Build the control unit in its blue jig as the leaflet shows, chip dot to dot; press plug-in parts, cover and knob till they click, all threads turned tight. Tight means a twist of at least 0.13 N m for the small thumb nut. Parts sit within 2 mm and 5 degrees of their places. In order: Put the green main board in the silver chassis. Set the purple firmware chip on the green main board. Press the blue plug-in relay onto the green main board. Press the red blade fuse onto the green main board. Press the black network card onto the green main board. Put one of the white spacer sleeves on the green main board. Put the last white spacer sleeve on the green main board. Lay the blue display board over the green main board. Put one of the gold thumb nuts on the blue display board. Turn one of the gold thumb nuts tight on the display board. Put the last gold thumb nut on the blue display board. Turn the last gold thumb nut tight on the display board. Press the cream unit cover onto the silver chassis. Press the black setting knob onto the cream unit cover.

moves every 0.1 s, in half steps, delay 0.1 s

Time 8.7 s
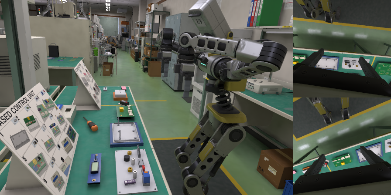C518 R531557538500600500505500400110e531514609 L545562464500600500505500400110e604515423

hold
B504500503
B515500512
B529501524
L496502498 B542501534
B553502542
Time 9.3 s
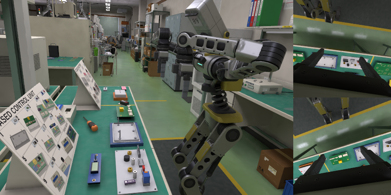C518 R521557532500600500511500401110e516514603 L539562458499600500511500401110e601515421

B559502548
B561503550
R500500498 B559503548
R502500498 L502500500 B554502543
B544501536
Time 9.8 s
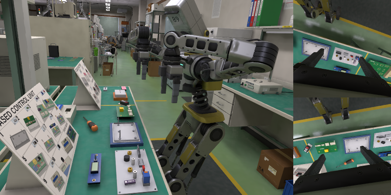C518 R494557511500600500529500404110e477514580 L525562442500600500529500404110e592516416

B532501527
B518501515
R502498502
R502498504
L500498502
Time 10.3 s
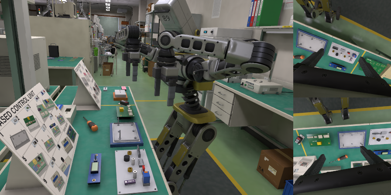C518 R487557504500600500534500406110e467514572 L522562437500600500534500406110e590516414

hold
hold
hold
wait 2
L500500498500498500500
L500502494502494502500
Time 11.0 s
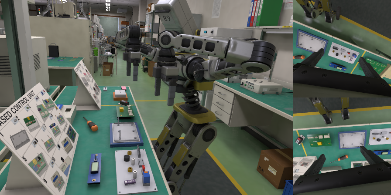C518 R487557504500600500533500406110e467514572 L522562437500600500534500406110e590515415

L501504490502488502500e508508499
L501506486502484502500e510508499
L501506482504480504500e512514499
L501510480506476504500e514522497
L500514478506470504500e514526497
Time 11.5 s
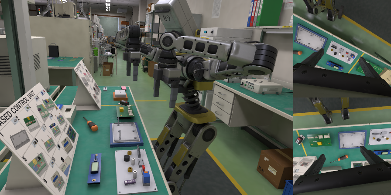C518 R487557504500600500533500406110e467514572 L522563433497600503546504412110e593519414

L498516478508468503500e514526497
L498518476508466503500e514530497
L496524476510464503500e508536495
L492528478512464501500e506538494
L489530483512464501500e502538494
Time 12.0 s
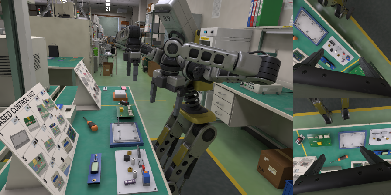C518 R487557504500600500533500406110e467514572 L521568427492599510571513431110e596528413

L487532485512464499500e497544492
L483534489512464499500e491542491
L479538493512464497500e485536491
L474538498510466495500
L470538500510470493500e471538490
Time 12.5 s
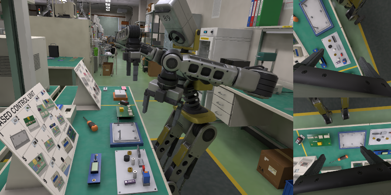C518 R487557504500600500533500406110e467514572 L517578424489598518590518460110e593539411

L468536502508472493500e467534490
L466534504505472492500e465528491
L464530507503474492500e461516491
L464526507499476492500e459506493
L464522507497478490500e457502493
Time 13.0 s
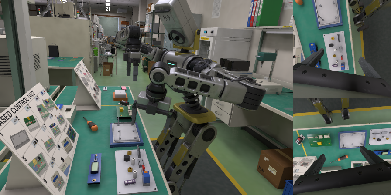C518 R487557504500600500533500406110e467514572 L508587425491597521598513486110e583545409

L466520504495480490500e456500495
L468516500491482491500e460490495
L472514500489482493500e462486497
L474508496489484493500e466488499
L479508493489484493500e468486498
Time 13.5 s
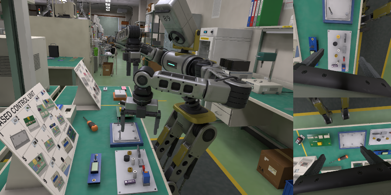C518 R487557504500600500533500406110e467514572 L499591426496599514600504503110e571543408

L481506493488486495500e472484500
L483502493488488497500e478488500
L487500491490490497500e480486499
Re500498500 L489500491492490497500e484486501
L491500493492492499500e490490501
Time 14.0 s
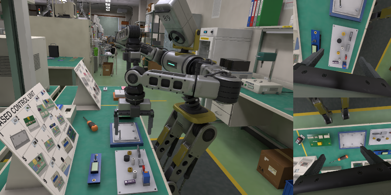C518 R487557504500600500533500406110e467514572 L495592424500600503599500515110e565539408

L494498494e492492503
L498498498498498500500
hold
hold
hold
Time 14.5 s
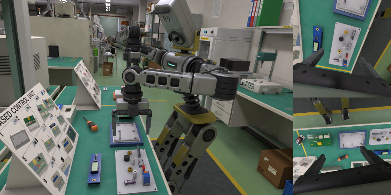C518 R487557504500600500533500406110e467514572 L493592423500600500598500518110e565538408

R498504504500500500460
R491524521500502500460
R481548540500504500460
R470570558500506500475
R465582571500508500500
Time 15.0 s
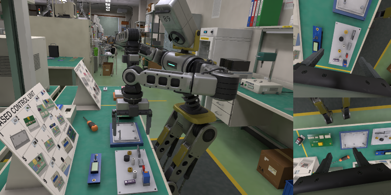C518 R485564510500600500532500405045e464520581 L494592423500600500598500518110e565538408

R466586577500508500500
R466588577500510500500
R466588577500510500500e502544582
R463588575500510500500
R465588575500510500500
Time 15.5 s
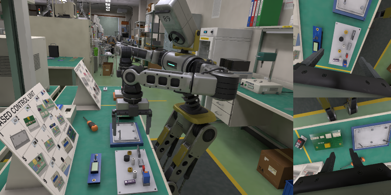C518 R475588530500600500523500403045e463533604 L493592423500600500598500518110e565538408

R467588571500508500500
R474574556
R483558537502504500500
R491532519
hold
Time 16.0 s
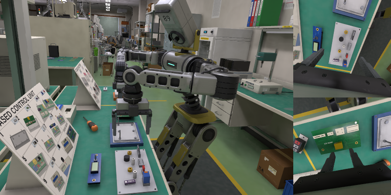C518 R468607545501600500518500402045e466542616 L494592423500600500598500518110e565538408

hold
hold
hold
R506510504
R511518507
R513524509
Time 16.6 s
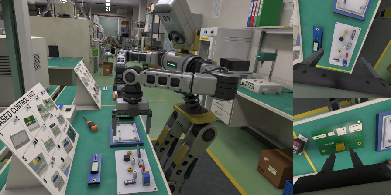C518 R469609546500600501518500402045e467543617 L494592423500600500598500518110e565538408

R511524507
R506526504
R502526502
R500526500
R500524500
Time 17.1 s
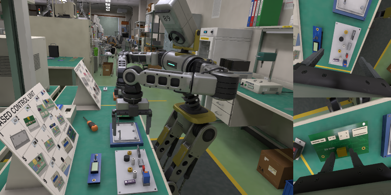C518 R471616547500600500518500402045e467546617 L494592423500600500598500518110e565538408

R500514500
hold
R500500500
hold
R500500500498500500460 L500500500500500500460
R500500500498500500460 L500500500500500500460
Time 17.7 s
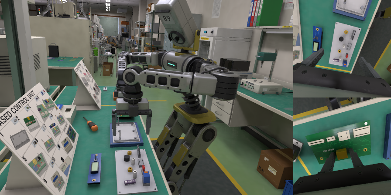C518 R471618547500600500518500402040e467547617 L494592423500600500598500518095e565538408

R500500500500500500460 L500500500500500500460
L500500500500500500460
L500500500500500500469
hold
R500496500e498488496 L500502496500496500500
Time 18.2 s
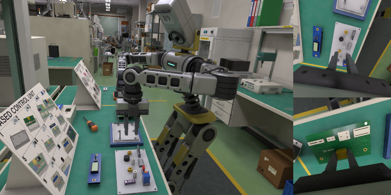C518 R471618547500600500518500402029e467547617 L494592423500600500598500518025e565538408

R500480498e498482498 L500516478500470500500
R502462494 L503530458500440500500
R501460484 L504538448498414498500
R502466472 L504538446498398500500
R505472454 L504538444498394500500
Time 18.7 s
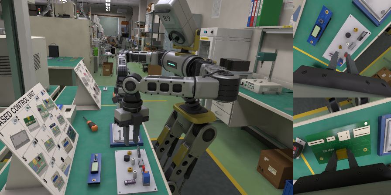C518 R471610544500600500518500402029e466543615 L494599412500600500571500570025e566540408

R507476435 L504538444500392500500
R508482417 L504538446500392500500
R509486405 L502540448498396500500
R510488393 L503542454498416500500
R512488385 L503540464498440500500
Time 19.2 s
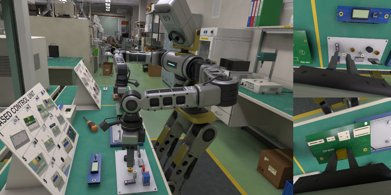C518 R473606521500600500518500402029e460542591 L495610398501600500486500599025e565544408

R513490381 L501526480498468500500
R513492381
R512494385 L500500500
R510498391 L502500500500500502500
R508504415 L500500500
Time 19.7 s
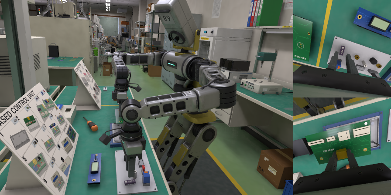C518 R477604490500600501518501402029e465543561 L495613396500600500472501596025e565545408

R506508443
R500508472
hold
hold
hold
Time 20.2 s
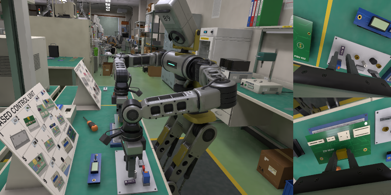C518 R477606482500600500518500402029e468544554 L495613396500600500472500596025e565545408

R500498500
R500500500
R500504500
R500508500
R500510500
R500510500
R500510500
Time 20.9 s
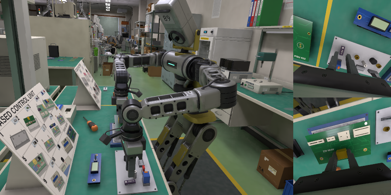C518 R477607482500600500518500402029e469545554 L495613396500600500472500596025e565545408

R502510500
R502510500
R500510500
R500510500
R500510500
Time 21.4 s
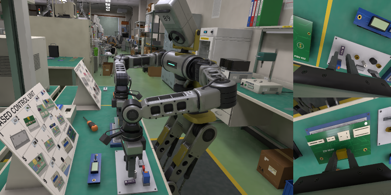C518 R477610482500600500518500402029e469547553 L495613396500600500472500596025e565545408

R500510500
R500508500
R500508500
R500510500
R500512500
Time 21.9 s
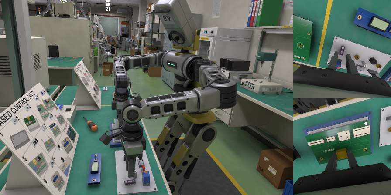C518 R477613482500600500518500402029e469548553 L495613396500600500472500596025e565545408

R500510500
R500510500
R500510500
R500510500
R500508500
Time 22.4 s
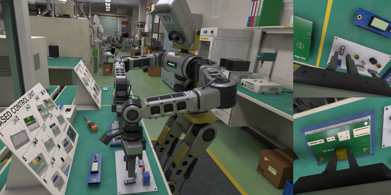C518 R477616482500600500518500402029e469549553 L495613396500600500472500596025e565545408

R500510500
R500510500
hold
hold
hold
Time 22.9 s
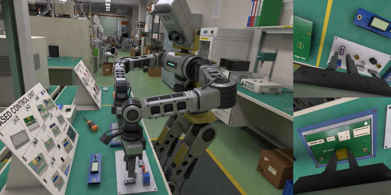C518 R477618482500600500518500402029e469550553 L495613396500600500472500596025e565545408

hold
L500500500500544500521e500494500
L502500498500588500500
L500500498502606500500
L500500500502606498500
L500500502500606500500
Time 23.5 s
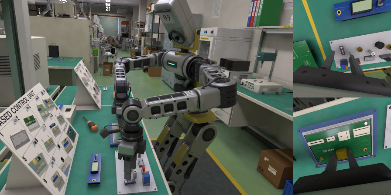C518 R477618482500600500518500402029e469550553 L495613395500600500541500591046e565544408

L500500500500606500500
L502500498500606500500
L500500500502600500500e500496500
L500500500502564500500
L498498500500524500500
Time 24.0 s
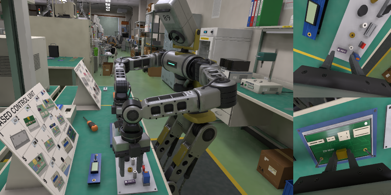C518 R477618482500600500518500402029e470550553 L495613395500600500596500529046e565544408

hold
hold
L500524500
L500544500
L502548500
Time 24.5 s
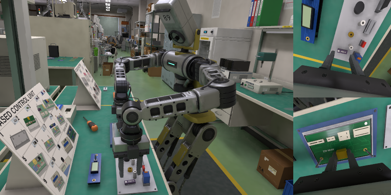C518 R477618482500600500518500402029e470550553 L495618396500600500596500527046e564545409

L502536500
L500520500
hold
hold
hold
R500500500500500500510 L500500500500500500460
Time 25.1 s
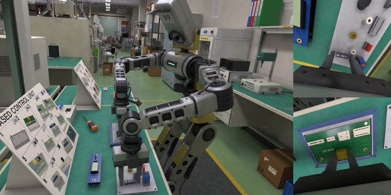C518 R477618482500600500518500402029e470550553 L495623395500600500596500527046e563547409

R500500500500500500509 L500500500500500500460
L500500500500500500460
L500500500500500500490
R500486500 L500482500500500500490
R500462500 L500452500500500500490
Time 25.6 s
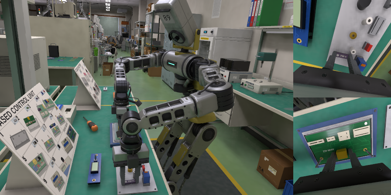C518 R477618482500600500518500402038e469550553 L495622395500600500596500527036e563547409

R499448508 L500440506
R498454524 L501450516
R494464549500500500500 L499468534500490500500
R490464579 L496480560500476500500
R488462603 L496488587500456498500e498490498
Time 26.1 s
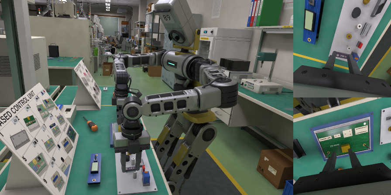C518 R476606490500600500518500402038e464543563 L495611401500600500595500532036e566544408

R484464615e472474614 L496494611500434498500
R485466619e483472620 L497498623500420500500e490490499
R485466619 L497502627500414502500e474508504
R487468619 L497506627500414500500
R485468617 L495504629500414500500
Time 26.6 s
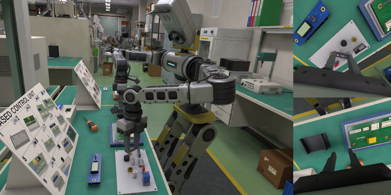C518 R473597520500600499518499402038e461537595 L494610431500600499556501583036e560543409

R485468619 L495504629500414500500
R485468621 L495508629500414500500
R486470615e549488615 L497512617500426500500
R489476595e547490589 L496516588502454500500
R491482565e537492561 L498516556502478502500
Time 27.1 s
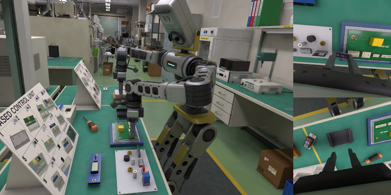C518 R469588551500600499518499402038e471534626 L493612464501600499488501599036e542546415

R496492530e518498527 L500510524
R499498508
hold
hold
L498504500
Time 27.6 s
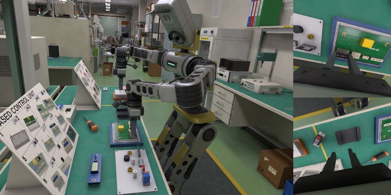C518 R468587557500600500518500402038e474534629 L493613469500600500482500598036e540547415

L496508500
L498512500
L500512500
L500512500
L500512500
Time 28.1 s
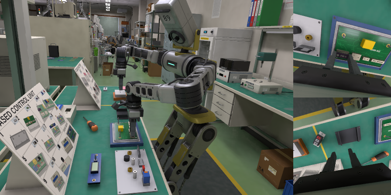C518 R468587557500600500518500402038e474534629 L493616469500600500482500598036e540549416

L500514498
L500518498
L500520498
L500522500
hold
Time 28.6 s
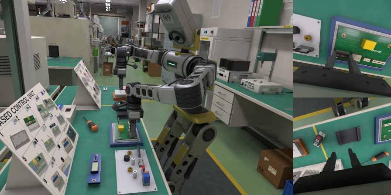C518 R468587557500600500518500402038e474534629 L492617469500600500482500598036e540549416

hold
L502516500
L502508500
L500504500
L500500500
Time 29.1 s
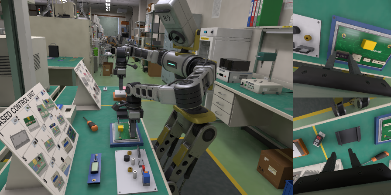C518 R468587557500600500518500402038e474534629 L492617469500600500482500598036e540549416

hold
hold
L500500500500500500510
L500500500500500500509
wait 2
L502488498
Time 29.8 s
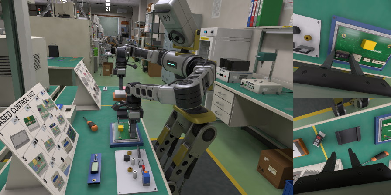C518 R468587557500600500518500402038e474534629 L492617469500600500482500598045e540549416

L502468496
L504462478500508500500
L510472449500520500500
L518484418500540500500
L524488396500564498500
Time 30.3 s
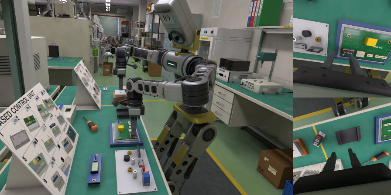C518 R468587557500600500518500402038e474534629 L495610459500600500498500600045e549545412

L526492384500582498500
L527494380502588500500
L527496380502588500500
L527496380500588500500
L527496380498590500500
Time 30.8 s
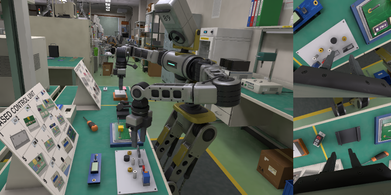C518 R468587557500600500518500402038e474534629 L502608427500600501569499573045e571543408

L527496380498588500500
L527500382500586498500
L523506402500564498500
L515510429500534500500
L507508459498514500500
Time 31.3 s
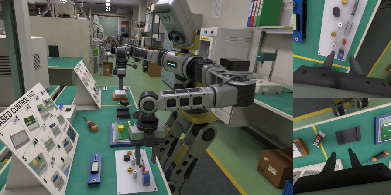C518 R468587557500600500518500402038e474534629 L508608399501600501598499520045e579543408

L503504486498504500500
hold
hold
L500524500
L500546500
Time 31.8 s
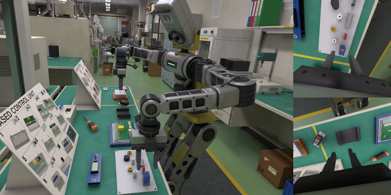C518 R468587557500600500518500402038e474534629 L509611397500600500598500518045e579543408

L500548500e492504499
L500536500e492498499
L500518500
L500506500
hold
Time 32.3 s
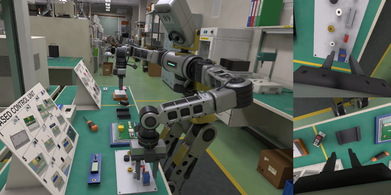C518 R468587557500600500518500402038e474534629 L509619397501600500598499518045e577543408

hold
L500500500500500500460
L500500500500500500460
L500500500500500500467
hold
L500488502
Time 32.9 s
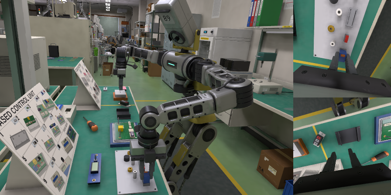C518 R468587557500600500518500402038e474534629 L509619397501600500598499518020e577543408

L498470504
L497458510
L496462522
L491472541
L486478557
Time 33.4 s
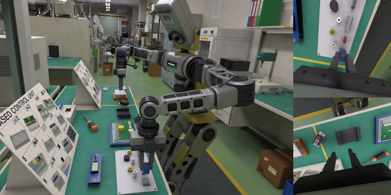C518 R468587557500600500518500402038e474534629 L508610403500600500598500518020e578542408

L483482575
L481486594
L476490606
L472492616
L473494620
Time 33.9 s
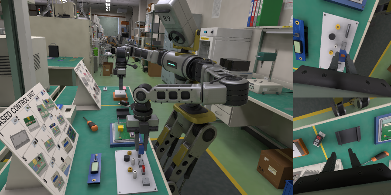C518 R468587557500600500518500402038e474534629 L502606428501600499598500518020e570542408

L473494622e428498505
L473494620e417494512
L473494620
L474498616
L478500608
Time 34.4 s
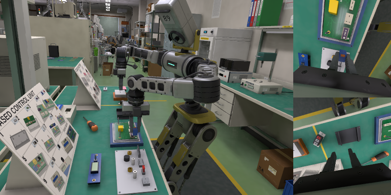C518 R468587557500600500518500402038e474534629 L495605460501600499598499518020e547542412

L479504594
L482510578
L486518557
L493524539
L495520520
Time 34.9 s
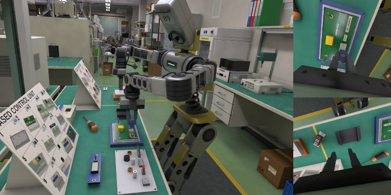C518 R468587557500600500518500402038e474534629 L490609479501600500598499518020e531546420

L499510508
hold
hold
hold
L500504500502500502500
L500510500
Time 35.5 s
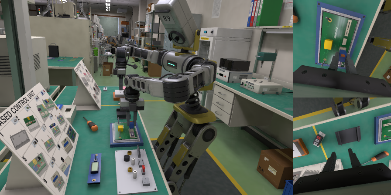C518 R468587557500600500518500402038e474534629 L490610480500600500598500518020e531547421

L500514500
L498516500
L500516500
L500518500e498502502
L500520500
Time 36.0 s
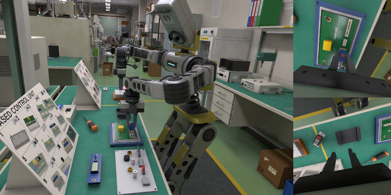C518 R468587557500600500518500402038e474534629 L490613480500600501598500518020e531548421

L500522500
L500524500
L500522500
L500524500
L500522500
L500516500
L500510500
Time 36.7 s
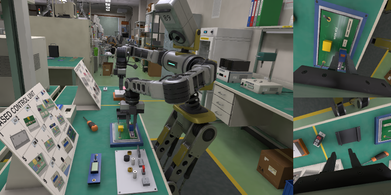C518 R468587557500600500518500402038e474534629 L490614480500600500598500518020e530548421

L500504500
L500500500
L500500500502500500500
hold
hold
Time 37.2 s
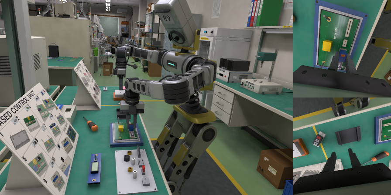C518 R468587557500600500518500402038e474534629 L490614480500600501598500518020e531548421

L500500500500500500510
L500500500500500500509
hold
hold
L500486500
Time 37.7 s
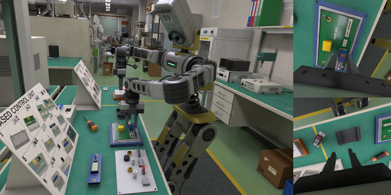C518 R468587557500600500518500402038e474534629 L490614480500600501598500518029e531548421

L500462500
L501454492
L505464480
L511478455
L517490427
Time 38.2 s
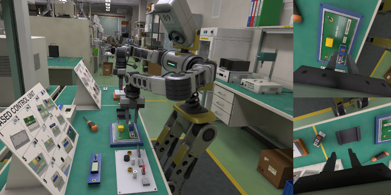C518 R468587557500600500518500402038e474534629 L491605477500600501598500518029e535543418

L523498404
L526502390
L527506382
L527508378
L527508378
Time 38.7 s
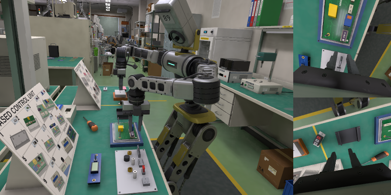C518 R468587557500600500518500402038e474534629 L497605449500600501598500518029e560543409

L527508380
L527510382498502500500
L528512384
L523514402
L517518429
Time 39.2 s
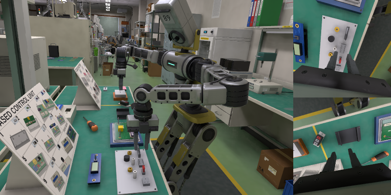C518 R468587557500600500518500402038e474534629 L505608418500600501599500517029e576543408

L509516459
L505508484
hold
hold
hold
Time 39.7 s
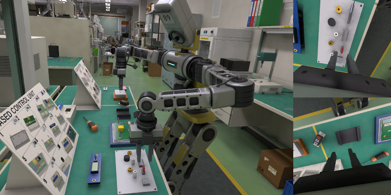C518 R468587557500600500518500402038e474534629 L507610410500600500599500517029e578543408

hold
L498522500
L498544502498498500500e490504499
L500548500e486502499
L500534500
L500518500
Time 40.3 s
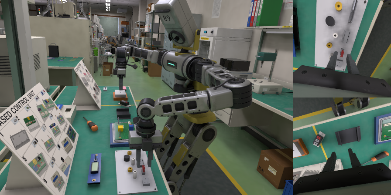C518 R468587557500600500518500402038e474534629 L506618410500600499598500518029e576544408

L500508500
hold
hold
L500500500500500500471
hold
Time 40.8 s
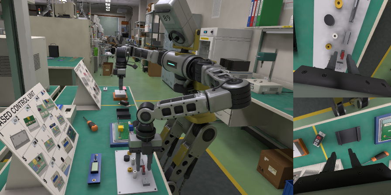C518 R468587557500600500518500402038e474534629 L506620410500600499598500518020e576544408

hold
hold
L500496500
L500480502
L499462508
L493460535
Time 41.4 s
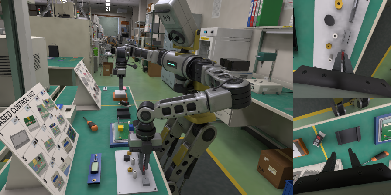C518 R468587557500600500518500402038e474534629 L506617410500600499598501518007e576543408

L485466563
L477470594
L474472614
L473472624
L471474624e420494508
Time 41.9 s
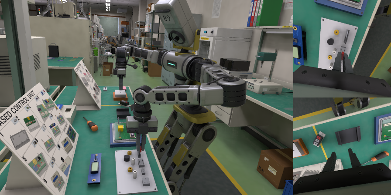C518 R468587557500600500518500402038e474534629 L501608433500600499598500518007e566543408

L471476624e409492515
L471476624e403490521
L473476622
L474476616
L478484606
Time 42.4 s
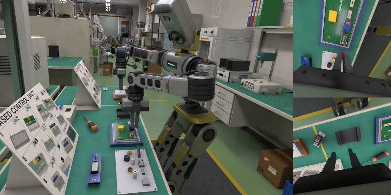C518 R468587557500600500518500402038e474534629 L494601466500600499598500518007e540541415

L479492592
L483502575
L488512559
L491522539
L494534525
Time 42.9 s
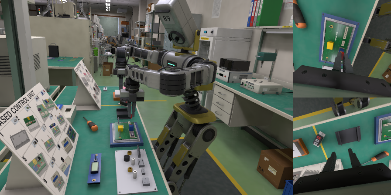C518 R468587557500600500518500402038e474534629 L489601487500600499598500518007e525542425

L497546512
L498552504
L500536500
hold
hold
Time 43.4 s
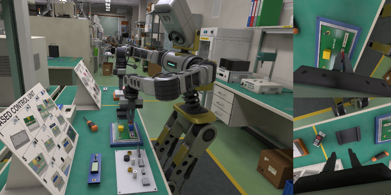C518 R468587557500600500518500402038e474534629 L488612489500600500598500518007e523547427

hold
L500504498
L500508498
L500514500
L500516500
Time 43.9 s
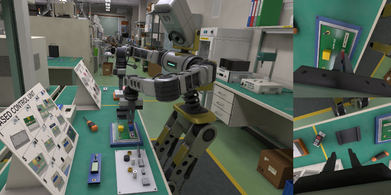C518 R468587557500600500518500402038e474534629 L488613489500600500598500518007e523548427

L500516500
L500516498
L500520498
L500522498
L502524498
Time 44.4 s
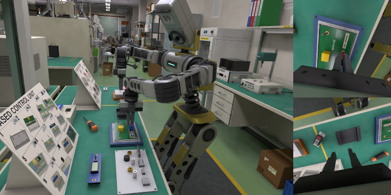C518 R468587557500600500518500402038e474534629 L488615489500600500598500518007e523549427

L502522500
hold
hold
L502516498e498498502
L502508498e498496502
L502504500
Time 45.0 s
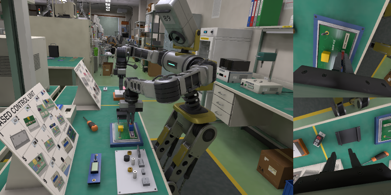C518 R468587557500600500518500402038e474534629 L488615489499600500598501518007e523548427

L502500500
hold
hold
L500500500
L500500500500500498510
L500500500500500498509
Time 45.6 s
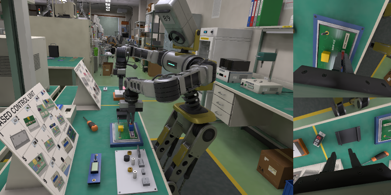C518 R468587557500600500518500402038e474534629 L489615489500600500598500518009e523548427

L500500500500500500500
hold
L500496500
L500476498
L500456496
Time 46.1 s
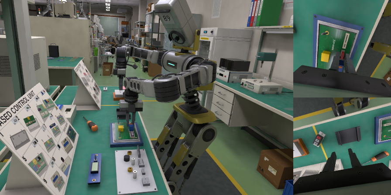C518 R468587557500600500518500402038e474534629 L489613489500600500598500518016e523548427

L501454490500496500500
L505464480500488500500
L508472467500462500500
L511480459500434500500
L511488453500412500500
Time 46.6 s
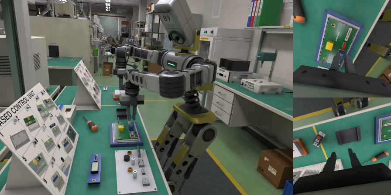C518 R468587557500600500518500402038e474534629 L490604482500600500590500544016e529543422

L510492451500402500500
L512496451500398500500e542492475
L512500451498398500500
L512502451498398500500
L512504451500396500500
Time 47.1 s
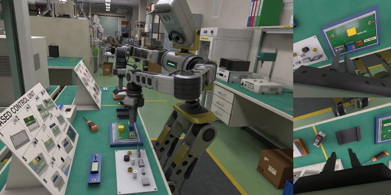C518 R468587557500600500518500402038e474534629 L493603469500600500518500598016e541543415

L512504451500396500500
L510504451500398500500
L510504451500398500500
L512506451498396500500e541498487
L512506451498396498500e537496489
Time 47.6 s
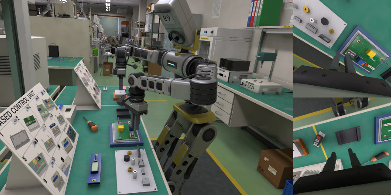C518 R468587557500600500518500402038e474534629 L497604456500600500430500571016e553544411

L511506453500398500500e537500491
L511506453500398500500e539502491
L512508451500402500500e538498493
L512514451500424500500
L511518457498452500500
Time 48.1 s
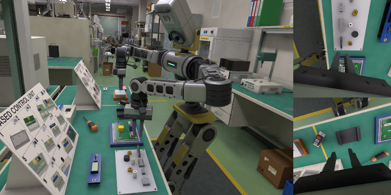C518 R468587557500600500518500402038e474534629 L500606443500600500400500492016e563543409

L506512473498478500500
L501504492500494500500
L500500500
hold
L500502500
L500512502
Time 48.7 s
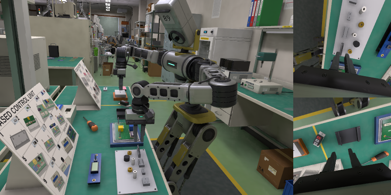C518 R468587557500600500518500402038e474534629 L500608439500600500402500482016e565544408

L500524504
L500530504
L500532502
L500530500
L500526500
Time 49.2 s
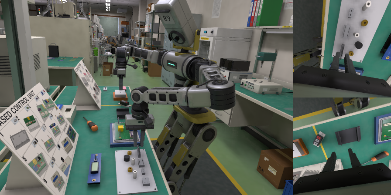C518 R468587557500600500518500402038e474534629 L500616440500600500402500482016e564546409

L500516498
hold
hold
hold
L500500502500500500484
hold
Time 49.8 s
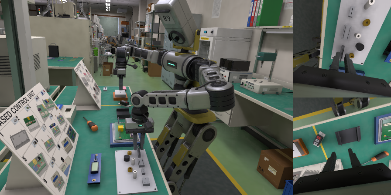C518 R468587557500600500518500402038e474534629 L500618440500600500402500482007e564547409

hold
L500500500
L500486500
L500462500
L498450506500502500500
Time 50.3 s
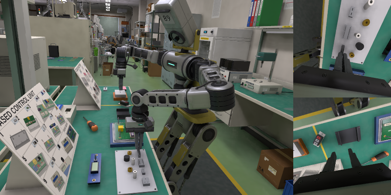C518 R468587557500600500518500402038e474534629 L501614440500600500402500482003e564546409

L495458520500508500500
L491472537500530498500
L486480553500564498500
L484484561500590500500e452490508
L486486561500602500500
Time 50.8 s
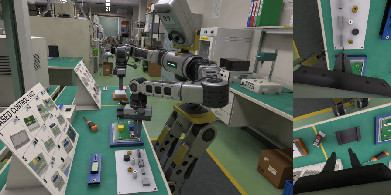C518 R468587557500600500518500402038e474534629 L498606451500600500403501525003e556544410

L486488559502604500500
L488490559502604500500
L488492559502602500500
L486492559500602500500
L486494559500604500500e446496524
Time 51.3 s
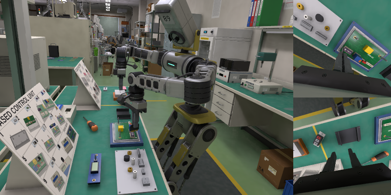C518 R468587557500600500518500402038e474534629 L495603467500600500465501594003e543544414

L486494559502604500500e448494526
L486492559502604500500e448490528
L486492559502604500500
L486494559502604500500
L486494559502604500500
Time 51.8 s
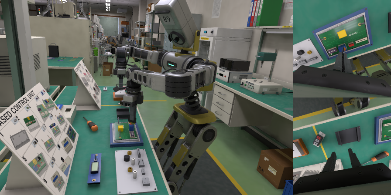C518 R468587557500600500518500402038e474535629 L491602483500600500557500582003e529542422

L486498559500602500500
L486502561500598500500
L486508557502578500500
L489516547502546500500
L494528531500520502500
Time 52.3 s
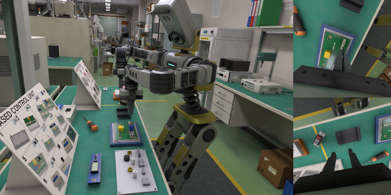C518 R468587557500600500518500402038e474535629 L487603498501600500598499521003e517543432

L499538514
L500534502
L500518500
hold
hold
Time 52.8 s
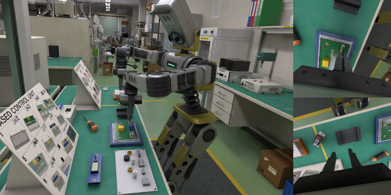C518 R468587557500600500518500402038e474535629 L487609500500600500598500518003e516547434

hold
L500504498
L500508498
L502514498
L502516500500502500500e498500504
L500516500
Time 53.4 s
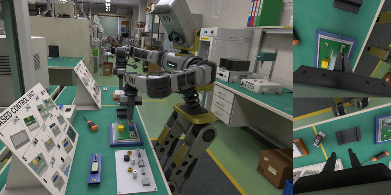C518 R468587557500600500518500402038e474534629 L487612499500600500598500518003e516547434

L500516500
L500518500
L500520500
L500520500
L500522500
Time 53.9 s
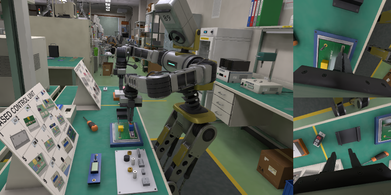C518 R468587557500600500518500402038e474534629 L487613499499600500598501518003e516548434

hold
hold
L500516500
L500508500
L500504500
L500500500
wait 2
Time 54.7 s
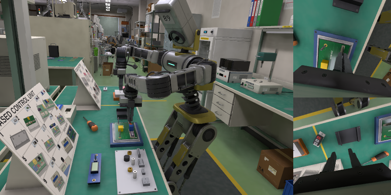C518 R468587557500600500518500402038e474534629 L487613499500600500598500518003e516548434

L500500500500500500521
hold
hold
hold
L502492496
L501480486
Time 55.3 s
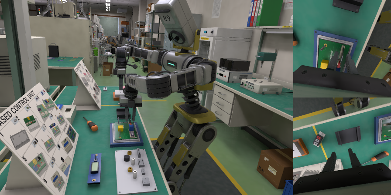C518 R468587557500600500518500402038e474534629 L487612499500600500598500518024e516547434

L502472470
L505476454
L507484435
L510490419
L511496403
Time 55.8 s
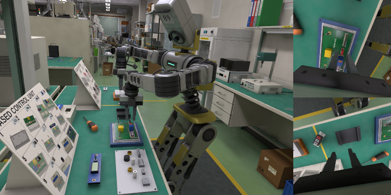C518 R468587557500600500518500402038e474534629 L489607485500600500598500518024e527544424

L514502389
L513504379
L515506375500500498500
L515506375
L515506377
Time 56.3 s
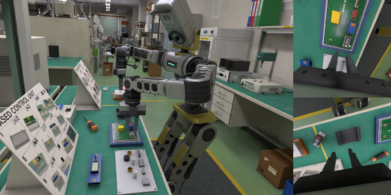C518 R468587557500600500518500402038e474534629 L493608453500600501598500518024e551543411

L513506379e569492483
L513510381e557494490
L510512397e546498493
L511516425
L505514456
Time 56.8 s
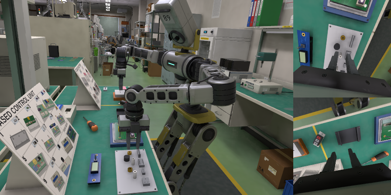C518 R468587557500600500518500402038e474534629 L496611425500600500598500518024e565543408

L501506482
hold
hold
hold
hold
L500524500
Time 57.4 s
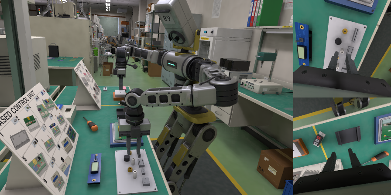C518 R468587557500600500518500402038e474534629 L496611422500600500598500518024e566543408

L500544498
L500548498
L500536500
L500520500
hold
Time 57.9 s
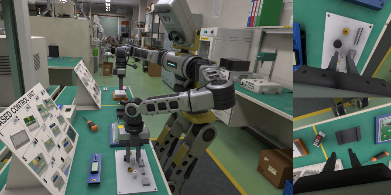C518 R468587557500600500518500402038e474534629 L496621422501600500598499518024e564546409

hold
hold
L500500500500500500476
hold
hold
hold
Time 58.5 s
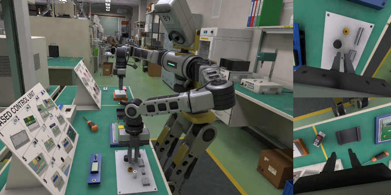C518 R468587557500600500518500402038e474534629 L496621422500600500598500518012e564546409

L498490504
L497472508
L495460518
L492462531
L487468543
L482472553
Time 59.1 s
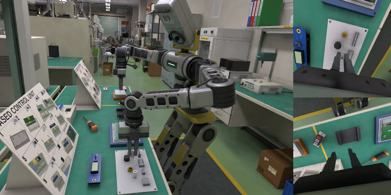C518 R468587557500600500518500402038e474534629 L495613427500600500598500518012e562544409

L479476566e458492507
L476480576e451490510
L473484590e439492515
L468486605
L464484613
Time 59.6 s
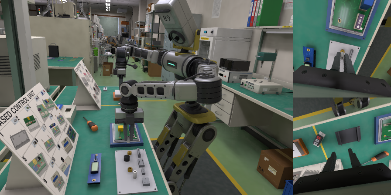C518 R468587557500600500518500402038e474535629 L488608447500600500598500518012e547542412

L463484619
L463488619
L463488619
L462488617
L464490615
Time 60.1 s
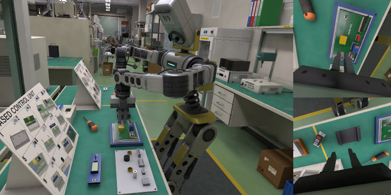C518 R468587557500600500518500402038e474534629 L478604479501600500598499518012e522542427

L469496601
L477504574e452498558
L485508543
L493504517
hold
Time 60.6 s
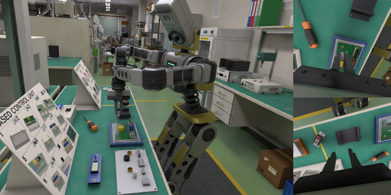C518 R468587557500600500518500402038e474534629 L472604499501600500598499518012e511542439

hold
L500500500
hold
L500504502
L502508502
L502512500
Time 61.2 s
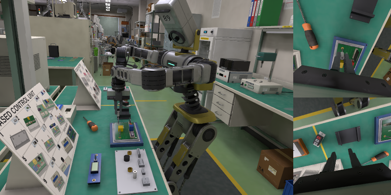C518 R468587557500600500518500402038e474534629 L472605500501600500598499518012e511543440

L500512500
L500512500
L500512500
L500512500500500502500
L500510500
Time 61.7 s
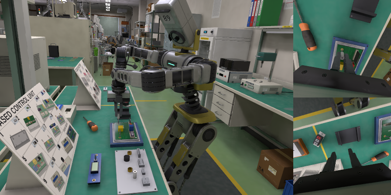C518 R468587557500600500518500402038e474534629 L472608500500600500598500518012e511545440

L500510500
L500512500
L500512500
L500510500
L500510500
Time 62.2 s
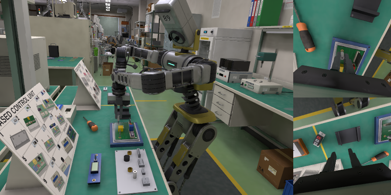C518 R468587557500600500518500402038e474534629 L472611500500600500598500518012e511546440

L500512500
L500512500
L500512500
L500512500
L500512500
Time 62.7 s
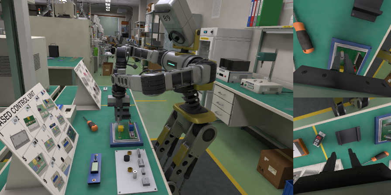C518 R468587557500600500518500402038e474534629 L472614500500600500598500518012e511548440

L500510500
L500510500
hold
hold
L500502500500500500512
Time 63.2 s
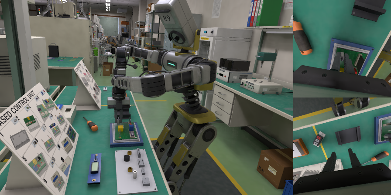C518 R468587557500600500518500402038e474534629 L472616500500600500598500518012e511549440

hold
hold
hold
L500496500
L500474500
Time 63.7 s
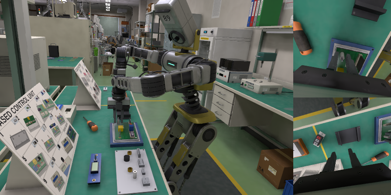C518 R468587557500600500518500402038e474534629 L472616500500600500598500518024e511549440

L500452498
L503454486
L510472469
L516484443
L522490416
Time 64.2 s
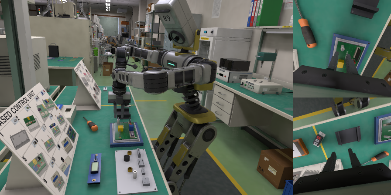C518 R468587557500600500518500402038e474534629 L474607493500600500598500518024e516544434

L528496396
L532502385
L533504379
L535504379
L535504379
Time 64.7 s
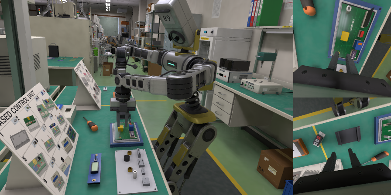C518 R468587557500600500518500402038e474534629 L482607463499600501598501518024e538543416

L533504379e584488464
L533504379e580490472
L533504379
L533506379
L533506379
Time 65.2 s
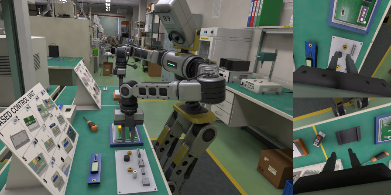C518 R468587557500600500518500402038e474534629 L491608430499600501598500518024e560542409

L534506383
L530508390
L524514414
L516516443
L508510471
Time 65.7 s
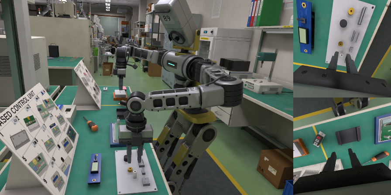C518 R468587557500600500518500402038e474534629 L499611405500600500598500518024e570543408

hold
L500500500
hold
L500504500
L500524500
L498544500500500498500
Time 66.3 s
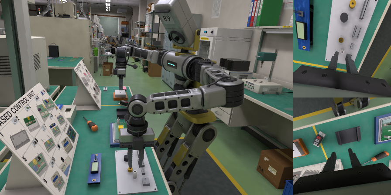C518 R468587557500600500518500402038e474534629 L499612403499600500598501518024e570544408

L498546500
L500536500
L502520500
hold
hold
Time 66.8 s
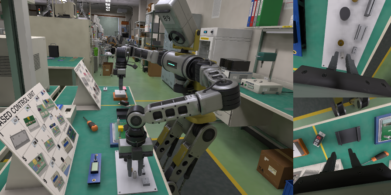C518 R468587557500600500518500402038e474534629 L499621403501600500598499518024e568546408

hold
L500498500500500500476
hold
hold
hold
L498492506
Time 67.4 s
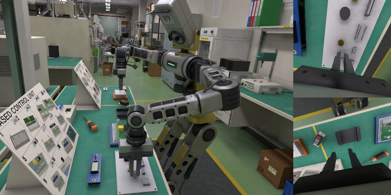C518 R468587557500600500518500402038e474534629 L499621403501600500598500518011e568546408

L495476514e502488500
L490466529e498482498
L485466545e492488501
L478468562e484498501
L474470576e472492502
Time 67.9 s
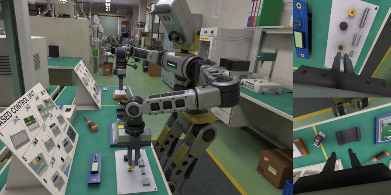C518 R468587557500600500518500402038e474534629 L496613413500600500598500518011e566543408

L469474591
L464474607
L462476615
L460476617
L460478617
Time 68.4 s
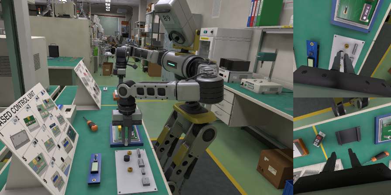C518 R468587557500600500518500402038e474534629 L486606441501600500598499518011e551542411

L462480615e414488532
L467488599e426490533
L475498572
L487504543
L495502518500500502500
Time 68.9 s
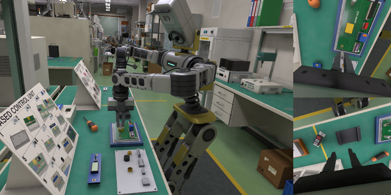C518 R468587557500600500518500402038e474534629 L479604464501600500598499518011e534541418

hold
hold
hold
L500502498
L498508498
L498510498
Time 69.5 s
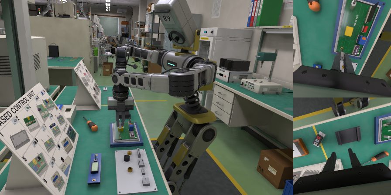C518 R468587557500600500518500402038e474534629 L479604464500600500598500518011e534541419

L500512500
L500512500
L500512500
L500510500
L500512500
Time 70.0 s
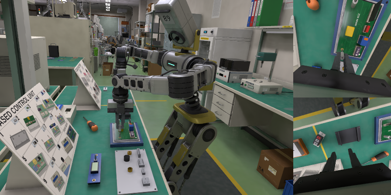C518 R468587557500600500518500402038e474534629 L478607464500600500598500517011e534543419

L500512500
L500512500
L500510500
L500510500
L500510500
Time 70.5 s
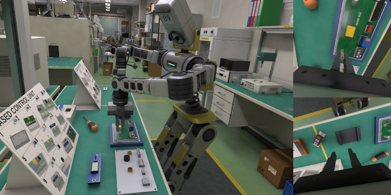C518 R468587557500600500518500402038e474534629 L478610464500600500598500518011e533544419

L500512500
L500512500
L500512500
L500512500
L500510500
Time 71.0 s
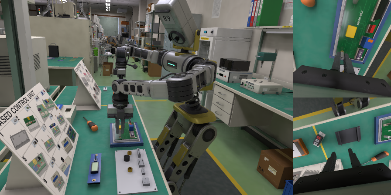C518 R468587557500600500518500402038e474534629 L478614464500600500598500518011e533546419

L500510500
L500512500
L500510500
hold
hold
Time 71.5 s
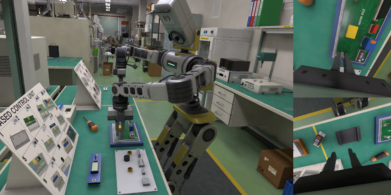C518 R468587557500600500518500402038e474534629 L478616464500600500598500518011e533546419

L500502500502500500529
hold
L500502500500500500500
hold
L495498480
L486492447
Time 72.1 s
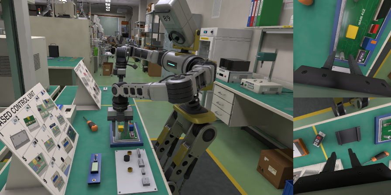C518 R468587557500600500518500402038e474534629 L478616464500600500599500517040e534547419

L476486414
L468482392
L465480380
L463480374
L463480376
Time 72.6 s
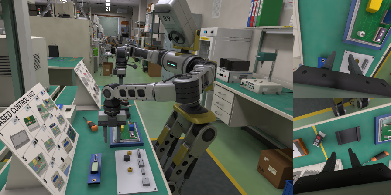C518 R468587557500600500518500402038e474534629 L471612438500600500598500518040e539545416

L463482378
L468490396
L478502423
L487506453498500500500
hold
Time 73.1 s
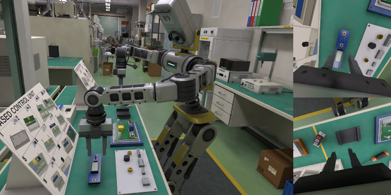C518 R468587557500600500518500402038e474534629 L463610411500600501598500518040e534545419

hold
hold
hold
L500524498
L500544500
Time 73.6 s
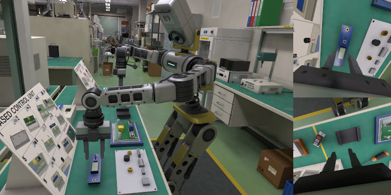C518 R468587557500600500518500402038e474534629 L463610410500600500598500518040e534546419

L500548500
L500536500
L500522500
hold
hold
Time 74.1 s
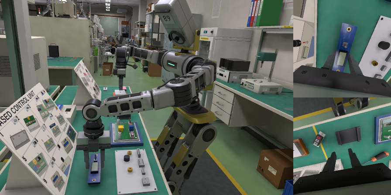C518 R468587557500600500518500402038e474534629 L463620409500600500598500518040e533550420

hold
L500500502500500500460
hold
hold
hold
L500488500
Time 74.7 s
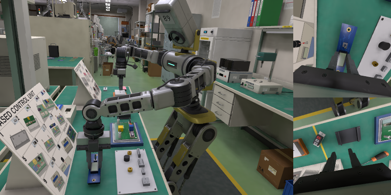C518 R468587557500600500518500402038e474534629 L463620410500600500598500518025e533550420

L500468502
L503460520e509474491
L510466551
L514474583
L518478611
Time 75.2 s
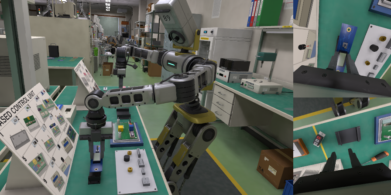C518 R468587557500600500518500402038e474534629 L464612420500600500598500518025e536545418

L523480625
L526482630
L524484631
L522484633
L522484631e460490525
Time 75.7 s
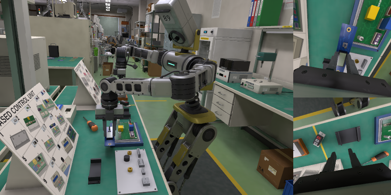C518 R468587557500600500518500402038e474534629 L471607454500600500598500518025e533543419

L523488629e454492531
L520494613e452496536
L514502583
L510506549
L504504522
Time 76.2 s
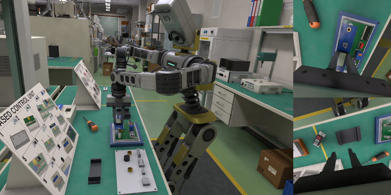C518 R468587557500600500518500402038e474534629 L475606480500600500598500518025e523542426

hold
L500500500
hold
L500502500
L500508502
L500510502
L500510502498500500500
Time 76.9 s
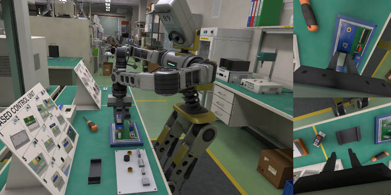C518 R468587557500600500518500402038e474534629 L475607481500600500598500518025e522543427

L500510500
L500510500
L500510500
L500510500
L500510500
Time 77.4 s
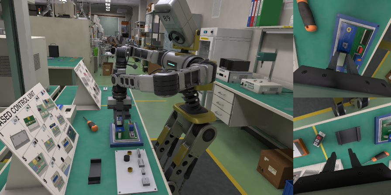C518 R468587557500600500518500402038e474534629 L475610481500600499598500518025e522544427

L500510500
L500508500
hold
hold
L500502500500500500510
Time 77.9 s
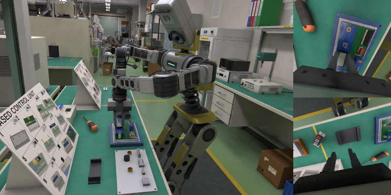C518 R468587557500600500518500402038e474534629 L475611481500600500598500518025e522545427

L500502500500500500509
hold
hold
L500488498
L500468496
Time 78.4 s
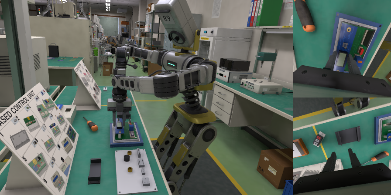C518 R468587557500600500518500402038e474534629 L475612481500600500598500518034e522545427

L503460488
L506468475
L513480457
L517490437500498500500
L522498418500496500500
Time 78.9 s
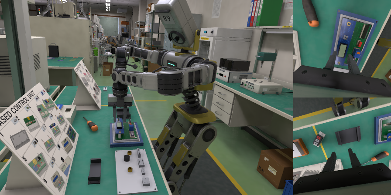C518 R468587557500600500518500402038e474534629 L477604474500600500598500518034e529541422

L527506404
L530512392500496500500
L531516381500496498500
L533518377500496498500e578496470
L533518377500496500500
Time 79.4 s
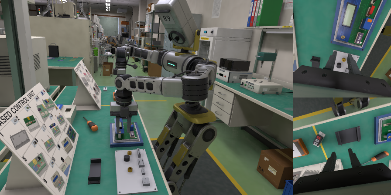C518 R468587557500600500518500402038e474534629 L485606446500600500598500521034e550542411

L533520379500496500500
L533522381500496500500
L529524398498496500500
L521524426
L511518457
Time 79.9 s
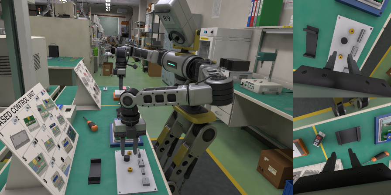C518 R468587557500600500518500402038e474534629 L493612416500600500597500525034e564543408

L505508482
L500500496500500500500
hold
hold
hold
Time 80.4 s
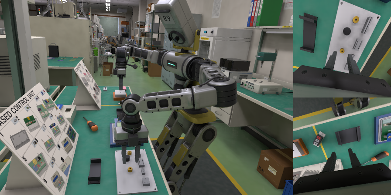C518 R468587557500600500518500402038e474534629 L494614412500600500597500525034e565543408

hold
hold
L498500502
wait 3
L502524500500480500500
L502546500500464500500
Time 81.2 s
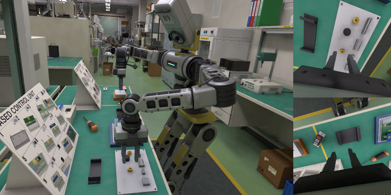C518 R468587557500600500518500402038e474534629 L494615412500600500595500530034e564544408

L502548500500472500500
L500536500
L500520500500498500500
hold
hold
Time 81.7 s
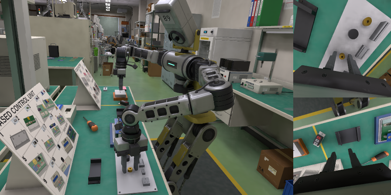C518 R468587557500600500518500402038e474534629 L494623412500600500591500542034e563546409

hold
L500500500500500500466
hold
hold
hold
L499492508
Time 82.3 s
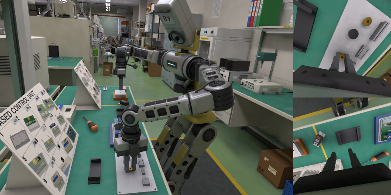C518 R468587557500600500518500402038e474534629 L494623412500600500591500542016e563546409

L493480521500496500500
L487470543500480500500
L483466567500454500500e482484501
L480468584500428500500
L477470592500408500500
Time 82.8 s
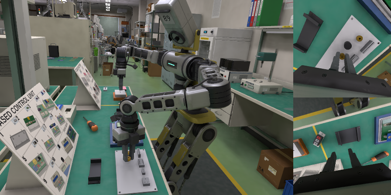C518 R468587557500600500518500402038e474534629 L491616426500600500573500568016e559544409

L475472596500400500500
L475472596500396500500
L477474596500396500500
L475476596500396500500
L475476598500396500500e434494527
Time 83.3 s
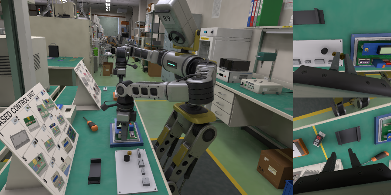C518 R468587557500600500518500402038e474534629 L484609452500600500489500599016e544544413

L475474598500394500500e430490533
L475474596500396500500e429488539
L475474596500396500500e431494543
L477476594500398500500e431494549
L477480592500400500500
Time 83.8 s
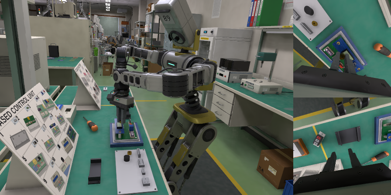C518 R468587557500600500518500402038e474535629 L478602478500600500412501548016e526542424

L478484584500410502500
L481492576500426502500
L485504563500448500500
L488514551500468500500
L491522537500482500500
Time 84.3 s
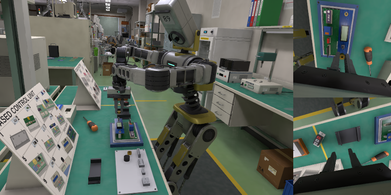C518 R468587557500600500518500402038e474535629 L473602497500600499400500491016e513542437

R500500500 L494528523
L497526510
L498514504
hold
hold
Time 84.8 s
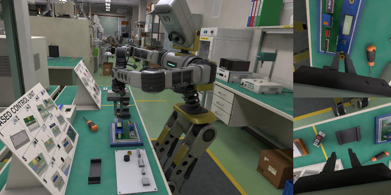C518 R468587557500600500518500402038e474535629 L472606500500600500401500488016e511545440

hold
hold
hold
L502500498
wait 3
L500504500
L502508500502498502500
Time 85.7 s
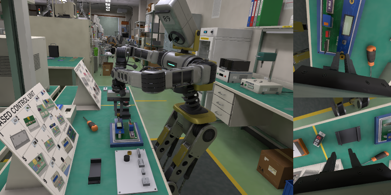C518 R468587557500600500518500402038e474535629 L472606499500600500401500488016e511545440

L502512500
L500512498500500500500
L500512500
L500512500
L500510500
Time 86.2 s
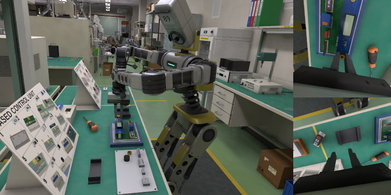C518 R468587557500600500518500402038e474535629 L472610499500600500401500488016e512547439

L500508500
L500506500
hold
hold
L500504500500548500500
L500504500500596500500
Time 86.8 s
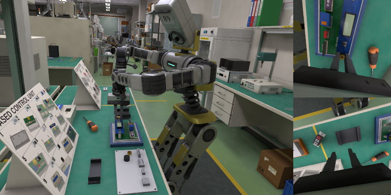C518 R468587557500600500518500402038e474535629 L472610499500600500400500491016e512547439

L500504500500616500500
L500504500500618500500
L502504500500620500500
L502504500500620500500
L502504500500618498500e498490502
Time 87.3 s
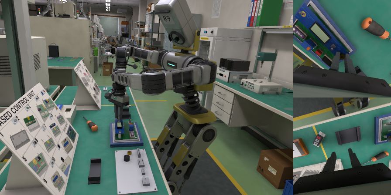C518 R468587557500600500518500402038e474535629 L472610499499600500444499583016e512546439

L502504500500618498500
L502502500500618500500
L502502498500618500500
L502502498500618500500
L502502498500618500500
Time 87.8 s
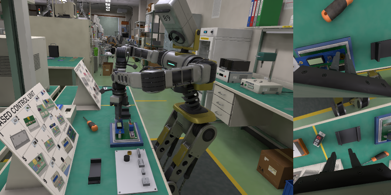C518 R468587557500600500518500402038e474534629 L472611500500600500546500589016e511544440

L502502498500618500500
L502502498500618498500
L502502498498618498500
L502502496498618500500
L500502496500618500500
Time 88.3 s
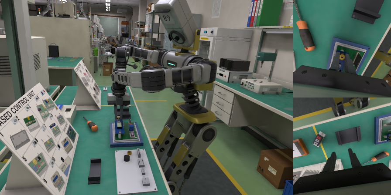C518 R468587557500600500518500402038e474534629 L472611500500600500600500500016e511544440

L500502496500618500500e498492502
L500502498500618500500
L500502498500618500500
L500502498500616500500
L500502498500616500500
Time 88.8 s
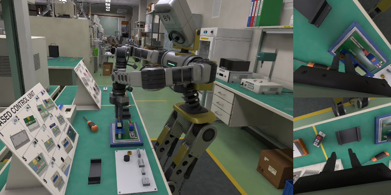C518 R468587557500600500518500402038e474534629 L472611500500600501547501412016e511542440

L500502498500618500500
L500502498500618500500
L500502500500616500500
L500502500500608500500
L500502500500570500500
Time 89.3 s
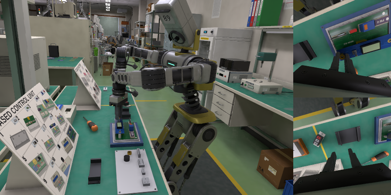C518 R468587557500600500518500402038e474534629 L472611499500600500445500417016e511542440

hold
L500502500500504500500
hold
L500502500500492500510
L500502500500450500508e498494502
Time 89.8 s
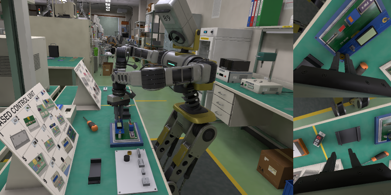C518 R468587557500600500518500402038e474534629 L472611499500600500429500430021e511542440

L498500500500406500500
L498498500500384500500
L500500502500380500500
L500500500500380500500
L500500500500380500500
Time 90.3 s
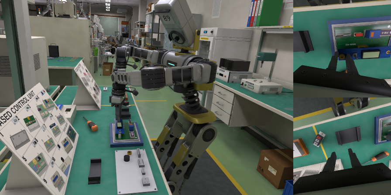C518 R468587557500600500518500402038e474534629 L472611499500600500511500401024e511542440

L500500500500380500500
L500500500500380500500
L500500500500380500500
L500500500500380500500e500500500
L500500500500380500500
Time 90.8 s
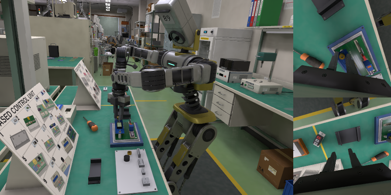C518 R468587557500600500518500402038e474534629 L472611499500600500594500465024e511543440

L500500500500380500500
L500500500500380500500
L500500500498382500500
L500500500498382500500
L500500500500380500500e500500500
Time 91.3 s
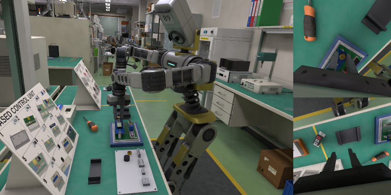C518 R468587557500600500518500402038e474534629 L472611499500600500574500568024e511545440

L500500500500380500500
L500500500500380500500
L500500500500380500500
L500500500500380500500
L500500500498380500500
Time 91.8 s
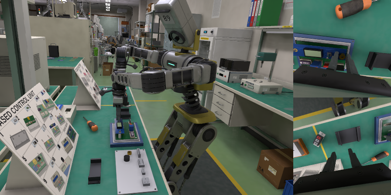C518 R468587557500600500518500402038e474534629 L472611499500600501472499596024e512546439

L500500500498380500500
L500500500500380500500e500500500
L500500500500380500500
L500500500500380500500
L500500500500388500500
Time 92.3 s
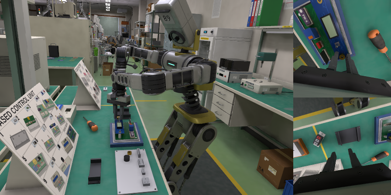C518 R468587557500600500518500402038e474534629 L472611499500600500402500518024e512547439

L500500500500430500500
L500500500500474500500
hold
hold
L500502500500550500476
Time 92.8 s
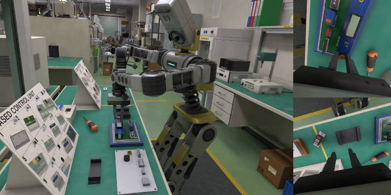C518 R468587557500600500518500402038e474534629 L472611499500600500403500475024e512548439

L500502500500598500500
L500500500500618500500
L500498500500620500500
L500500502500620500500
L500500500500620500500e500488498
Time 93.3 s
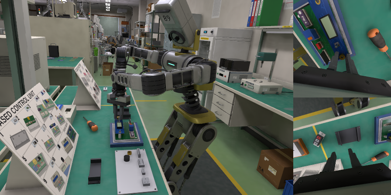C518 R468587557500600500518500402038e474534629 L472611499500600500421500561017e512547440

L502500500500620500500
L502500500500620500500
L502500500500620500500
L502500500500620500500
L502500498500620500500
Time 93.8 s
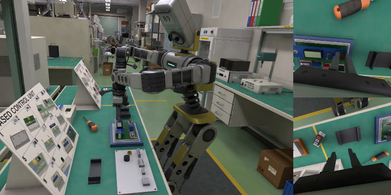C518 R468587557500600500518500402038e474535629 L472611500500600500519500598017e511545440

L502500498500620500500
L502500498500620498500
L502500498500620498500e498488502
L502500498500620500500
L500500496500620500500
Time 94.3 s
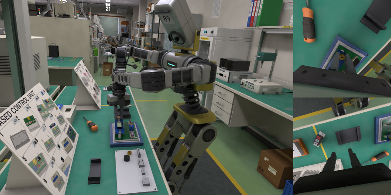C518 R468587557500600500518500402038e474534629 L472611500500600500596500527017e511543440

L500500496500620500500
L500500496500620500500
L500500498500620500500
L500500498500620500500
L500498498500620500500
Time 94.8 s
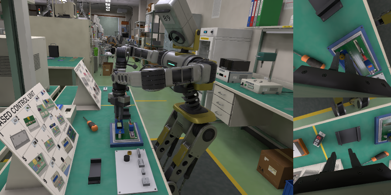C518 R468587557500600500518500402038e474534629 L472611500500600501567500426017e511543440

L498498498500620500500
L498498498500620500500
L498498498500618500500
L500498500500618502500
L500498500500612502500e498490502
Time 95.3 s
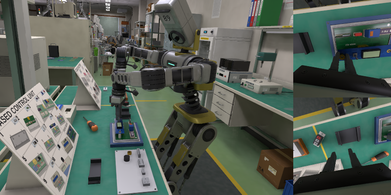C518 R468587557500600500518500402038e474534629 L472611499500600500464500407017e511543440

L500498500500572500500
hold
L500498500500504500500
hold
L500498500500492500510
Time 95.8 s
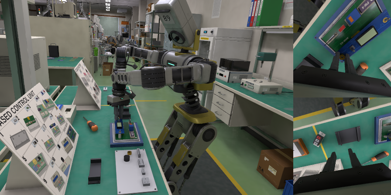C518 R468587557500600500518500402038e474534629 L472611499500600500428500430017e511541440

L500498500500452500507
L500500500500406500500
L500502500500384500500
L500500500500380500500
L500500500500380500500
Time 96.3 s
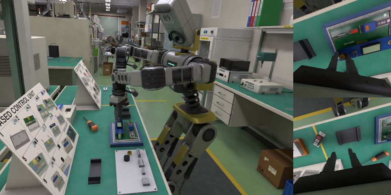C518 R468587557500600500518500402038e474534629 L472611499500600500488500401024e511542440

L502500500500380500500
L500500500500380500500e500500500
L500500500500382500500
L500500500500382500500
L500502500500380500500
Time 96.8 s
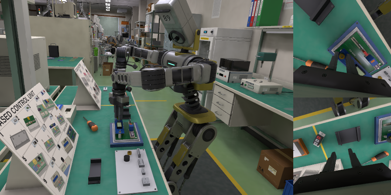C518 R468587557500600500518500402038e474534629 L472611499500600500583500445024e511543440

L500500500500380500500
L500500500500380500500e498498502
L500500500500380500500
L500500500500380500500
L500500500500380500500
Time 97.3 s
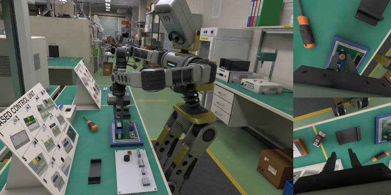C518 R468587557500600500518500402038e474535629 L472611499500600500587500550024e511544440

L500500500500380500500
L500500500500380500500
L500500500498380500500
L500500500498380500500
L500500502500380500500
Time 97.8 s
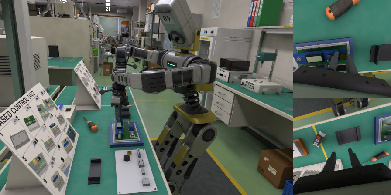C518 R468587557500600500518500402038e474535629 L472611499500600500494500600024e511545440

L500500500500380500500e502500498
L500500500500382500500
L500500500498382500500
L502502500500380500500
L500500500500380500500
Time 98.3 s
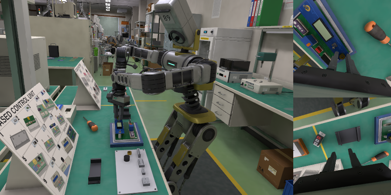C518 R468587557500600500518500402038e474534629 L472611499500600500408500540024e512547439

L500500500500388500500
L500500500500430500500
L500500500500474500500
hold
hold
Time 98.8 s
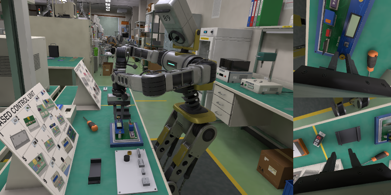C518 R468587557500600500518500402038e474534629 L472611499500600500403500476024e512548439

L500500500500550500476
L500500500500598500500e498486500
L500500500500618500500
L500500500500620500500
L500500500500620500500
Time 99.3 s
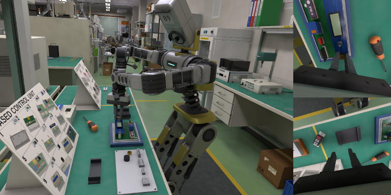C518 R468587557500600500518500402038e474534629 L472611499500600500409500542017e512546439

L500500500500620500500
L502500500500620500500
L502500500500620500500
L502500500500620500500
L500500500500620500500
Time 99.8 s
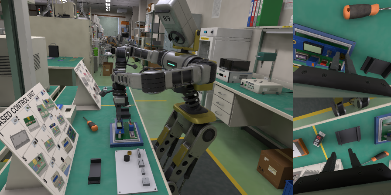C518 R468587557500600500518500402038e474534629 L472611500500600500497500600017e511545440

L502500498500620500500
L502500498500620500500
L500500498500620500500e498488502
L500498498500618500500
L500498498500618500500
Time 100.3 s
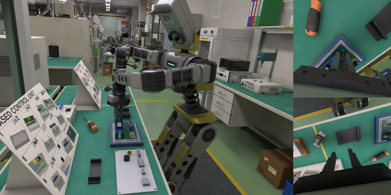C518 R468587557500600500518500402038e474534629 L472611500500600500588500547017e511543440

L500498498500620500500
L500498498500620500500
L500498498500620500500
L500498498500620500500
L500498498500620500500
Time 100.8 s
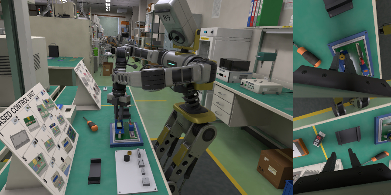C518 R468587557500600500518500402038e474534629 L472611500500600500582500442017e511543440

L500498498500620500500
L500498498500620500500
L498498498500620500500
L498498498500618500500
L500498500500618500500
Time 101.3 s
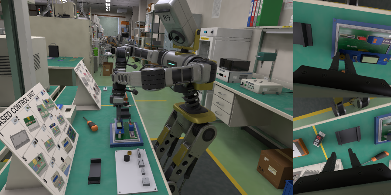C518 R468587557500600500518500402038e474534629 L472611499500600500485500401017e511543440

L500498500500612500500
L500498500500572500500
hold
L500498500500504500500
hold
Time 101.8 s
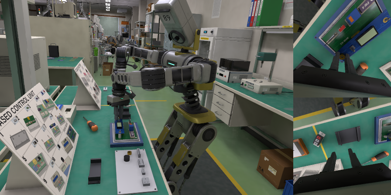C518 R468587557500600500518500402038e474534629 L472611499500600500429500430017e511542440

L500498500500492500510
L500498500500452500507e498492502
L500498500500406500500
L500500500500384500500
L500500500500380500500
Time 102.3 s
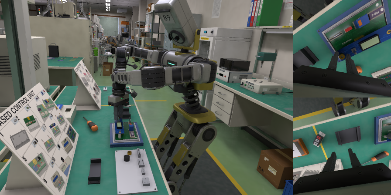C518 R468587557500600500518500402038e474534629 L472611499500600500467500406024e511542440

L502502500500380500500
L502502500500380500500
L500500500500380500500
L500500500500380500500
L500500500500382500500e498498502
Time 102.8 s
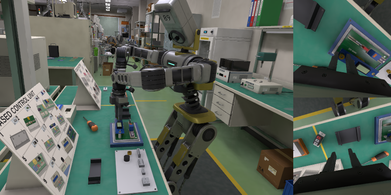C518 R468587557500600500518500402038e474534629 L472611499500600500570500428024e511543440

L500500500500382500500
L500498500500380500500
L500500500500380500500
L500500500500380500500
L500500500500380500500
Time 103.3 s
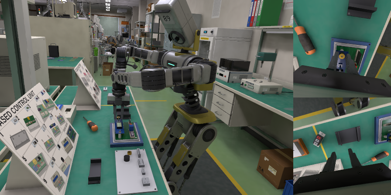C518 R468587557500600500518500402038e474534629 L472611499500600500595500530024e511544440

L500500500500380500500
L500500500498380500500
L500500500498380500500e500498500
L500500502500380500500
L500500500500380500500
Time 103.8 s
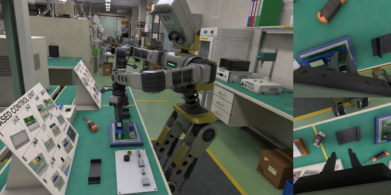C518 R468587557500600500518500402038e474534629 L472611499500600500516500599024e511544440

L500500500500380500500
L500500500500380500500
L500500500500380500500
L500500500498380500500
L500500500498380500500e498500502
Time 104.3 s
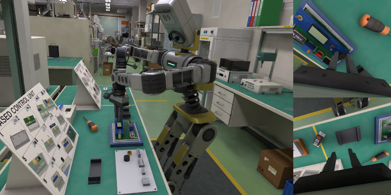C518 R468587557500600500518500402038e474534629 L472611499500600500419500558024e512547439

L500500500500380500500
L500500500500390500500
L500500500500430500500
L500500500500474500500
L500500500
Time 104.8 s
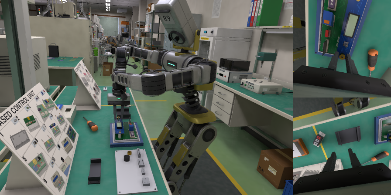C518 R468587557500600500518500402038e474534629 L472611499500600500403500476024e512547439

hold
L500500500500508500476
L500500500500550500500
L500500500500594500500
L500500500500616500500
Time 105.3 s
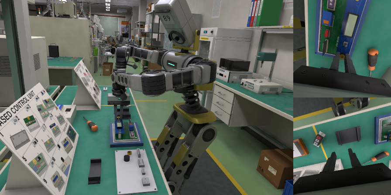C518 R468587557500600500518500402038e474534629 L472611499500600500400500500016e512547439

L502500500500618500500
L502500500500620500500e498490502
L502500500500620500500
L500500500500620500500
L500500500500620500500
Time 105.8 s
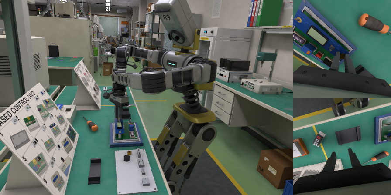C518 R468587557500600500518500402038e474534629 L472611499500600500454500589016e511545440

L502500500500620500500
L502500500500620498500
L502500498500620498500
L502500498500620500500
L500500498500620500500
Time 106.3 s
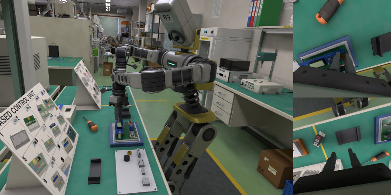C518 R468587557500600500518500402038e474534629 L472611500500600500559500580016e511544440

L500500498500620500500
L500500498500620500500
L500500498500620500500
L500500498500620500500
L500500498500618500500e496488504
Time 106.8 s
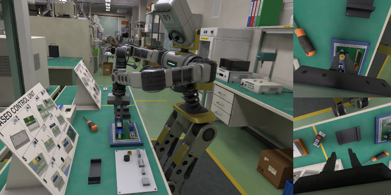C518 R468587557500600500518500402038e474534629 L472611500500600501598500483016e511544440

L500500498500618500500
L500500498500620500500
L498500498500620500500
L498500498500620500500
L498500498500620500500
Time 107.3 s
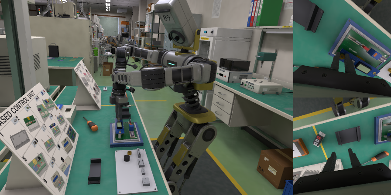C518 R468587557500600500518500402038e474534629 L472611500500600500529500404016e511542440

L498500498500620500500
L498500498500620500500
L500500500500612500500
L500500500500570500500
L500500500500526500500
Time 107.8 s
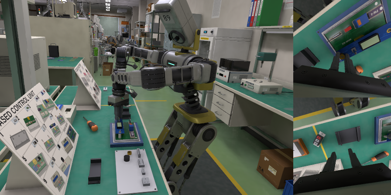C518 R468587557500600500518500402038e474534629 L472611499500600500432500427016e511542440

hold
hold
L500500500500452500510
L500500500500402500508
L500500500500382500500e498496502
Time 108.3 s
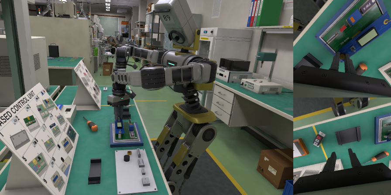C518 R468587557500600500518500402038e474534629 L472611499500600500447500415026e511542440

L500500500500380500500
L500498500500380500500
L500498500500380500500
L500500500500380500500
L500502500500380500500
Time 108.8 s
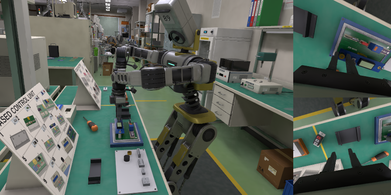C518 R468587557500600500518500402038e474534629 L472611499500600500552500415024e511542440

L500500500500380500500
L500500500500380500500
L500500500498380500500
L500500500498380500500
L500500502500380502500e500500500
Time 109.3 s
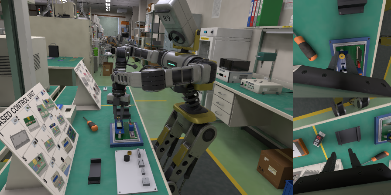C518 R468587557500600500518500402038e474534629 L472611499500600500600500508024e511544440

L500500500500380502500
L500500500500382500500
L500500500500382500500
L500500500500380500500
L500500500500380500500e500502500
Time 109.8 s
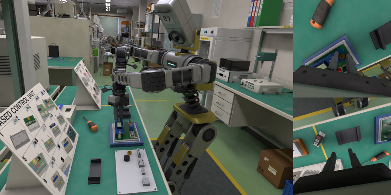C518 R468587557500600500518500402038e474534629 L472611499500600500538500593024e511545440

L500500500500380500500
L500500500500380500500
L500500500500380500500
L500500500500380500500
L500500500500380500500e500500500
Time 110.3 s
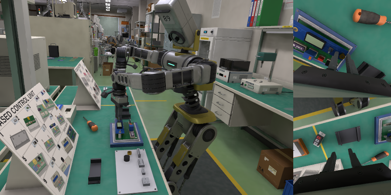C518 R468587557500600500518500402038e474534629 L472611499500600500434499575024e512546439

L500500500500380500500
L500500500500380500500
L500502500500388498500
L500500500500430500500
L500500500500474500500
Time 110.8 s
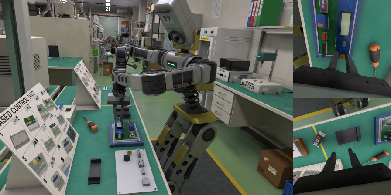C518 R468587557500600500518500402038e474534629 L472611499500600500402500480024e512547439

L500500500
hold
hold
hold
L500500500500550500476
L500500500500598500500
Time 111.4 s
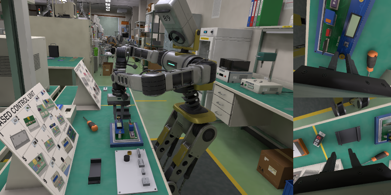C518 R468587557500600500518500402038e474534629 L472611499500600500401500489016e512547439

L500500500500618500500
L500500500500620500500
L502500500500620500500e500488498
L502500500500620500500
L502500500500620500500
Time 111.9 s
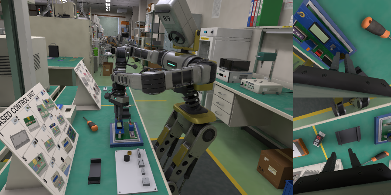C518 R468587557500600500518500402038e474535629 L472611499500600500445500584016e511545440

L500500500500620500500
L500500500500620500500
L500500500500620500500
L500500498500620500500
L500500498500620500500e500490500
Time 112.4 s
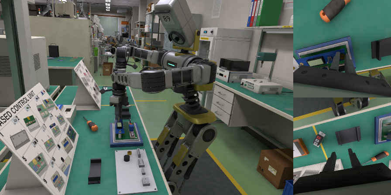C518 R468587557500600500518500402038e474535629 L472611500500600500550500586016e511545440

L500500498500620500500
L500500498500620500500
L500500498500620500500
L500500498500620500500
L500498498500620500500
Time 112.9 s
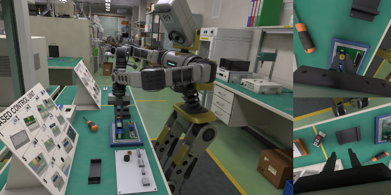C518 R468587557500600500518500402038e474534629 L472611500500600500600500494016e511543440

L500498498500620500500
L500498498500620500500
L500498498500622500500
L500498498500622500500
L500498500500622500500
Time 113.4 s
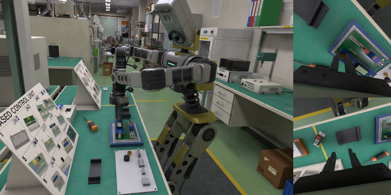C518 R468587557500600500518500402038e474534629 L472611499500600501540501408017e511543440

L502500500498622500500
L502500500498622500500
L502500498500622500500
L500500498500614498500e496490504
L500500498500572500500
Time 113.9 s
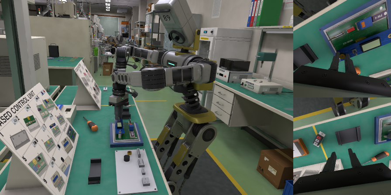C518 R468587557500600500518500402038e474534629 L472611499500600501437501422016e511542440

L498500500
L498500500500506500500
hold
hold
L498500500500500502513
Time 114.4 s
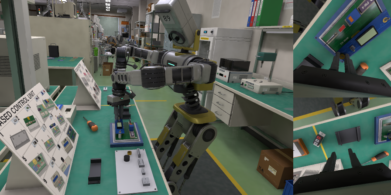C518 R468587557500600500518500402038e474534629 L472611499500600500428501430016e511541440

hold
L500500500500500500500
hold
L500496500
L500476500
L502454498
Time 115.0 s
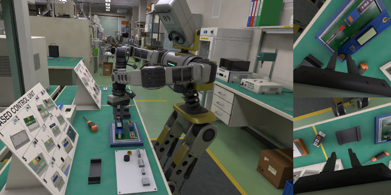C518 R468587557500600500518500402038e474534629 L472610499500600500428500430029e511540440

L505452486500498500500
L508464473500492500500
L513480457500470500500
L518490445500446500500
L523500430500420500500
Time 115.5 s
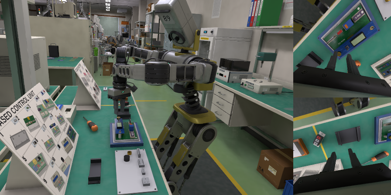C518 R468587557500600500518500402038e474534629 L474601492500600501440500420029e517536432

L526508422500402498500
L528516418500392498500
L526518416498388500500e563502451
L526520416498388500500e565502455
L528520418500388500500e563508461
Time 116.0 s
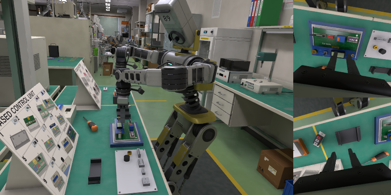C518 R468587557500600500518500402038e474535629 L481604471499600500529500404029e533537419

L528520418500390500500e567508463
L526522418500390500500e562508471
L528524418500388498500e564510473
L526522420500394500500
L523526428500424500500
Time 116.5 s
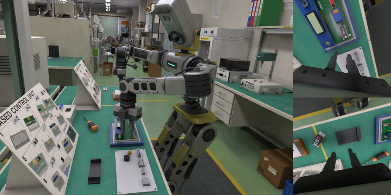C518 R468587557500600500518500402038e474534629 L489609449500600500597500476029e551540411

L518528445500456500500
L510518469498482498500
hold
L500500500500500500500
hold
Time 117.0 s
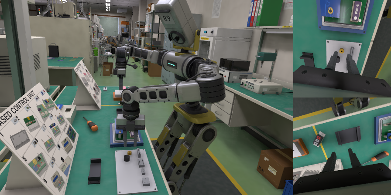C518 R468587557500600500518500402038e474534629 L492614439500600500600500505029e555541410

hold
hold
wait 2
L498500502
hold
hold
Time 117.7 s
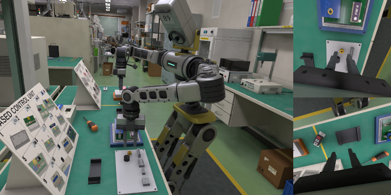C518 R468587557500600500518500402038e474534629 L492614439500600500600500505029e555541410

hold
L500520500500474500500
L500542500498452500500
L500548500498462500500
L500538500
L500522500
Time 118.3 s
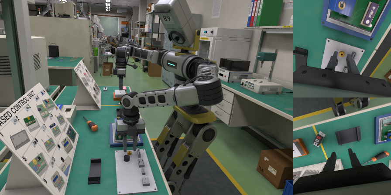C518 R468587557500600500518500402038e474534629 L492622439500600500596500528029e554545410

hold
hold
hold
L500498500500500500471
hold
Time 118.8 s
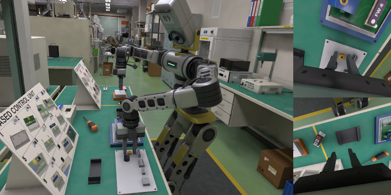C518 R468587557500600500518500402038e474534629 L492624439500600499596500528017e553545410

hold
hold
L498492504500488500500
L493476513500466500500
L489468521500438500500e486486503
L488472523500412500500e486488503
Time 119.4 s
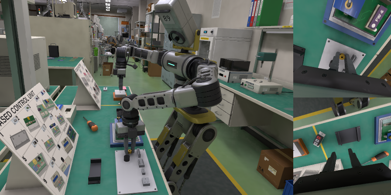C518 R468587557500600500518500402038e474534629 L491620441500600500590500544017e552544411

L488478523500396500500e482496505
L488482525500390500500e482498505
L488482525500388500500e482494505
L486482525500390502500
L486484525500390500500
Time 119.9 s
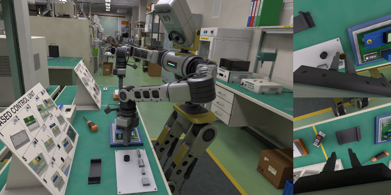C518 R468587557500600500518500402038e474534629 L487614448500600500514500599017e547542412

L488484525500390500500
L488484525500388500500
L486484525500388500500e477496510
L486486525500390500500e473492512
L486484525498390500500
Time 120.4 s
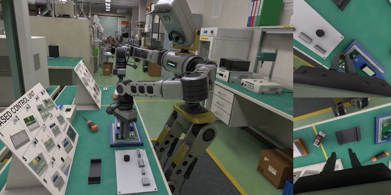C518 R468587557500600500518500402038e474534629 L484610454500600500423500564017e542542414

L488484527500388500500
L486484527500388500500
L486490527500402500500
L484494531500424500500
L488498525500450500500e475492514
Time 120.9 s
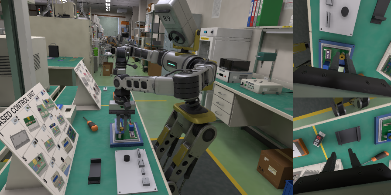C518 R468587557500600500518500402038e474534629 L480607462500600500403500474017e535542418

L493500513500478500500e488494507
hold
hold
hold
L500504498
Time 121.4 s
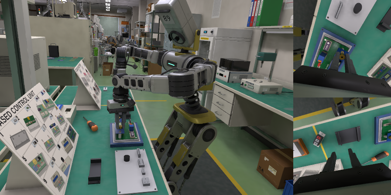C518 R468587557500600500518500402038e474534629 L479607464500600500409500459017e534541419

L500508498
L500512498
L500512500
L500512500
L502510500
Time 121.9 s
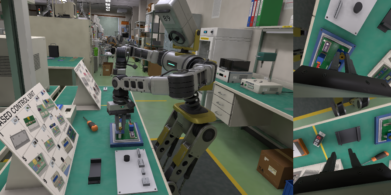C518 R468587557500600500518500402038e474534629 L479609464500600500409500460017e534542419

L502510500
L500508500
L500506500
hold
hold
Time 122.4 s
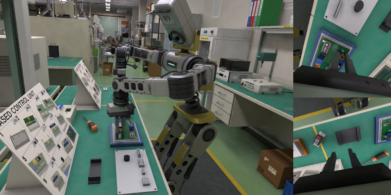C518 R468587557500600500518500402038e474534629 L479611464500600500409500460017e534543419

L500504500500546498500
L500504500500596498500
L500504500500616500500
L500504500500618500500e496494502
L502504500500618498500
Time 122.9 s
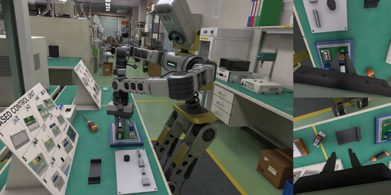C518 R468587557500600500518500402038e474534629 L479611464500600500406500534017e533543419

L502504500500618498500
L502504500500618498500
L502504500500620498500
L502504500500620498500e496494502
L502504500500618498500
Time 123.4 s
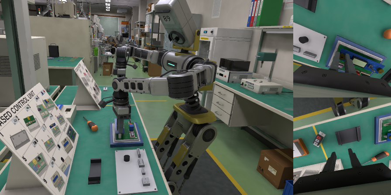C518 R468587557500600500518500402038e474534629 L478611464499600500486500599017e533542419

L502504498500618498500
L504504498500618498500
L504504498500618498500
L502502498500618498500e498492500
L502502498500618498500
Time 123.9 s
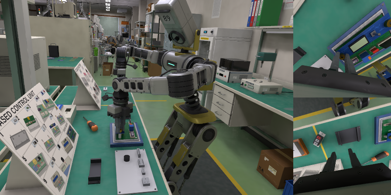C518 R468587557500600500518500402038e474534629 L478611464499600500581500559017e533541419

L502502496500618498500
L502502496500618498500
L502502496498618498500
L502502496498618498500
L500502496500618498500e498496500
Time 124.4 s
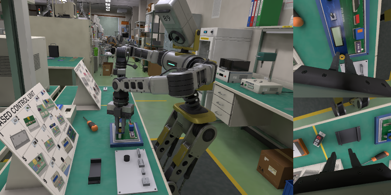C518 R468587557500600500518500402038e474534629 L479611464500600500590500456017e533541419

L500502496500616498500
L500502496498616498500
L500502496498618500500
L500502498500618500500e498496500
L500502498500618498500
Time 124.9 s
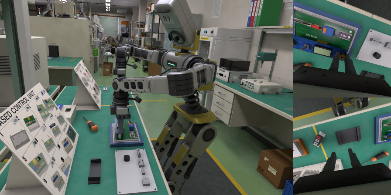C518 R468587557500600500518500402038e474534629 L479611464500600500503500400017e533540419

L500502498500610500500
L500502498500568500500
L500502498500524500500
hold
hold
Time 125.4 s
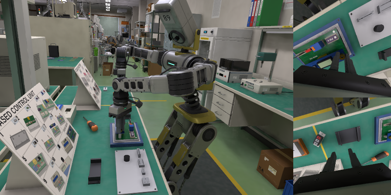C518 R468587557500600500518500402038e474534629 L479611464500600500453500412017e533540419

L500502500500450500510
L500502500498402500507e496498500
L500502500500380500500
L498498500500380500500
L500500500500380500500e498500500
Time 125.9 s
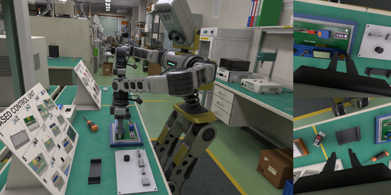C518 R468587557500600500518500402038e474534629 L479611464500600500529500404024e533541419

L500500500500380502500
L500500500498380502500
L500498500500380500500
L500500500500380500500e500498498
L500500500500380500500
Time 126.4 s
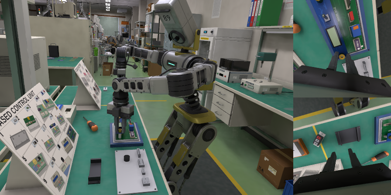C518 R468587557500600500518500402038e474534629 L479611464500600500599500484024e533541419

L500500500498382502500
L500500500498380502500
L500502500500380500500
L500500500500380500500e502498498
L500500500500380500500
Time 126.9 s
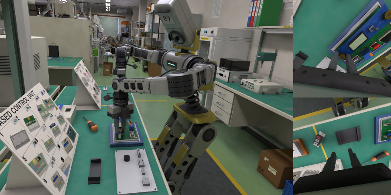C518 R468587557500600500518500402038e474534629 L479611464500600500559500581024e533542419

L500500502498380502500
L500500500498380502500
L500500500500380500500e500502500
L500500500500380500500
L500500500500382500500
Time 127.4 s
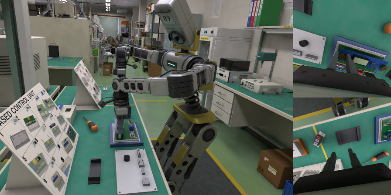C518 R468587557500600500518500402038e474534629 L479611464500600500454500589024e533542419

L500500500500382502500
L500500500498380502500e500500500
L500500500498380500500
L500500500500380500500
L500500500500380500500e500502500
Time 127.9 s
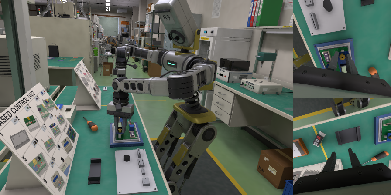C518 R468587557500600500518500402038e474534629 L479611464500600500400500499024e534543419

L500500500500388500500
L500500500500430500500
L500500500500474500500
L500500500
hold
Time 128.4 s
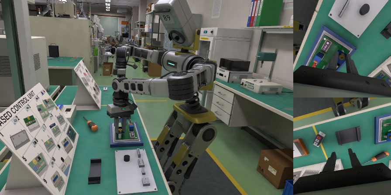C518 R468587557500600500518500402038e474534629 L479611464500600500415500448024e534544419

L500500500500508500476
L500500500500548500500
L500500500500594500500
L500500500500616500500e496492502
L500500500500620500500
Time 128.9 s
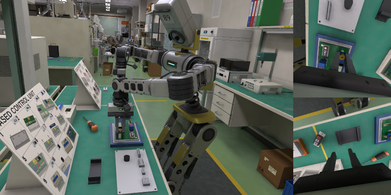C518 R468587557500600500518500402038e474534629 L479611464500600500400500502016e533543419

L500500500500620498500
L502500500500620498500
L502500500500620498500
L502500500500620498500e498490500
L502500500500620498500
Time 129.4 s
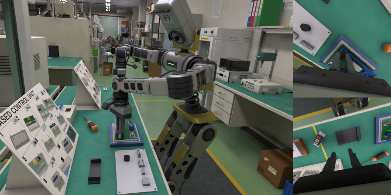C518 R468587557500600500518500402038e474534629 L479611464500600499457501590016e533542419

L502500498500620498500
L502500498502620498500
L502500498502620498500
L502500498500620500500
L502500498500620500500e498490500
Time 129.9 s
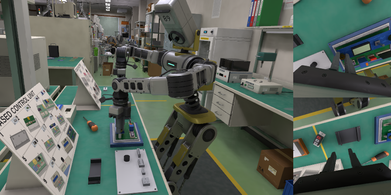C518 R468587557500600500518500402038e474534629 L479611464500600500562500578016e533542419

L502500498500620498500
L502500498500620498500
L502500498500620498500
L502500498500620498500
L502500498500618498500
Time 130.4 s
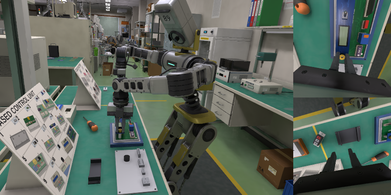C518 R468587557500600500518500402038e474534629 L479611464500600500598500479016e533541419

L502500498500618498500
L500500498500620498500e498494500
L500500498500620498500
L500500498500620498500
L500500498500620500500
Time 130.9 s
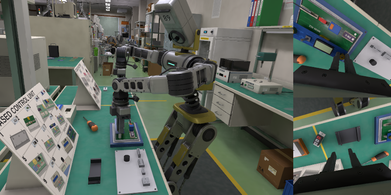C518 R468587557500600500518500402038e474534629 L479611464500600500526500403016e533540419

L500500498500620500500e500494498
L500498498500612500500
L500498498500572500500
hold
hold
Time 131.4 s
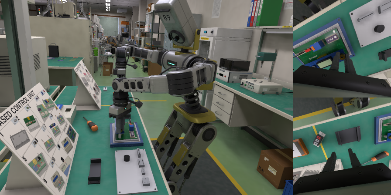C518 R468587557500600500518500402038e474534629 L479611464500600500452500412016e533540419

hold
L500498498500450500510
L500498498498402500508
L500498498498380500500e498498500
L500500502500380500500
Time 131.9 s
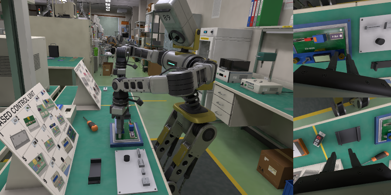C518 R468587557500600500518500402038e474534629 L479611464500600499507499400024e533540419

L500500502500380502500
L500500502500380502500
L500502500500380500500e500500498
L500502500500380500500
L500500500500380502500
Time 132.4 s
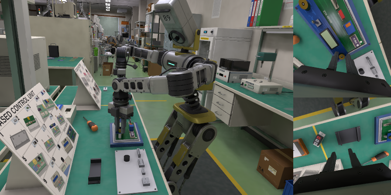C518 R468587557500600500518500402038e474534629 L479611464500600499592499462024e533541419

L500498500500380502500
L500500500500380500500e502498498
L500500500500380500500
L500500500498380500500
L500500500498380500500
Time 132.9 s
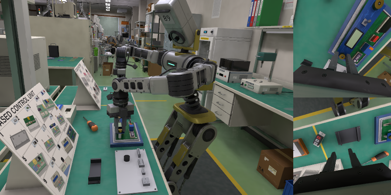C518 R468587557500600500518500402038e474534629 L479611464500600499575500566024e533541419

L500500500500380502500e500500500
L500500500500380502500
L500500500500380500500
L500500500500380500500
L500500500498380500500
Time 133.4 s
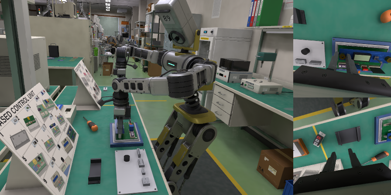C518 R468587557500600500518500402038e474534629 L479611464500600500475500597024e533542419

L500500500498380500500e502498498
L500500500500382502500
L500500500500382502500
L500500500500380500500
L500500500500380500500e500498500
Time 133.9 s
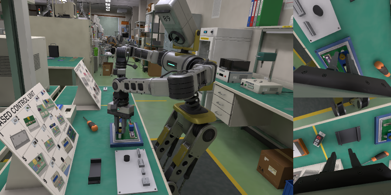C518 R468587557500600500518500402038e474534629 L479611464500600500402500521024e534543419

L500500500498380500500
L500500500498388500500
L500502500500428500500
L500500500
hold
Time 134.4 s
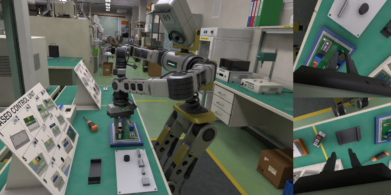C518 R468587557500600500518500402038e474534629 L479611464500600499415500448024e534544419

hold
L500500500500550500476
L500500500500598500500
L500500500500618498500e498490500
L500500500500620498500
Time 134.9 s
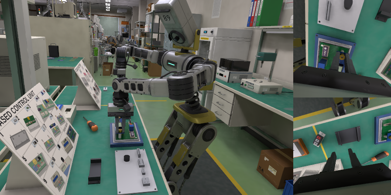C518 R468587557500600500518500402038e474534629 L479611464500600499400500502016e533543419

L500500500500620498500
L502500500502620498500
L502500500502620498500
L502500500500620498500
L502500500500620498500e502492498
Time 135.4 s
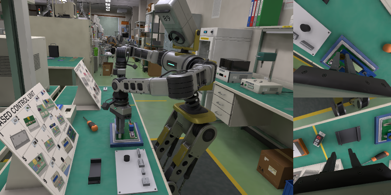C518 R468587557500600500518500402038e474534629 L478611464500600500457500591016e533543419

L502500500500620498500
L504500498500620498500
L504500498500620498500
L504500498500620498500
L504498498500620498500e498490500
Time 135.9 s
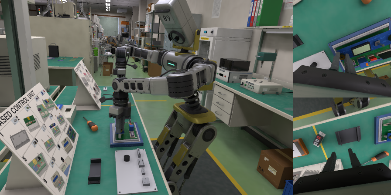C518 R468587557500600500518500402038e474534629 L478611464499600500562501578016e533542419

L502498498500620498500
L502498496500620498500
L502498496500618498500
L502498496498618498500
L502498496498620498500
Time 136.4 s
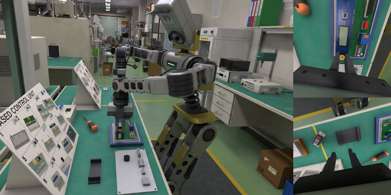C518 R468587557500600500518500402038e474534629 L479611464500600500598500480016e533541419

L500498496500620498500e498494500
L500498496500620498500
L500498496500620500500
L500498496500620500500
L500498498498620500500e498494500
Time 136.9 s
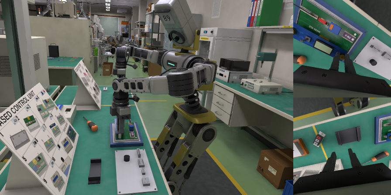C518 R468587557500600500518500402038e474534629 L479611464500600500525500403016e533541419

L500498498500620500500
L500498498500612500500
L500498498500570500500
hold
L500498500500504500500
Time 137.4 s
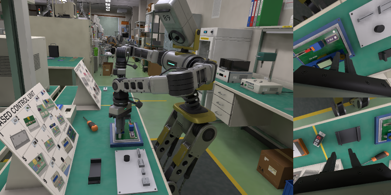C518 R468587557500600500518500402038e474534629 L479611464500600500452500412016e533540419

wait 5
L500496498
hold
hold
L500496498498450500510e498492502
L500496498498402500508
L500496498500382500500
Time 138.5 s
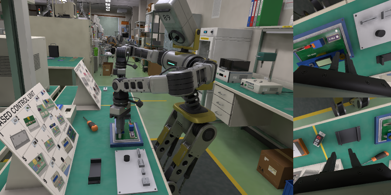C518 R468587557500600500518500402038e474534629 L479611464500600499485499401024e533539419

L500502500500380500500
L500502500500380500500e498500500
L500500502500380500500
L500500502500380502500
L500500500498380502500
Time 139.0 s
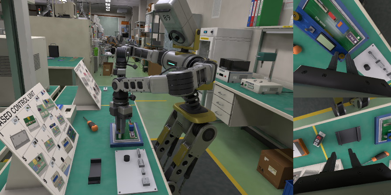C518 R468587557500600500518500402038e474534629 L479611464500600500582500442024e533540419

L502500500500380500500e500500498
L500500500500380500500
L500500500500380500500
L500500500500380502500
L500500500498380502500e502498498
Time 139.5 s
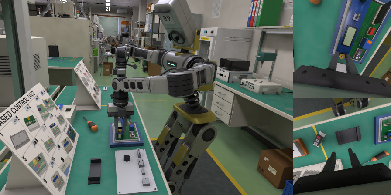C518 R468587557500600500518500402038e474534629 L479611464500600500588500547024e533541419

L500500500498380500500
L500500500500380500500
L500502500500380500500
L500500500500380502500e500498500
L500498500498380502500
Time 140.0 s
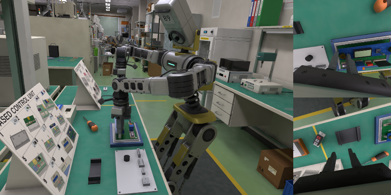C518 R468587557500600500518500402038e474534629 L479611464500600500497500600024e533542419

L500498500500380500500
L500500500500380500500
L500500500500380500500
L500500500498380500500e502500498
L500502500498380500500
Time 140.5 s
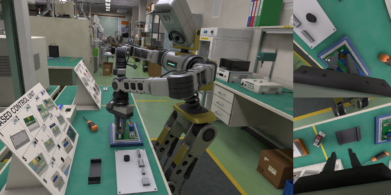C518 R468587557500600500518500402038e474534629 L479611464500600500409500542024e534542419

L500500502500380502500
L500500500500380502500
L500500500500388500500e500500500
L500500500500430500500
L500500500500474500500
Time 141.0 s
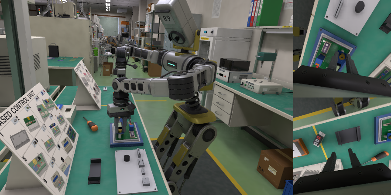C518 R468587557500600500518500402038e474534629 L479611464500600500414500450024e534543419

hold
hold
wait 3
L500502500
hold
hold
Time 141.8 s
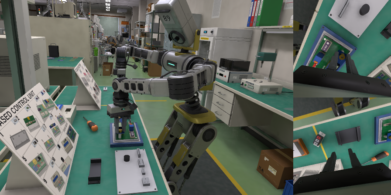C518 R468587557500600500518500402038e474534629 L479611464500600500415500448024e534543419

hold
L500500500500548500476
L500500500500598500500
L500500500500618498500
L500500502500620498500e498490500
L502500502500620498500
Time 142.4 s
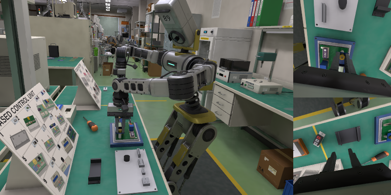C518 R468587557500600500518500402038e474534629 L479611464500600499401500513016e533543419

L502500502500620498500
L504500500500620498500
L504500500502620498500
L504500500500620498500e500496500
L504498500500620498500
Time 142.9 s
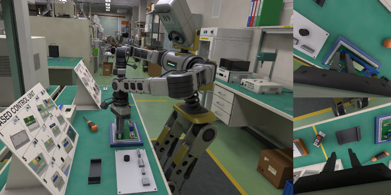C518 R468587557500600500518500402038e474534629 L478611464499600500467500594016e533542419

L504498498500620498500
L506498498500620498500
L506498498500620498500e498490500
L504498496500620498500
L504498496498620498500
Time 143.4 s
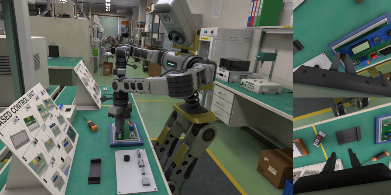C518 R468587557500600500518500402038e474534629 L478611464499600500570500571016e533541419

L504498496498620498500
L504498494498620498500
L502498494498618498500
L502498494498618498500e498494498
L502498494498620498500
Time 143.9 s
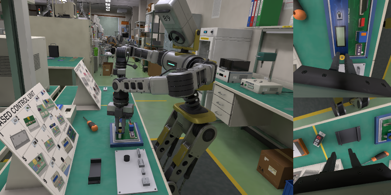C518 R468587557500600500518500402038e474534629 L479611464500600500595500469016e533541419

L500498494498620498500
L500498494500618498500
L500498496500618498500e498494500
L498498496500620500500
L498498496500620500500
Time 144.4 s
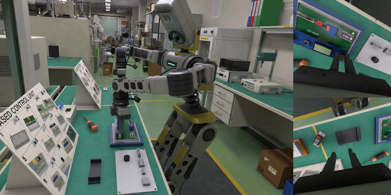C518 R468587557500600500518500402038e474534629 L479611464500600500515500401016e533540419

L498498498500612500500
L498498498500570500500
L498498498500526500500
hold
hold
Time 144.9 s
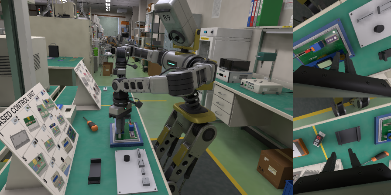C518 R468587557500600500518500402038e474534629 L479611464500600500452500412016e533540419

Re500500498 L498498500500450502510e500492500
L498498500498402502508
L500498500498382500500
L502500500500380500500
L502502500500380500500
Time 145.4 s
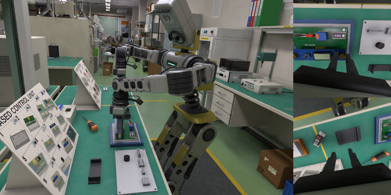C518 R468587557500600500518500402038e474534629 L479611464500600499518499402024e533540419

L500500500500380502500e500502498
L498500500500380502500
L500500500500380500500
L500500500500380500500e500498498
L500500500500380500500
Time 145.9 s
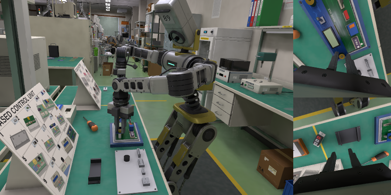C518 R468587557500600500518500402038e474534629 L479611464500600500596500472024e533541419

L500500500498380502500
L500500500498380502500
L502500500500380500500e502498498
L502500500500380500500
L500500500500380502500
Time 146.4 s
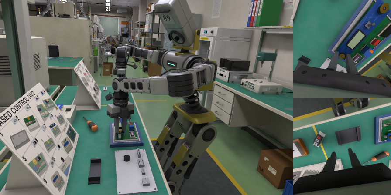C518 R468587557500600500518500402038e474534629 L479611464500600500568500573024e533541419

L500500500500382502500
L500500500500382500500
L498500500498380500500e498496500
L500500500498380500500
L500500500500380500500
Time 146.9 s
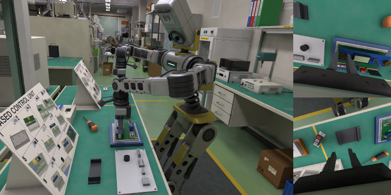C518 R468587557500600500518500402038e474534629 L479611464500600499465501594024e533541419

L500500500500380500500
L500500500498380500500
L500500500498380502500
L500500500500380502500e500496500
L500500500500380500500
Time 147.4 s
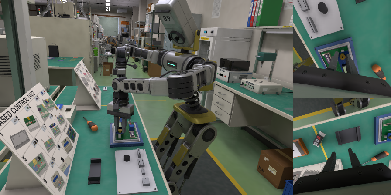C518 R468587557500600500518500402038e474534629 L479611464500600499401500511024e534543419

L500500500500388500500
L500502500500430500500
L500500500500474500500
hold
hold
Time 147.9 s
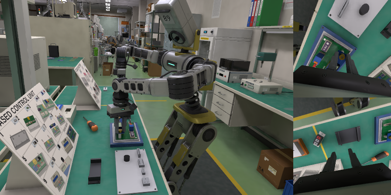C518 R468587557500600500518500402038e474534629 L479611464500600500414500448024e533543419

L500500500500550500476
L500500500500600500500
L500500500500618500500
L500500500500620500500
L502500500500620498500e496492502
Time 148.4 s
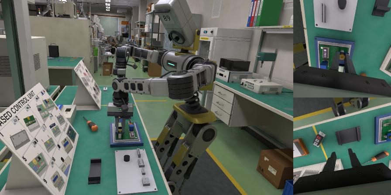C518 R468587557500600500518500402038e474534629 L479611464500600499401500514016e533543419

L502500500500620498500
L502500500502620498500
L504500500502620498500
L504500500500620498500
L504500500500620498500e498490500
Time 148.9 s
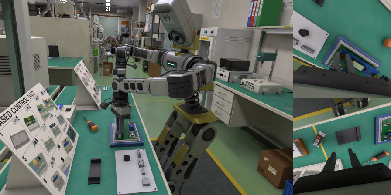C518 R468587557500600500518500402038e474534629 L478611464500600500468500595016e533542419

L504500498500620498500
L504500498500618498500
L504500498500618498500
L504500496500620498500
L504500496498620498500
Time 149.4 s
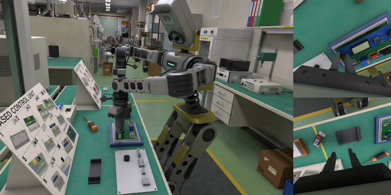C518 R468587557500600500518500402038e474534629 L478611464500600500570500571016e533541419

L504500496498620498500e498492500
L504500496500620498500
L502500496500620498500
L502500496500622498500
L502500498500622500500
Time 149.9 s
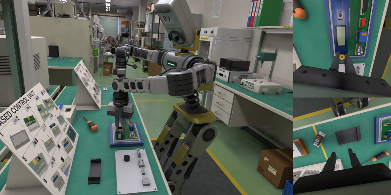C518 R468587557500600500518500402038e474534629 L479611464500600500595500470017e533541419

L502500500500622500500e500494498
L502500500500622498500
L502500498500620498500
L502500498500622498500
L502500498500622500500e498494500
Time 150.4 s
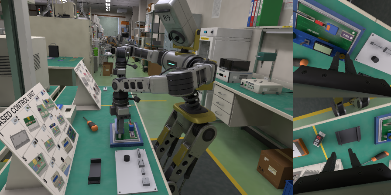C518 R468587557500600500518500402038e474534629 L479611464500600500516500401017e533540419

L502500498498612500500
L500500498498572500500
hold
L500500498500506500500
hold
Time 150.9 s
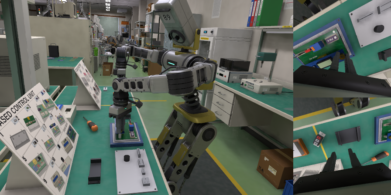C518 R468587557500600500518500402038e474534629 L479611464500600499453500412017e533540419

hold
hold
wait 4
L500500498500454500510
L500500498500408500507
L498500500500390500500
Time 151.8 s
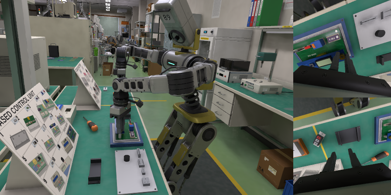C518 R468587557500600500518500402038e474534629 L479611464500600500483500401024e533540419

L500500502500388500500e496498500
L500500502498388500500
L500500500498388500500
L500500500500390502500
L500500500500390502500
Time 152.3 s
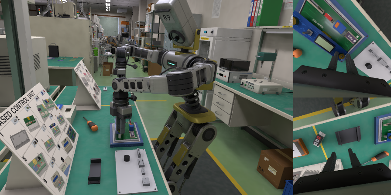C518 R468587557500600500518500402038e474534629 L479611464500600499576499435024e533541419

L500500500500388500500e498498500
L500500500500388500500
L500500500500388502500
L500500500498388502500
L500500500498388500500
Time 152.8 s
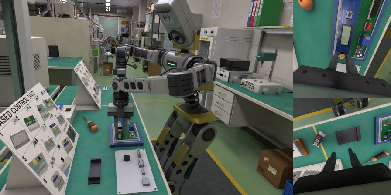C518 R468587557500600500518500402038e474534629 L479611464500600499595500532024e533541419

L500500502500388500500e498496500
L500500500500388502500
L500498500500396502500
L500500500500434500500
hold
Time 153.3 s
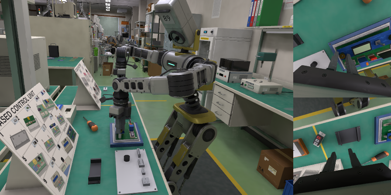C518 R468587557500600500518500402038e474534629 L479611464500600500534500594024e533541419

hold
hold
L500500500500546500476
L500500500500592500500
L500500498500610500500
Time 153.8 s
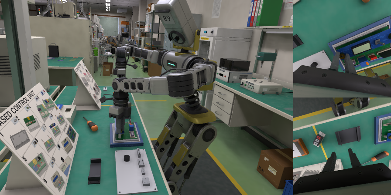C518 R468587557500600500518500402038e474534629 L479611464500600499562501579017e533541419

L500500498500606498500e498492500
L500500500500582498500
L500500500500492500500
hold
hold
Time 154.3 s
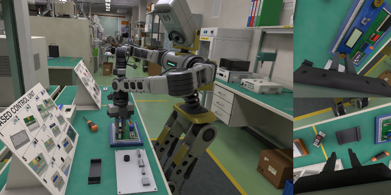C518 R468587557500600500518500402038e474534629 L479611464500600499585500552016e533541419

hold
hold
L500500500500548500500
L500500500500596500500
L500500500500618498500
L502500502502620498500
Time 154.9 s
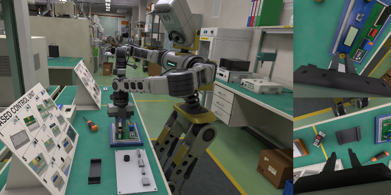C518 R468587557500600500518500402038e474534629 L479611463500600499599501511017e533541419

L502500502502620498500
L502500500500620498500e498494500
L504500500500620498500
L504500500500618498500
L504500498500618498500
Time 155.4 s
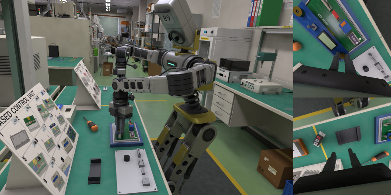C518 R468587557500600500518500402038e474534629 L479611464499600500556500417017e533541419

L502500498498620498500
L502500496498620498500e498494500
L502500496500612498500
L500500498500570500500
L500500498500528500500
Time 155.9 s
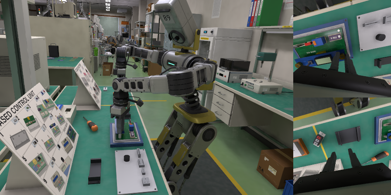C518 R468587557500600500518500402038e474534629 L479611464500600500458500409017e533540419

hold
hold
L498500498498500500527
hold
hold
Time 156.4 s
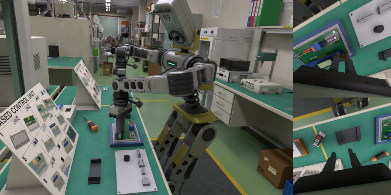C518 R468587557500600500518500402038e474534629 L479611464500600499453499412040e533540419

hold
L502496502500496500500
L510480501500476500500
L518464499500452500500
L524460498500424500500e521478488
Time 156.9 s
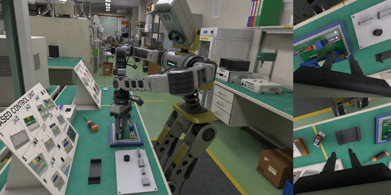C518 R468587557500600500518500402038e474534629 L481607464500600499470499405044e535538418

L526464500502404500500e523478488
L528468500500394500500
L530470500500392500500
L530472500500392500500
L530472500500394500500
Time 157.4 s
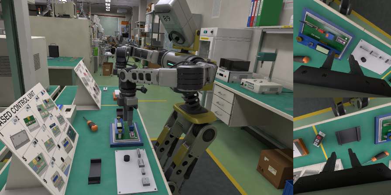C518 R468587557500600500518500402038e474534629 L488598463500600500560500420044e541534415

L530472500500394500500e525484490
L530472500500392500500e523484492
L532472500500392500500e525484492
L530470500500394500500
L532470500500406500500
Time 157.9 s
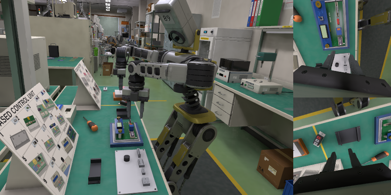C518 R468587557500600500518500402038e474534629 L497590463500600500600500505044e548531413

L530472500500426500500
L520482499500456500500
hold
hold
hold
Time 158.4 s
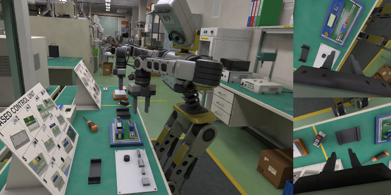C518 R468587557500600500518500402038e474534629 L501587463499600500592500540044e552530412

hold
B500500501
B500500508
B500500521
B500500536
R500500498 L502500498 B501500549
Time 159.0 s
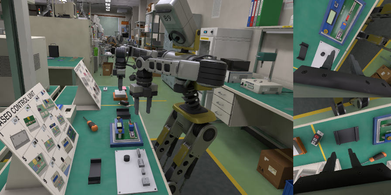C518 R467587552500600500523500403038e469534624 L505587460500600500589500545044e559530411

R500500498 B501500560
R500500498 B501500568
B500500573
L502500500 B500500573
B500500570
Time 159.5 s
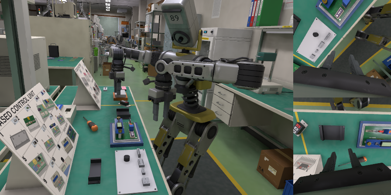C518 R467587526500600500547500412038e450534597 L527587447499600500575500566044e591530413

R500500500 L500500500 B501500564
B501500556
B500500544
B500500530
R500500502 B500500514
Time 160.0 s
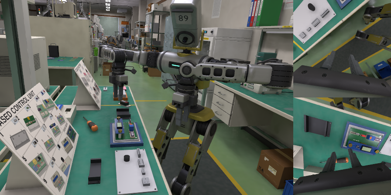C518 R471587508500600500563500422038e441534574 L545587441499600500562500579044e614530420

R498500502 L496500500
hold
hold
hold
R464504505500512500512
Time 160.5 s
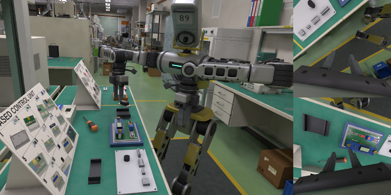C518 R471587508500600500563500422038e441534574 L545587441500600500561500579044e614530420

R426508509500528500500
R397512514500558500500
R381514515500584500500
R373514515500598500500
R371514516500600500500
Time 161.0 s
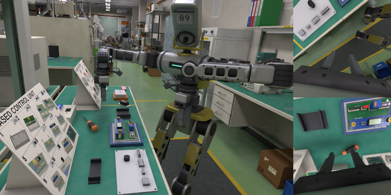C518 R444590511501600500510500400050e442537583 L545587441499600500561500579044e614530421

R373514515500600500500e500502502
R373514515500600502500e500498494
R371514516500600502500e494498476
R371514516500600502500
R379516513500596502500
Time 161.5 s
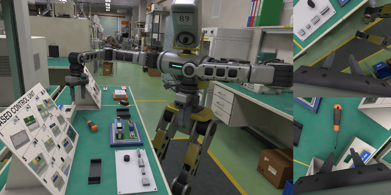C518 R410594515501600500426501433050e442538580 L545586441499600500561500579044e614530421

R389520512500586502500
R406520509500566502500
R424524506500546502500
R448528502500524502500
R470530500500508502500
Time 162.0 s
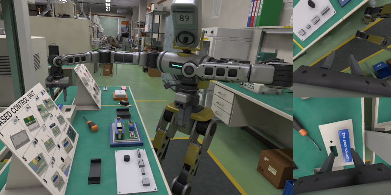C518 R387600518501600500402501481050e440541565 L545587441500600500561500579044e614530421

R486518497
R496506498
hold
hold
R502512500500502500500
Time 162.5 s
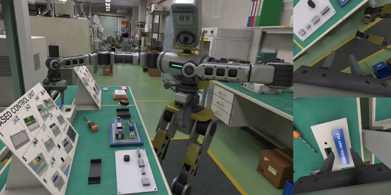C518 R385602518500600500402500481050e440542564 L545587441500600500561500579044e614530421

R502526502
R502532502
R502532500
R502530498
R500528500
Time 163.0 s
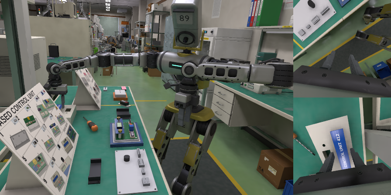C518 R386610518500600500402500482050e441545563 L545587441500600500561500579044e614530421

R500516500
hold
hold
hold
hold
R500500500498502500460
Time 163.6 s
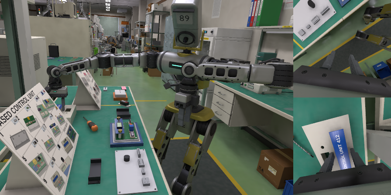C518 R386612518500600500402500482050e441546563 L545587441500600500561500579044e614530421

R500500500498502500460
R500500502500500500464
hold
R500494500
R500464500
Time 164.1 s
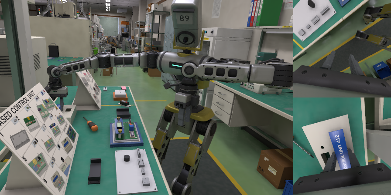C518 R386612518500600500402500483035e441546564 L545587441500600500561500579044e614530421

R500430498
R500414498500494500500
R504420500500486500500
R514438497500478500500
R527456492500472500500
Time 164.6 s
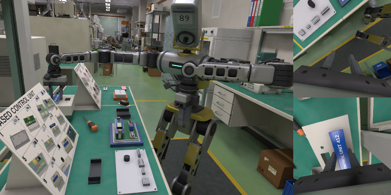C518 R387593518500600500404500473035e440538567 L545587441500600500561500579044e614530421

R543468485500460500500
R557476482500448500500
R574482474500434498500e504488532
R590488469500422498500
R606494464502410500500
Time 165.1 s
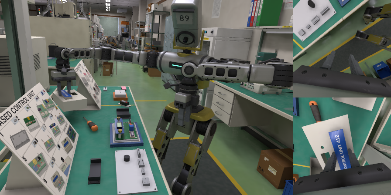C518 R404587512500600500431499428035e441535574 L545587441500600500561500579044e614530421

R617496461502398500500
R625498459500392498500
R627500459500390498500
R627500457500390498500e498492476
R627498457502390498500
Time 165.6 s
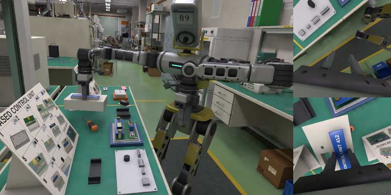C518 R436587502499600500522500402035e441535574 L545587441500600500561500579044e614530421

R627498457502390500500
R627500457500392500500
R621500459500396498500
R615502461500400498500
R602506466500410500500e509494429
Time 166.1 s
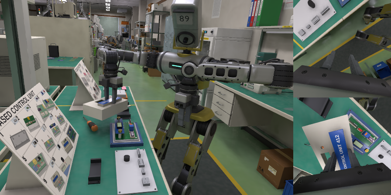C518 R469587491500600500594500465035e441535557 L545587441500600500561500579044e614530421

R588510471500424500500
R572516477500442500500
R559522482500458498500
R541530487500474500500
R525538490500486500500
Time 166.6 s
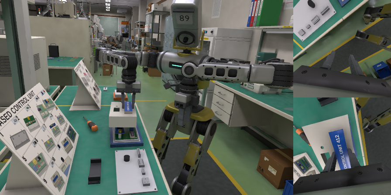C518 R487592485500600500599500514035e444536543 L545587441500600500561500579044e614530421

R512548495500492500500
R502550500
R500532500
R500510500
R500500500
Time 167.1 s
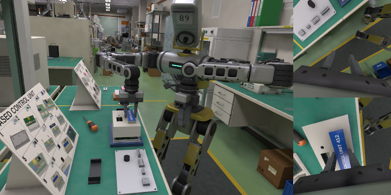C518 R489602484500600500598500518035e445541541 L545587441500600500561500579044e614530421

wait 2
R500502500
R500506500
R500510500
R500512500
R500514500
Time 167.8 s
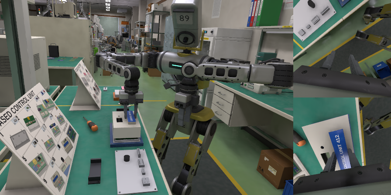C518 R489603484500600500598500518035e445542541 L545587441500600500561500579044e614530421

R500514500
R500518500
R500522502
R500520500
R500518500
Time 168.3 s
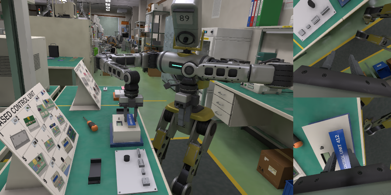C518 R489607485500600500598500518035e445544541 L545586441499600500561500579044e614530421

R500522500
R498526500
hold
hold
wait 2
R498518500
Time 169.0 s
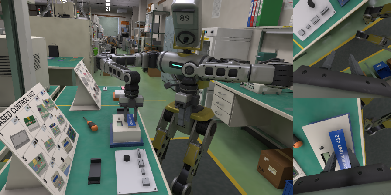C518 R489608484500600500598500518035e445544541 L545587441499600500561500579044e614530421

R498510500
R498504500
R498500500
hold
R498498500
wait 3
R500500500500500500510 L500500500500500500491
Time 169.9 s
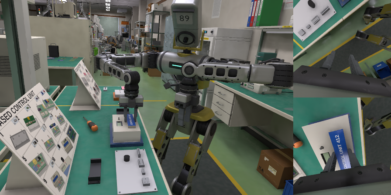C518 R489608485500600500598500518035e445544541 L545586441500600500561500579044e614530421

R500500500500500500508
hold
hold
R500486500 L486508497
R500462500 L459520491
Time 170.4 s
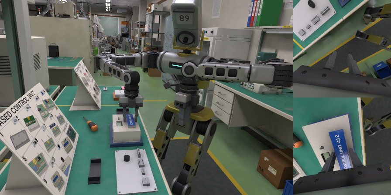C518 R489606485500600500598500518043e445544541 L544587441499600500561500579035e613530420

R494450506 L431532485
R487460519 L410540481
R471470540e484478553 L398544477
R455474565e480482584 L394546478
R442474584e480486614 L394546478
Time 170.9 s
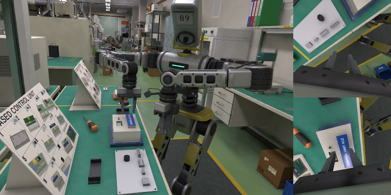C518 R483596493500600500598500518043e442538552 L520597436500600500561500579035e590533419

R433476595 L394548478
R429478601 L396548478
R427480604 L398548477
R438484587 L420540482
R462490557 L455524489
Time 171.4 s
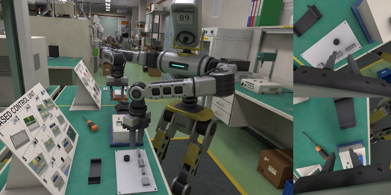C518 R465590518500600500598500518043e444537587 L495610430500600501561499579035e565541425

R482494529 L481512493
R489496515 L490508495
R492500507500502500500 L490510497
L490510499
L490508499
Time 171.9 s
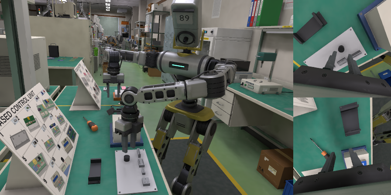C518 R462590523500600500599500517043e446538593 L491613429500600500561500579035e562543427

L490508499
L494504498
hold
Re498534496 Le500500502
hold
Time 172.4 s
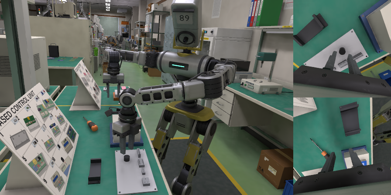C518 R462589522500600500598500517043e445540593 L490614429499600500561500579035e561544428

hold
hold
R502496530500518500500 L500524500
R505492564500538500500 L500546500
R505488594500560500500 L500548502
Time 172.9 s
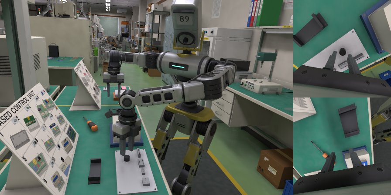C518 R462589529500600500600500504043e448542600 L490618429500600500561500579035e560547429

R506488604500572500500 L500536502
R507490592500562500500 L500520500
R503492568502542500500
R501496536502520498500
hold
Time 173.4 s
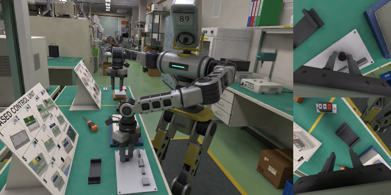C518 R463586549500600500591500459043e465539621 L489623429500600500561500579035e559549429

R500500502
hold
R500500500
L500500500500500500465
hold
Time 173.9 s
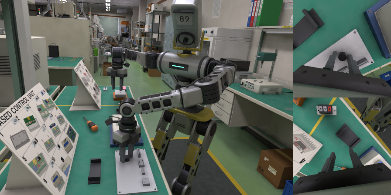C518 R463586549500600500591500459043e465539621 L489623429499600500561500579033e559549429

hold
hold
L500496500
L500476504
L499452508
L495444516
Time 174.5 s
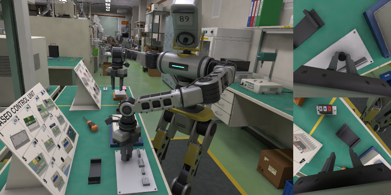C518 R463586549500600500591500459043e465539621 L489620429499600500561501579023e560547429

L492448527
L491454539
L489460547
L486466557e477472514
L483472567e471476518
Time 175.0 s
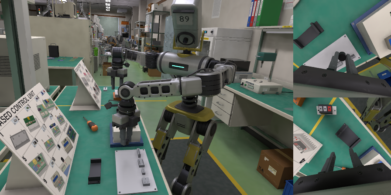C518 R463586549500600500591500459043e465539621 L487607439499600500561500579023e557540430

L480478580
L477484590
L472486606
L469486623
L467488629
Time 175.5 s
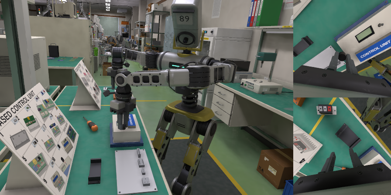C518 R463586549500600500591500459043e465539621 L481602463500600500561500579023e546537439

L467492625
L473500600
L483506567
L492508533
L497504510
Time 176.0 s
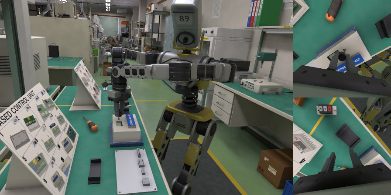C518 R463586550500600500591500459043e465539621 L474601489500600500561500579023e535537452

hold
hold
L498504500
L498508500500498500500
L498510500
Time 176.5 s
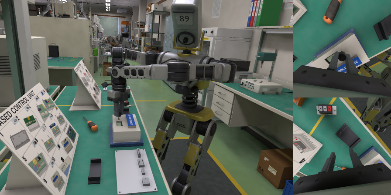C518 R463586549500600500591500459043e465539621 L474602490500600500561500579023e535538453

L500510500
L500512500
L500512500
L500514500
L500518498
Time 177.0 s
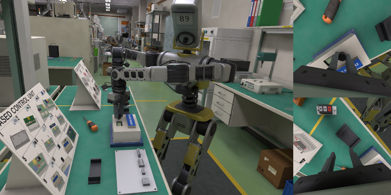C518 R463586550500600500591500459043e465539621 L474605490500600500560500580023e535539453

L500518498
L500516498
L500520498
R498502500500502500500 L500522498
hold
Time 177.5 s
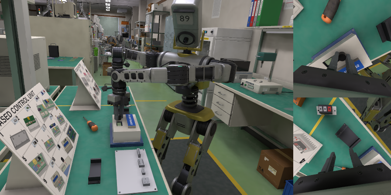C518 R464586550500600500591500459043e465539621 L474607490499600500560500580023e535540453

R498500498 L500520498
L500514498
L500506498
L500502498
L500498498
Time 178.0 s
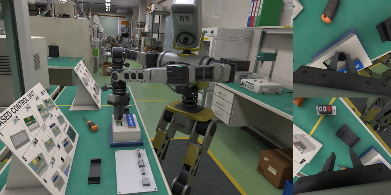C518 R463586549500600500591500458043e465539621 L474607490500600500561500580023e535540453

hold
hold
L500498498500500500528
hold
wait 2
L500488500
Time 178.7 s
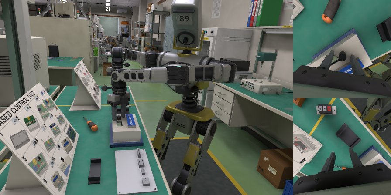C518 R463586549500600500591500459043e465539621 L474606489499600500560500580051e535540453

L502468500
L507456491
L516456479
L525462464
L537466451
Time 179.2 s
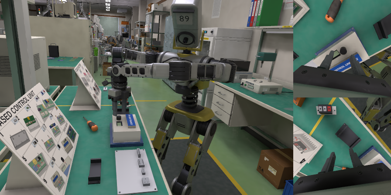C518 R463586549500600500591500459043e465539621 L476597486499600500561500580051e539534448

L547468436
L558470422
L568470411
L573472404
L566474413
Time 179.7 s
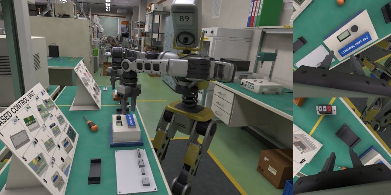C518 R463586549500600500591500459043e465539621 L491589467499600500560500580051e558529431

L553480430
L535486455
L515494481
hold
hold
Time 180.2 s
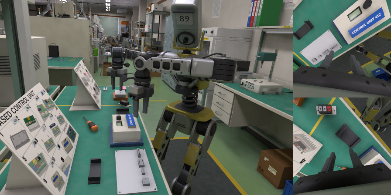C518 R463586549500600500591500458043e465539621 L501585454499600500561500580051e568528426

hold
L500500498
hold
hold
hold
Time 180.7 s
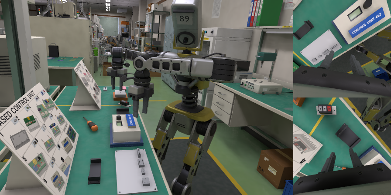C518 R463586549500600500591500459043e465539621 L501585453500600500561500580051e568528426

hold
hold
hold
hold
hold
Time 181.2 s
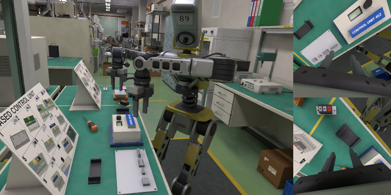C518 R463586549500600500591500459043e465539621 L501585453500600500561500580051e568528426

done
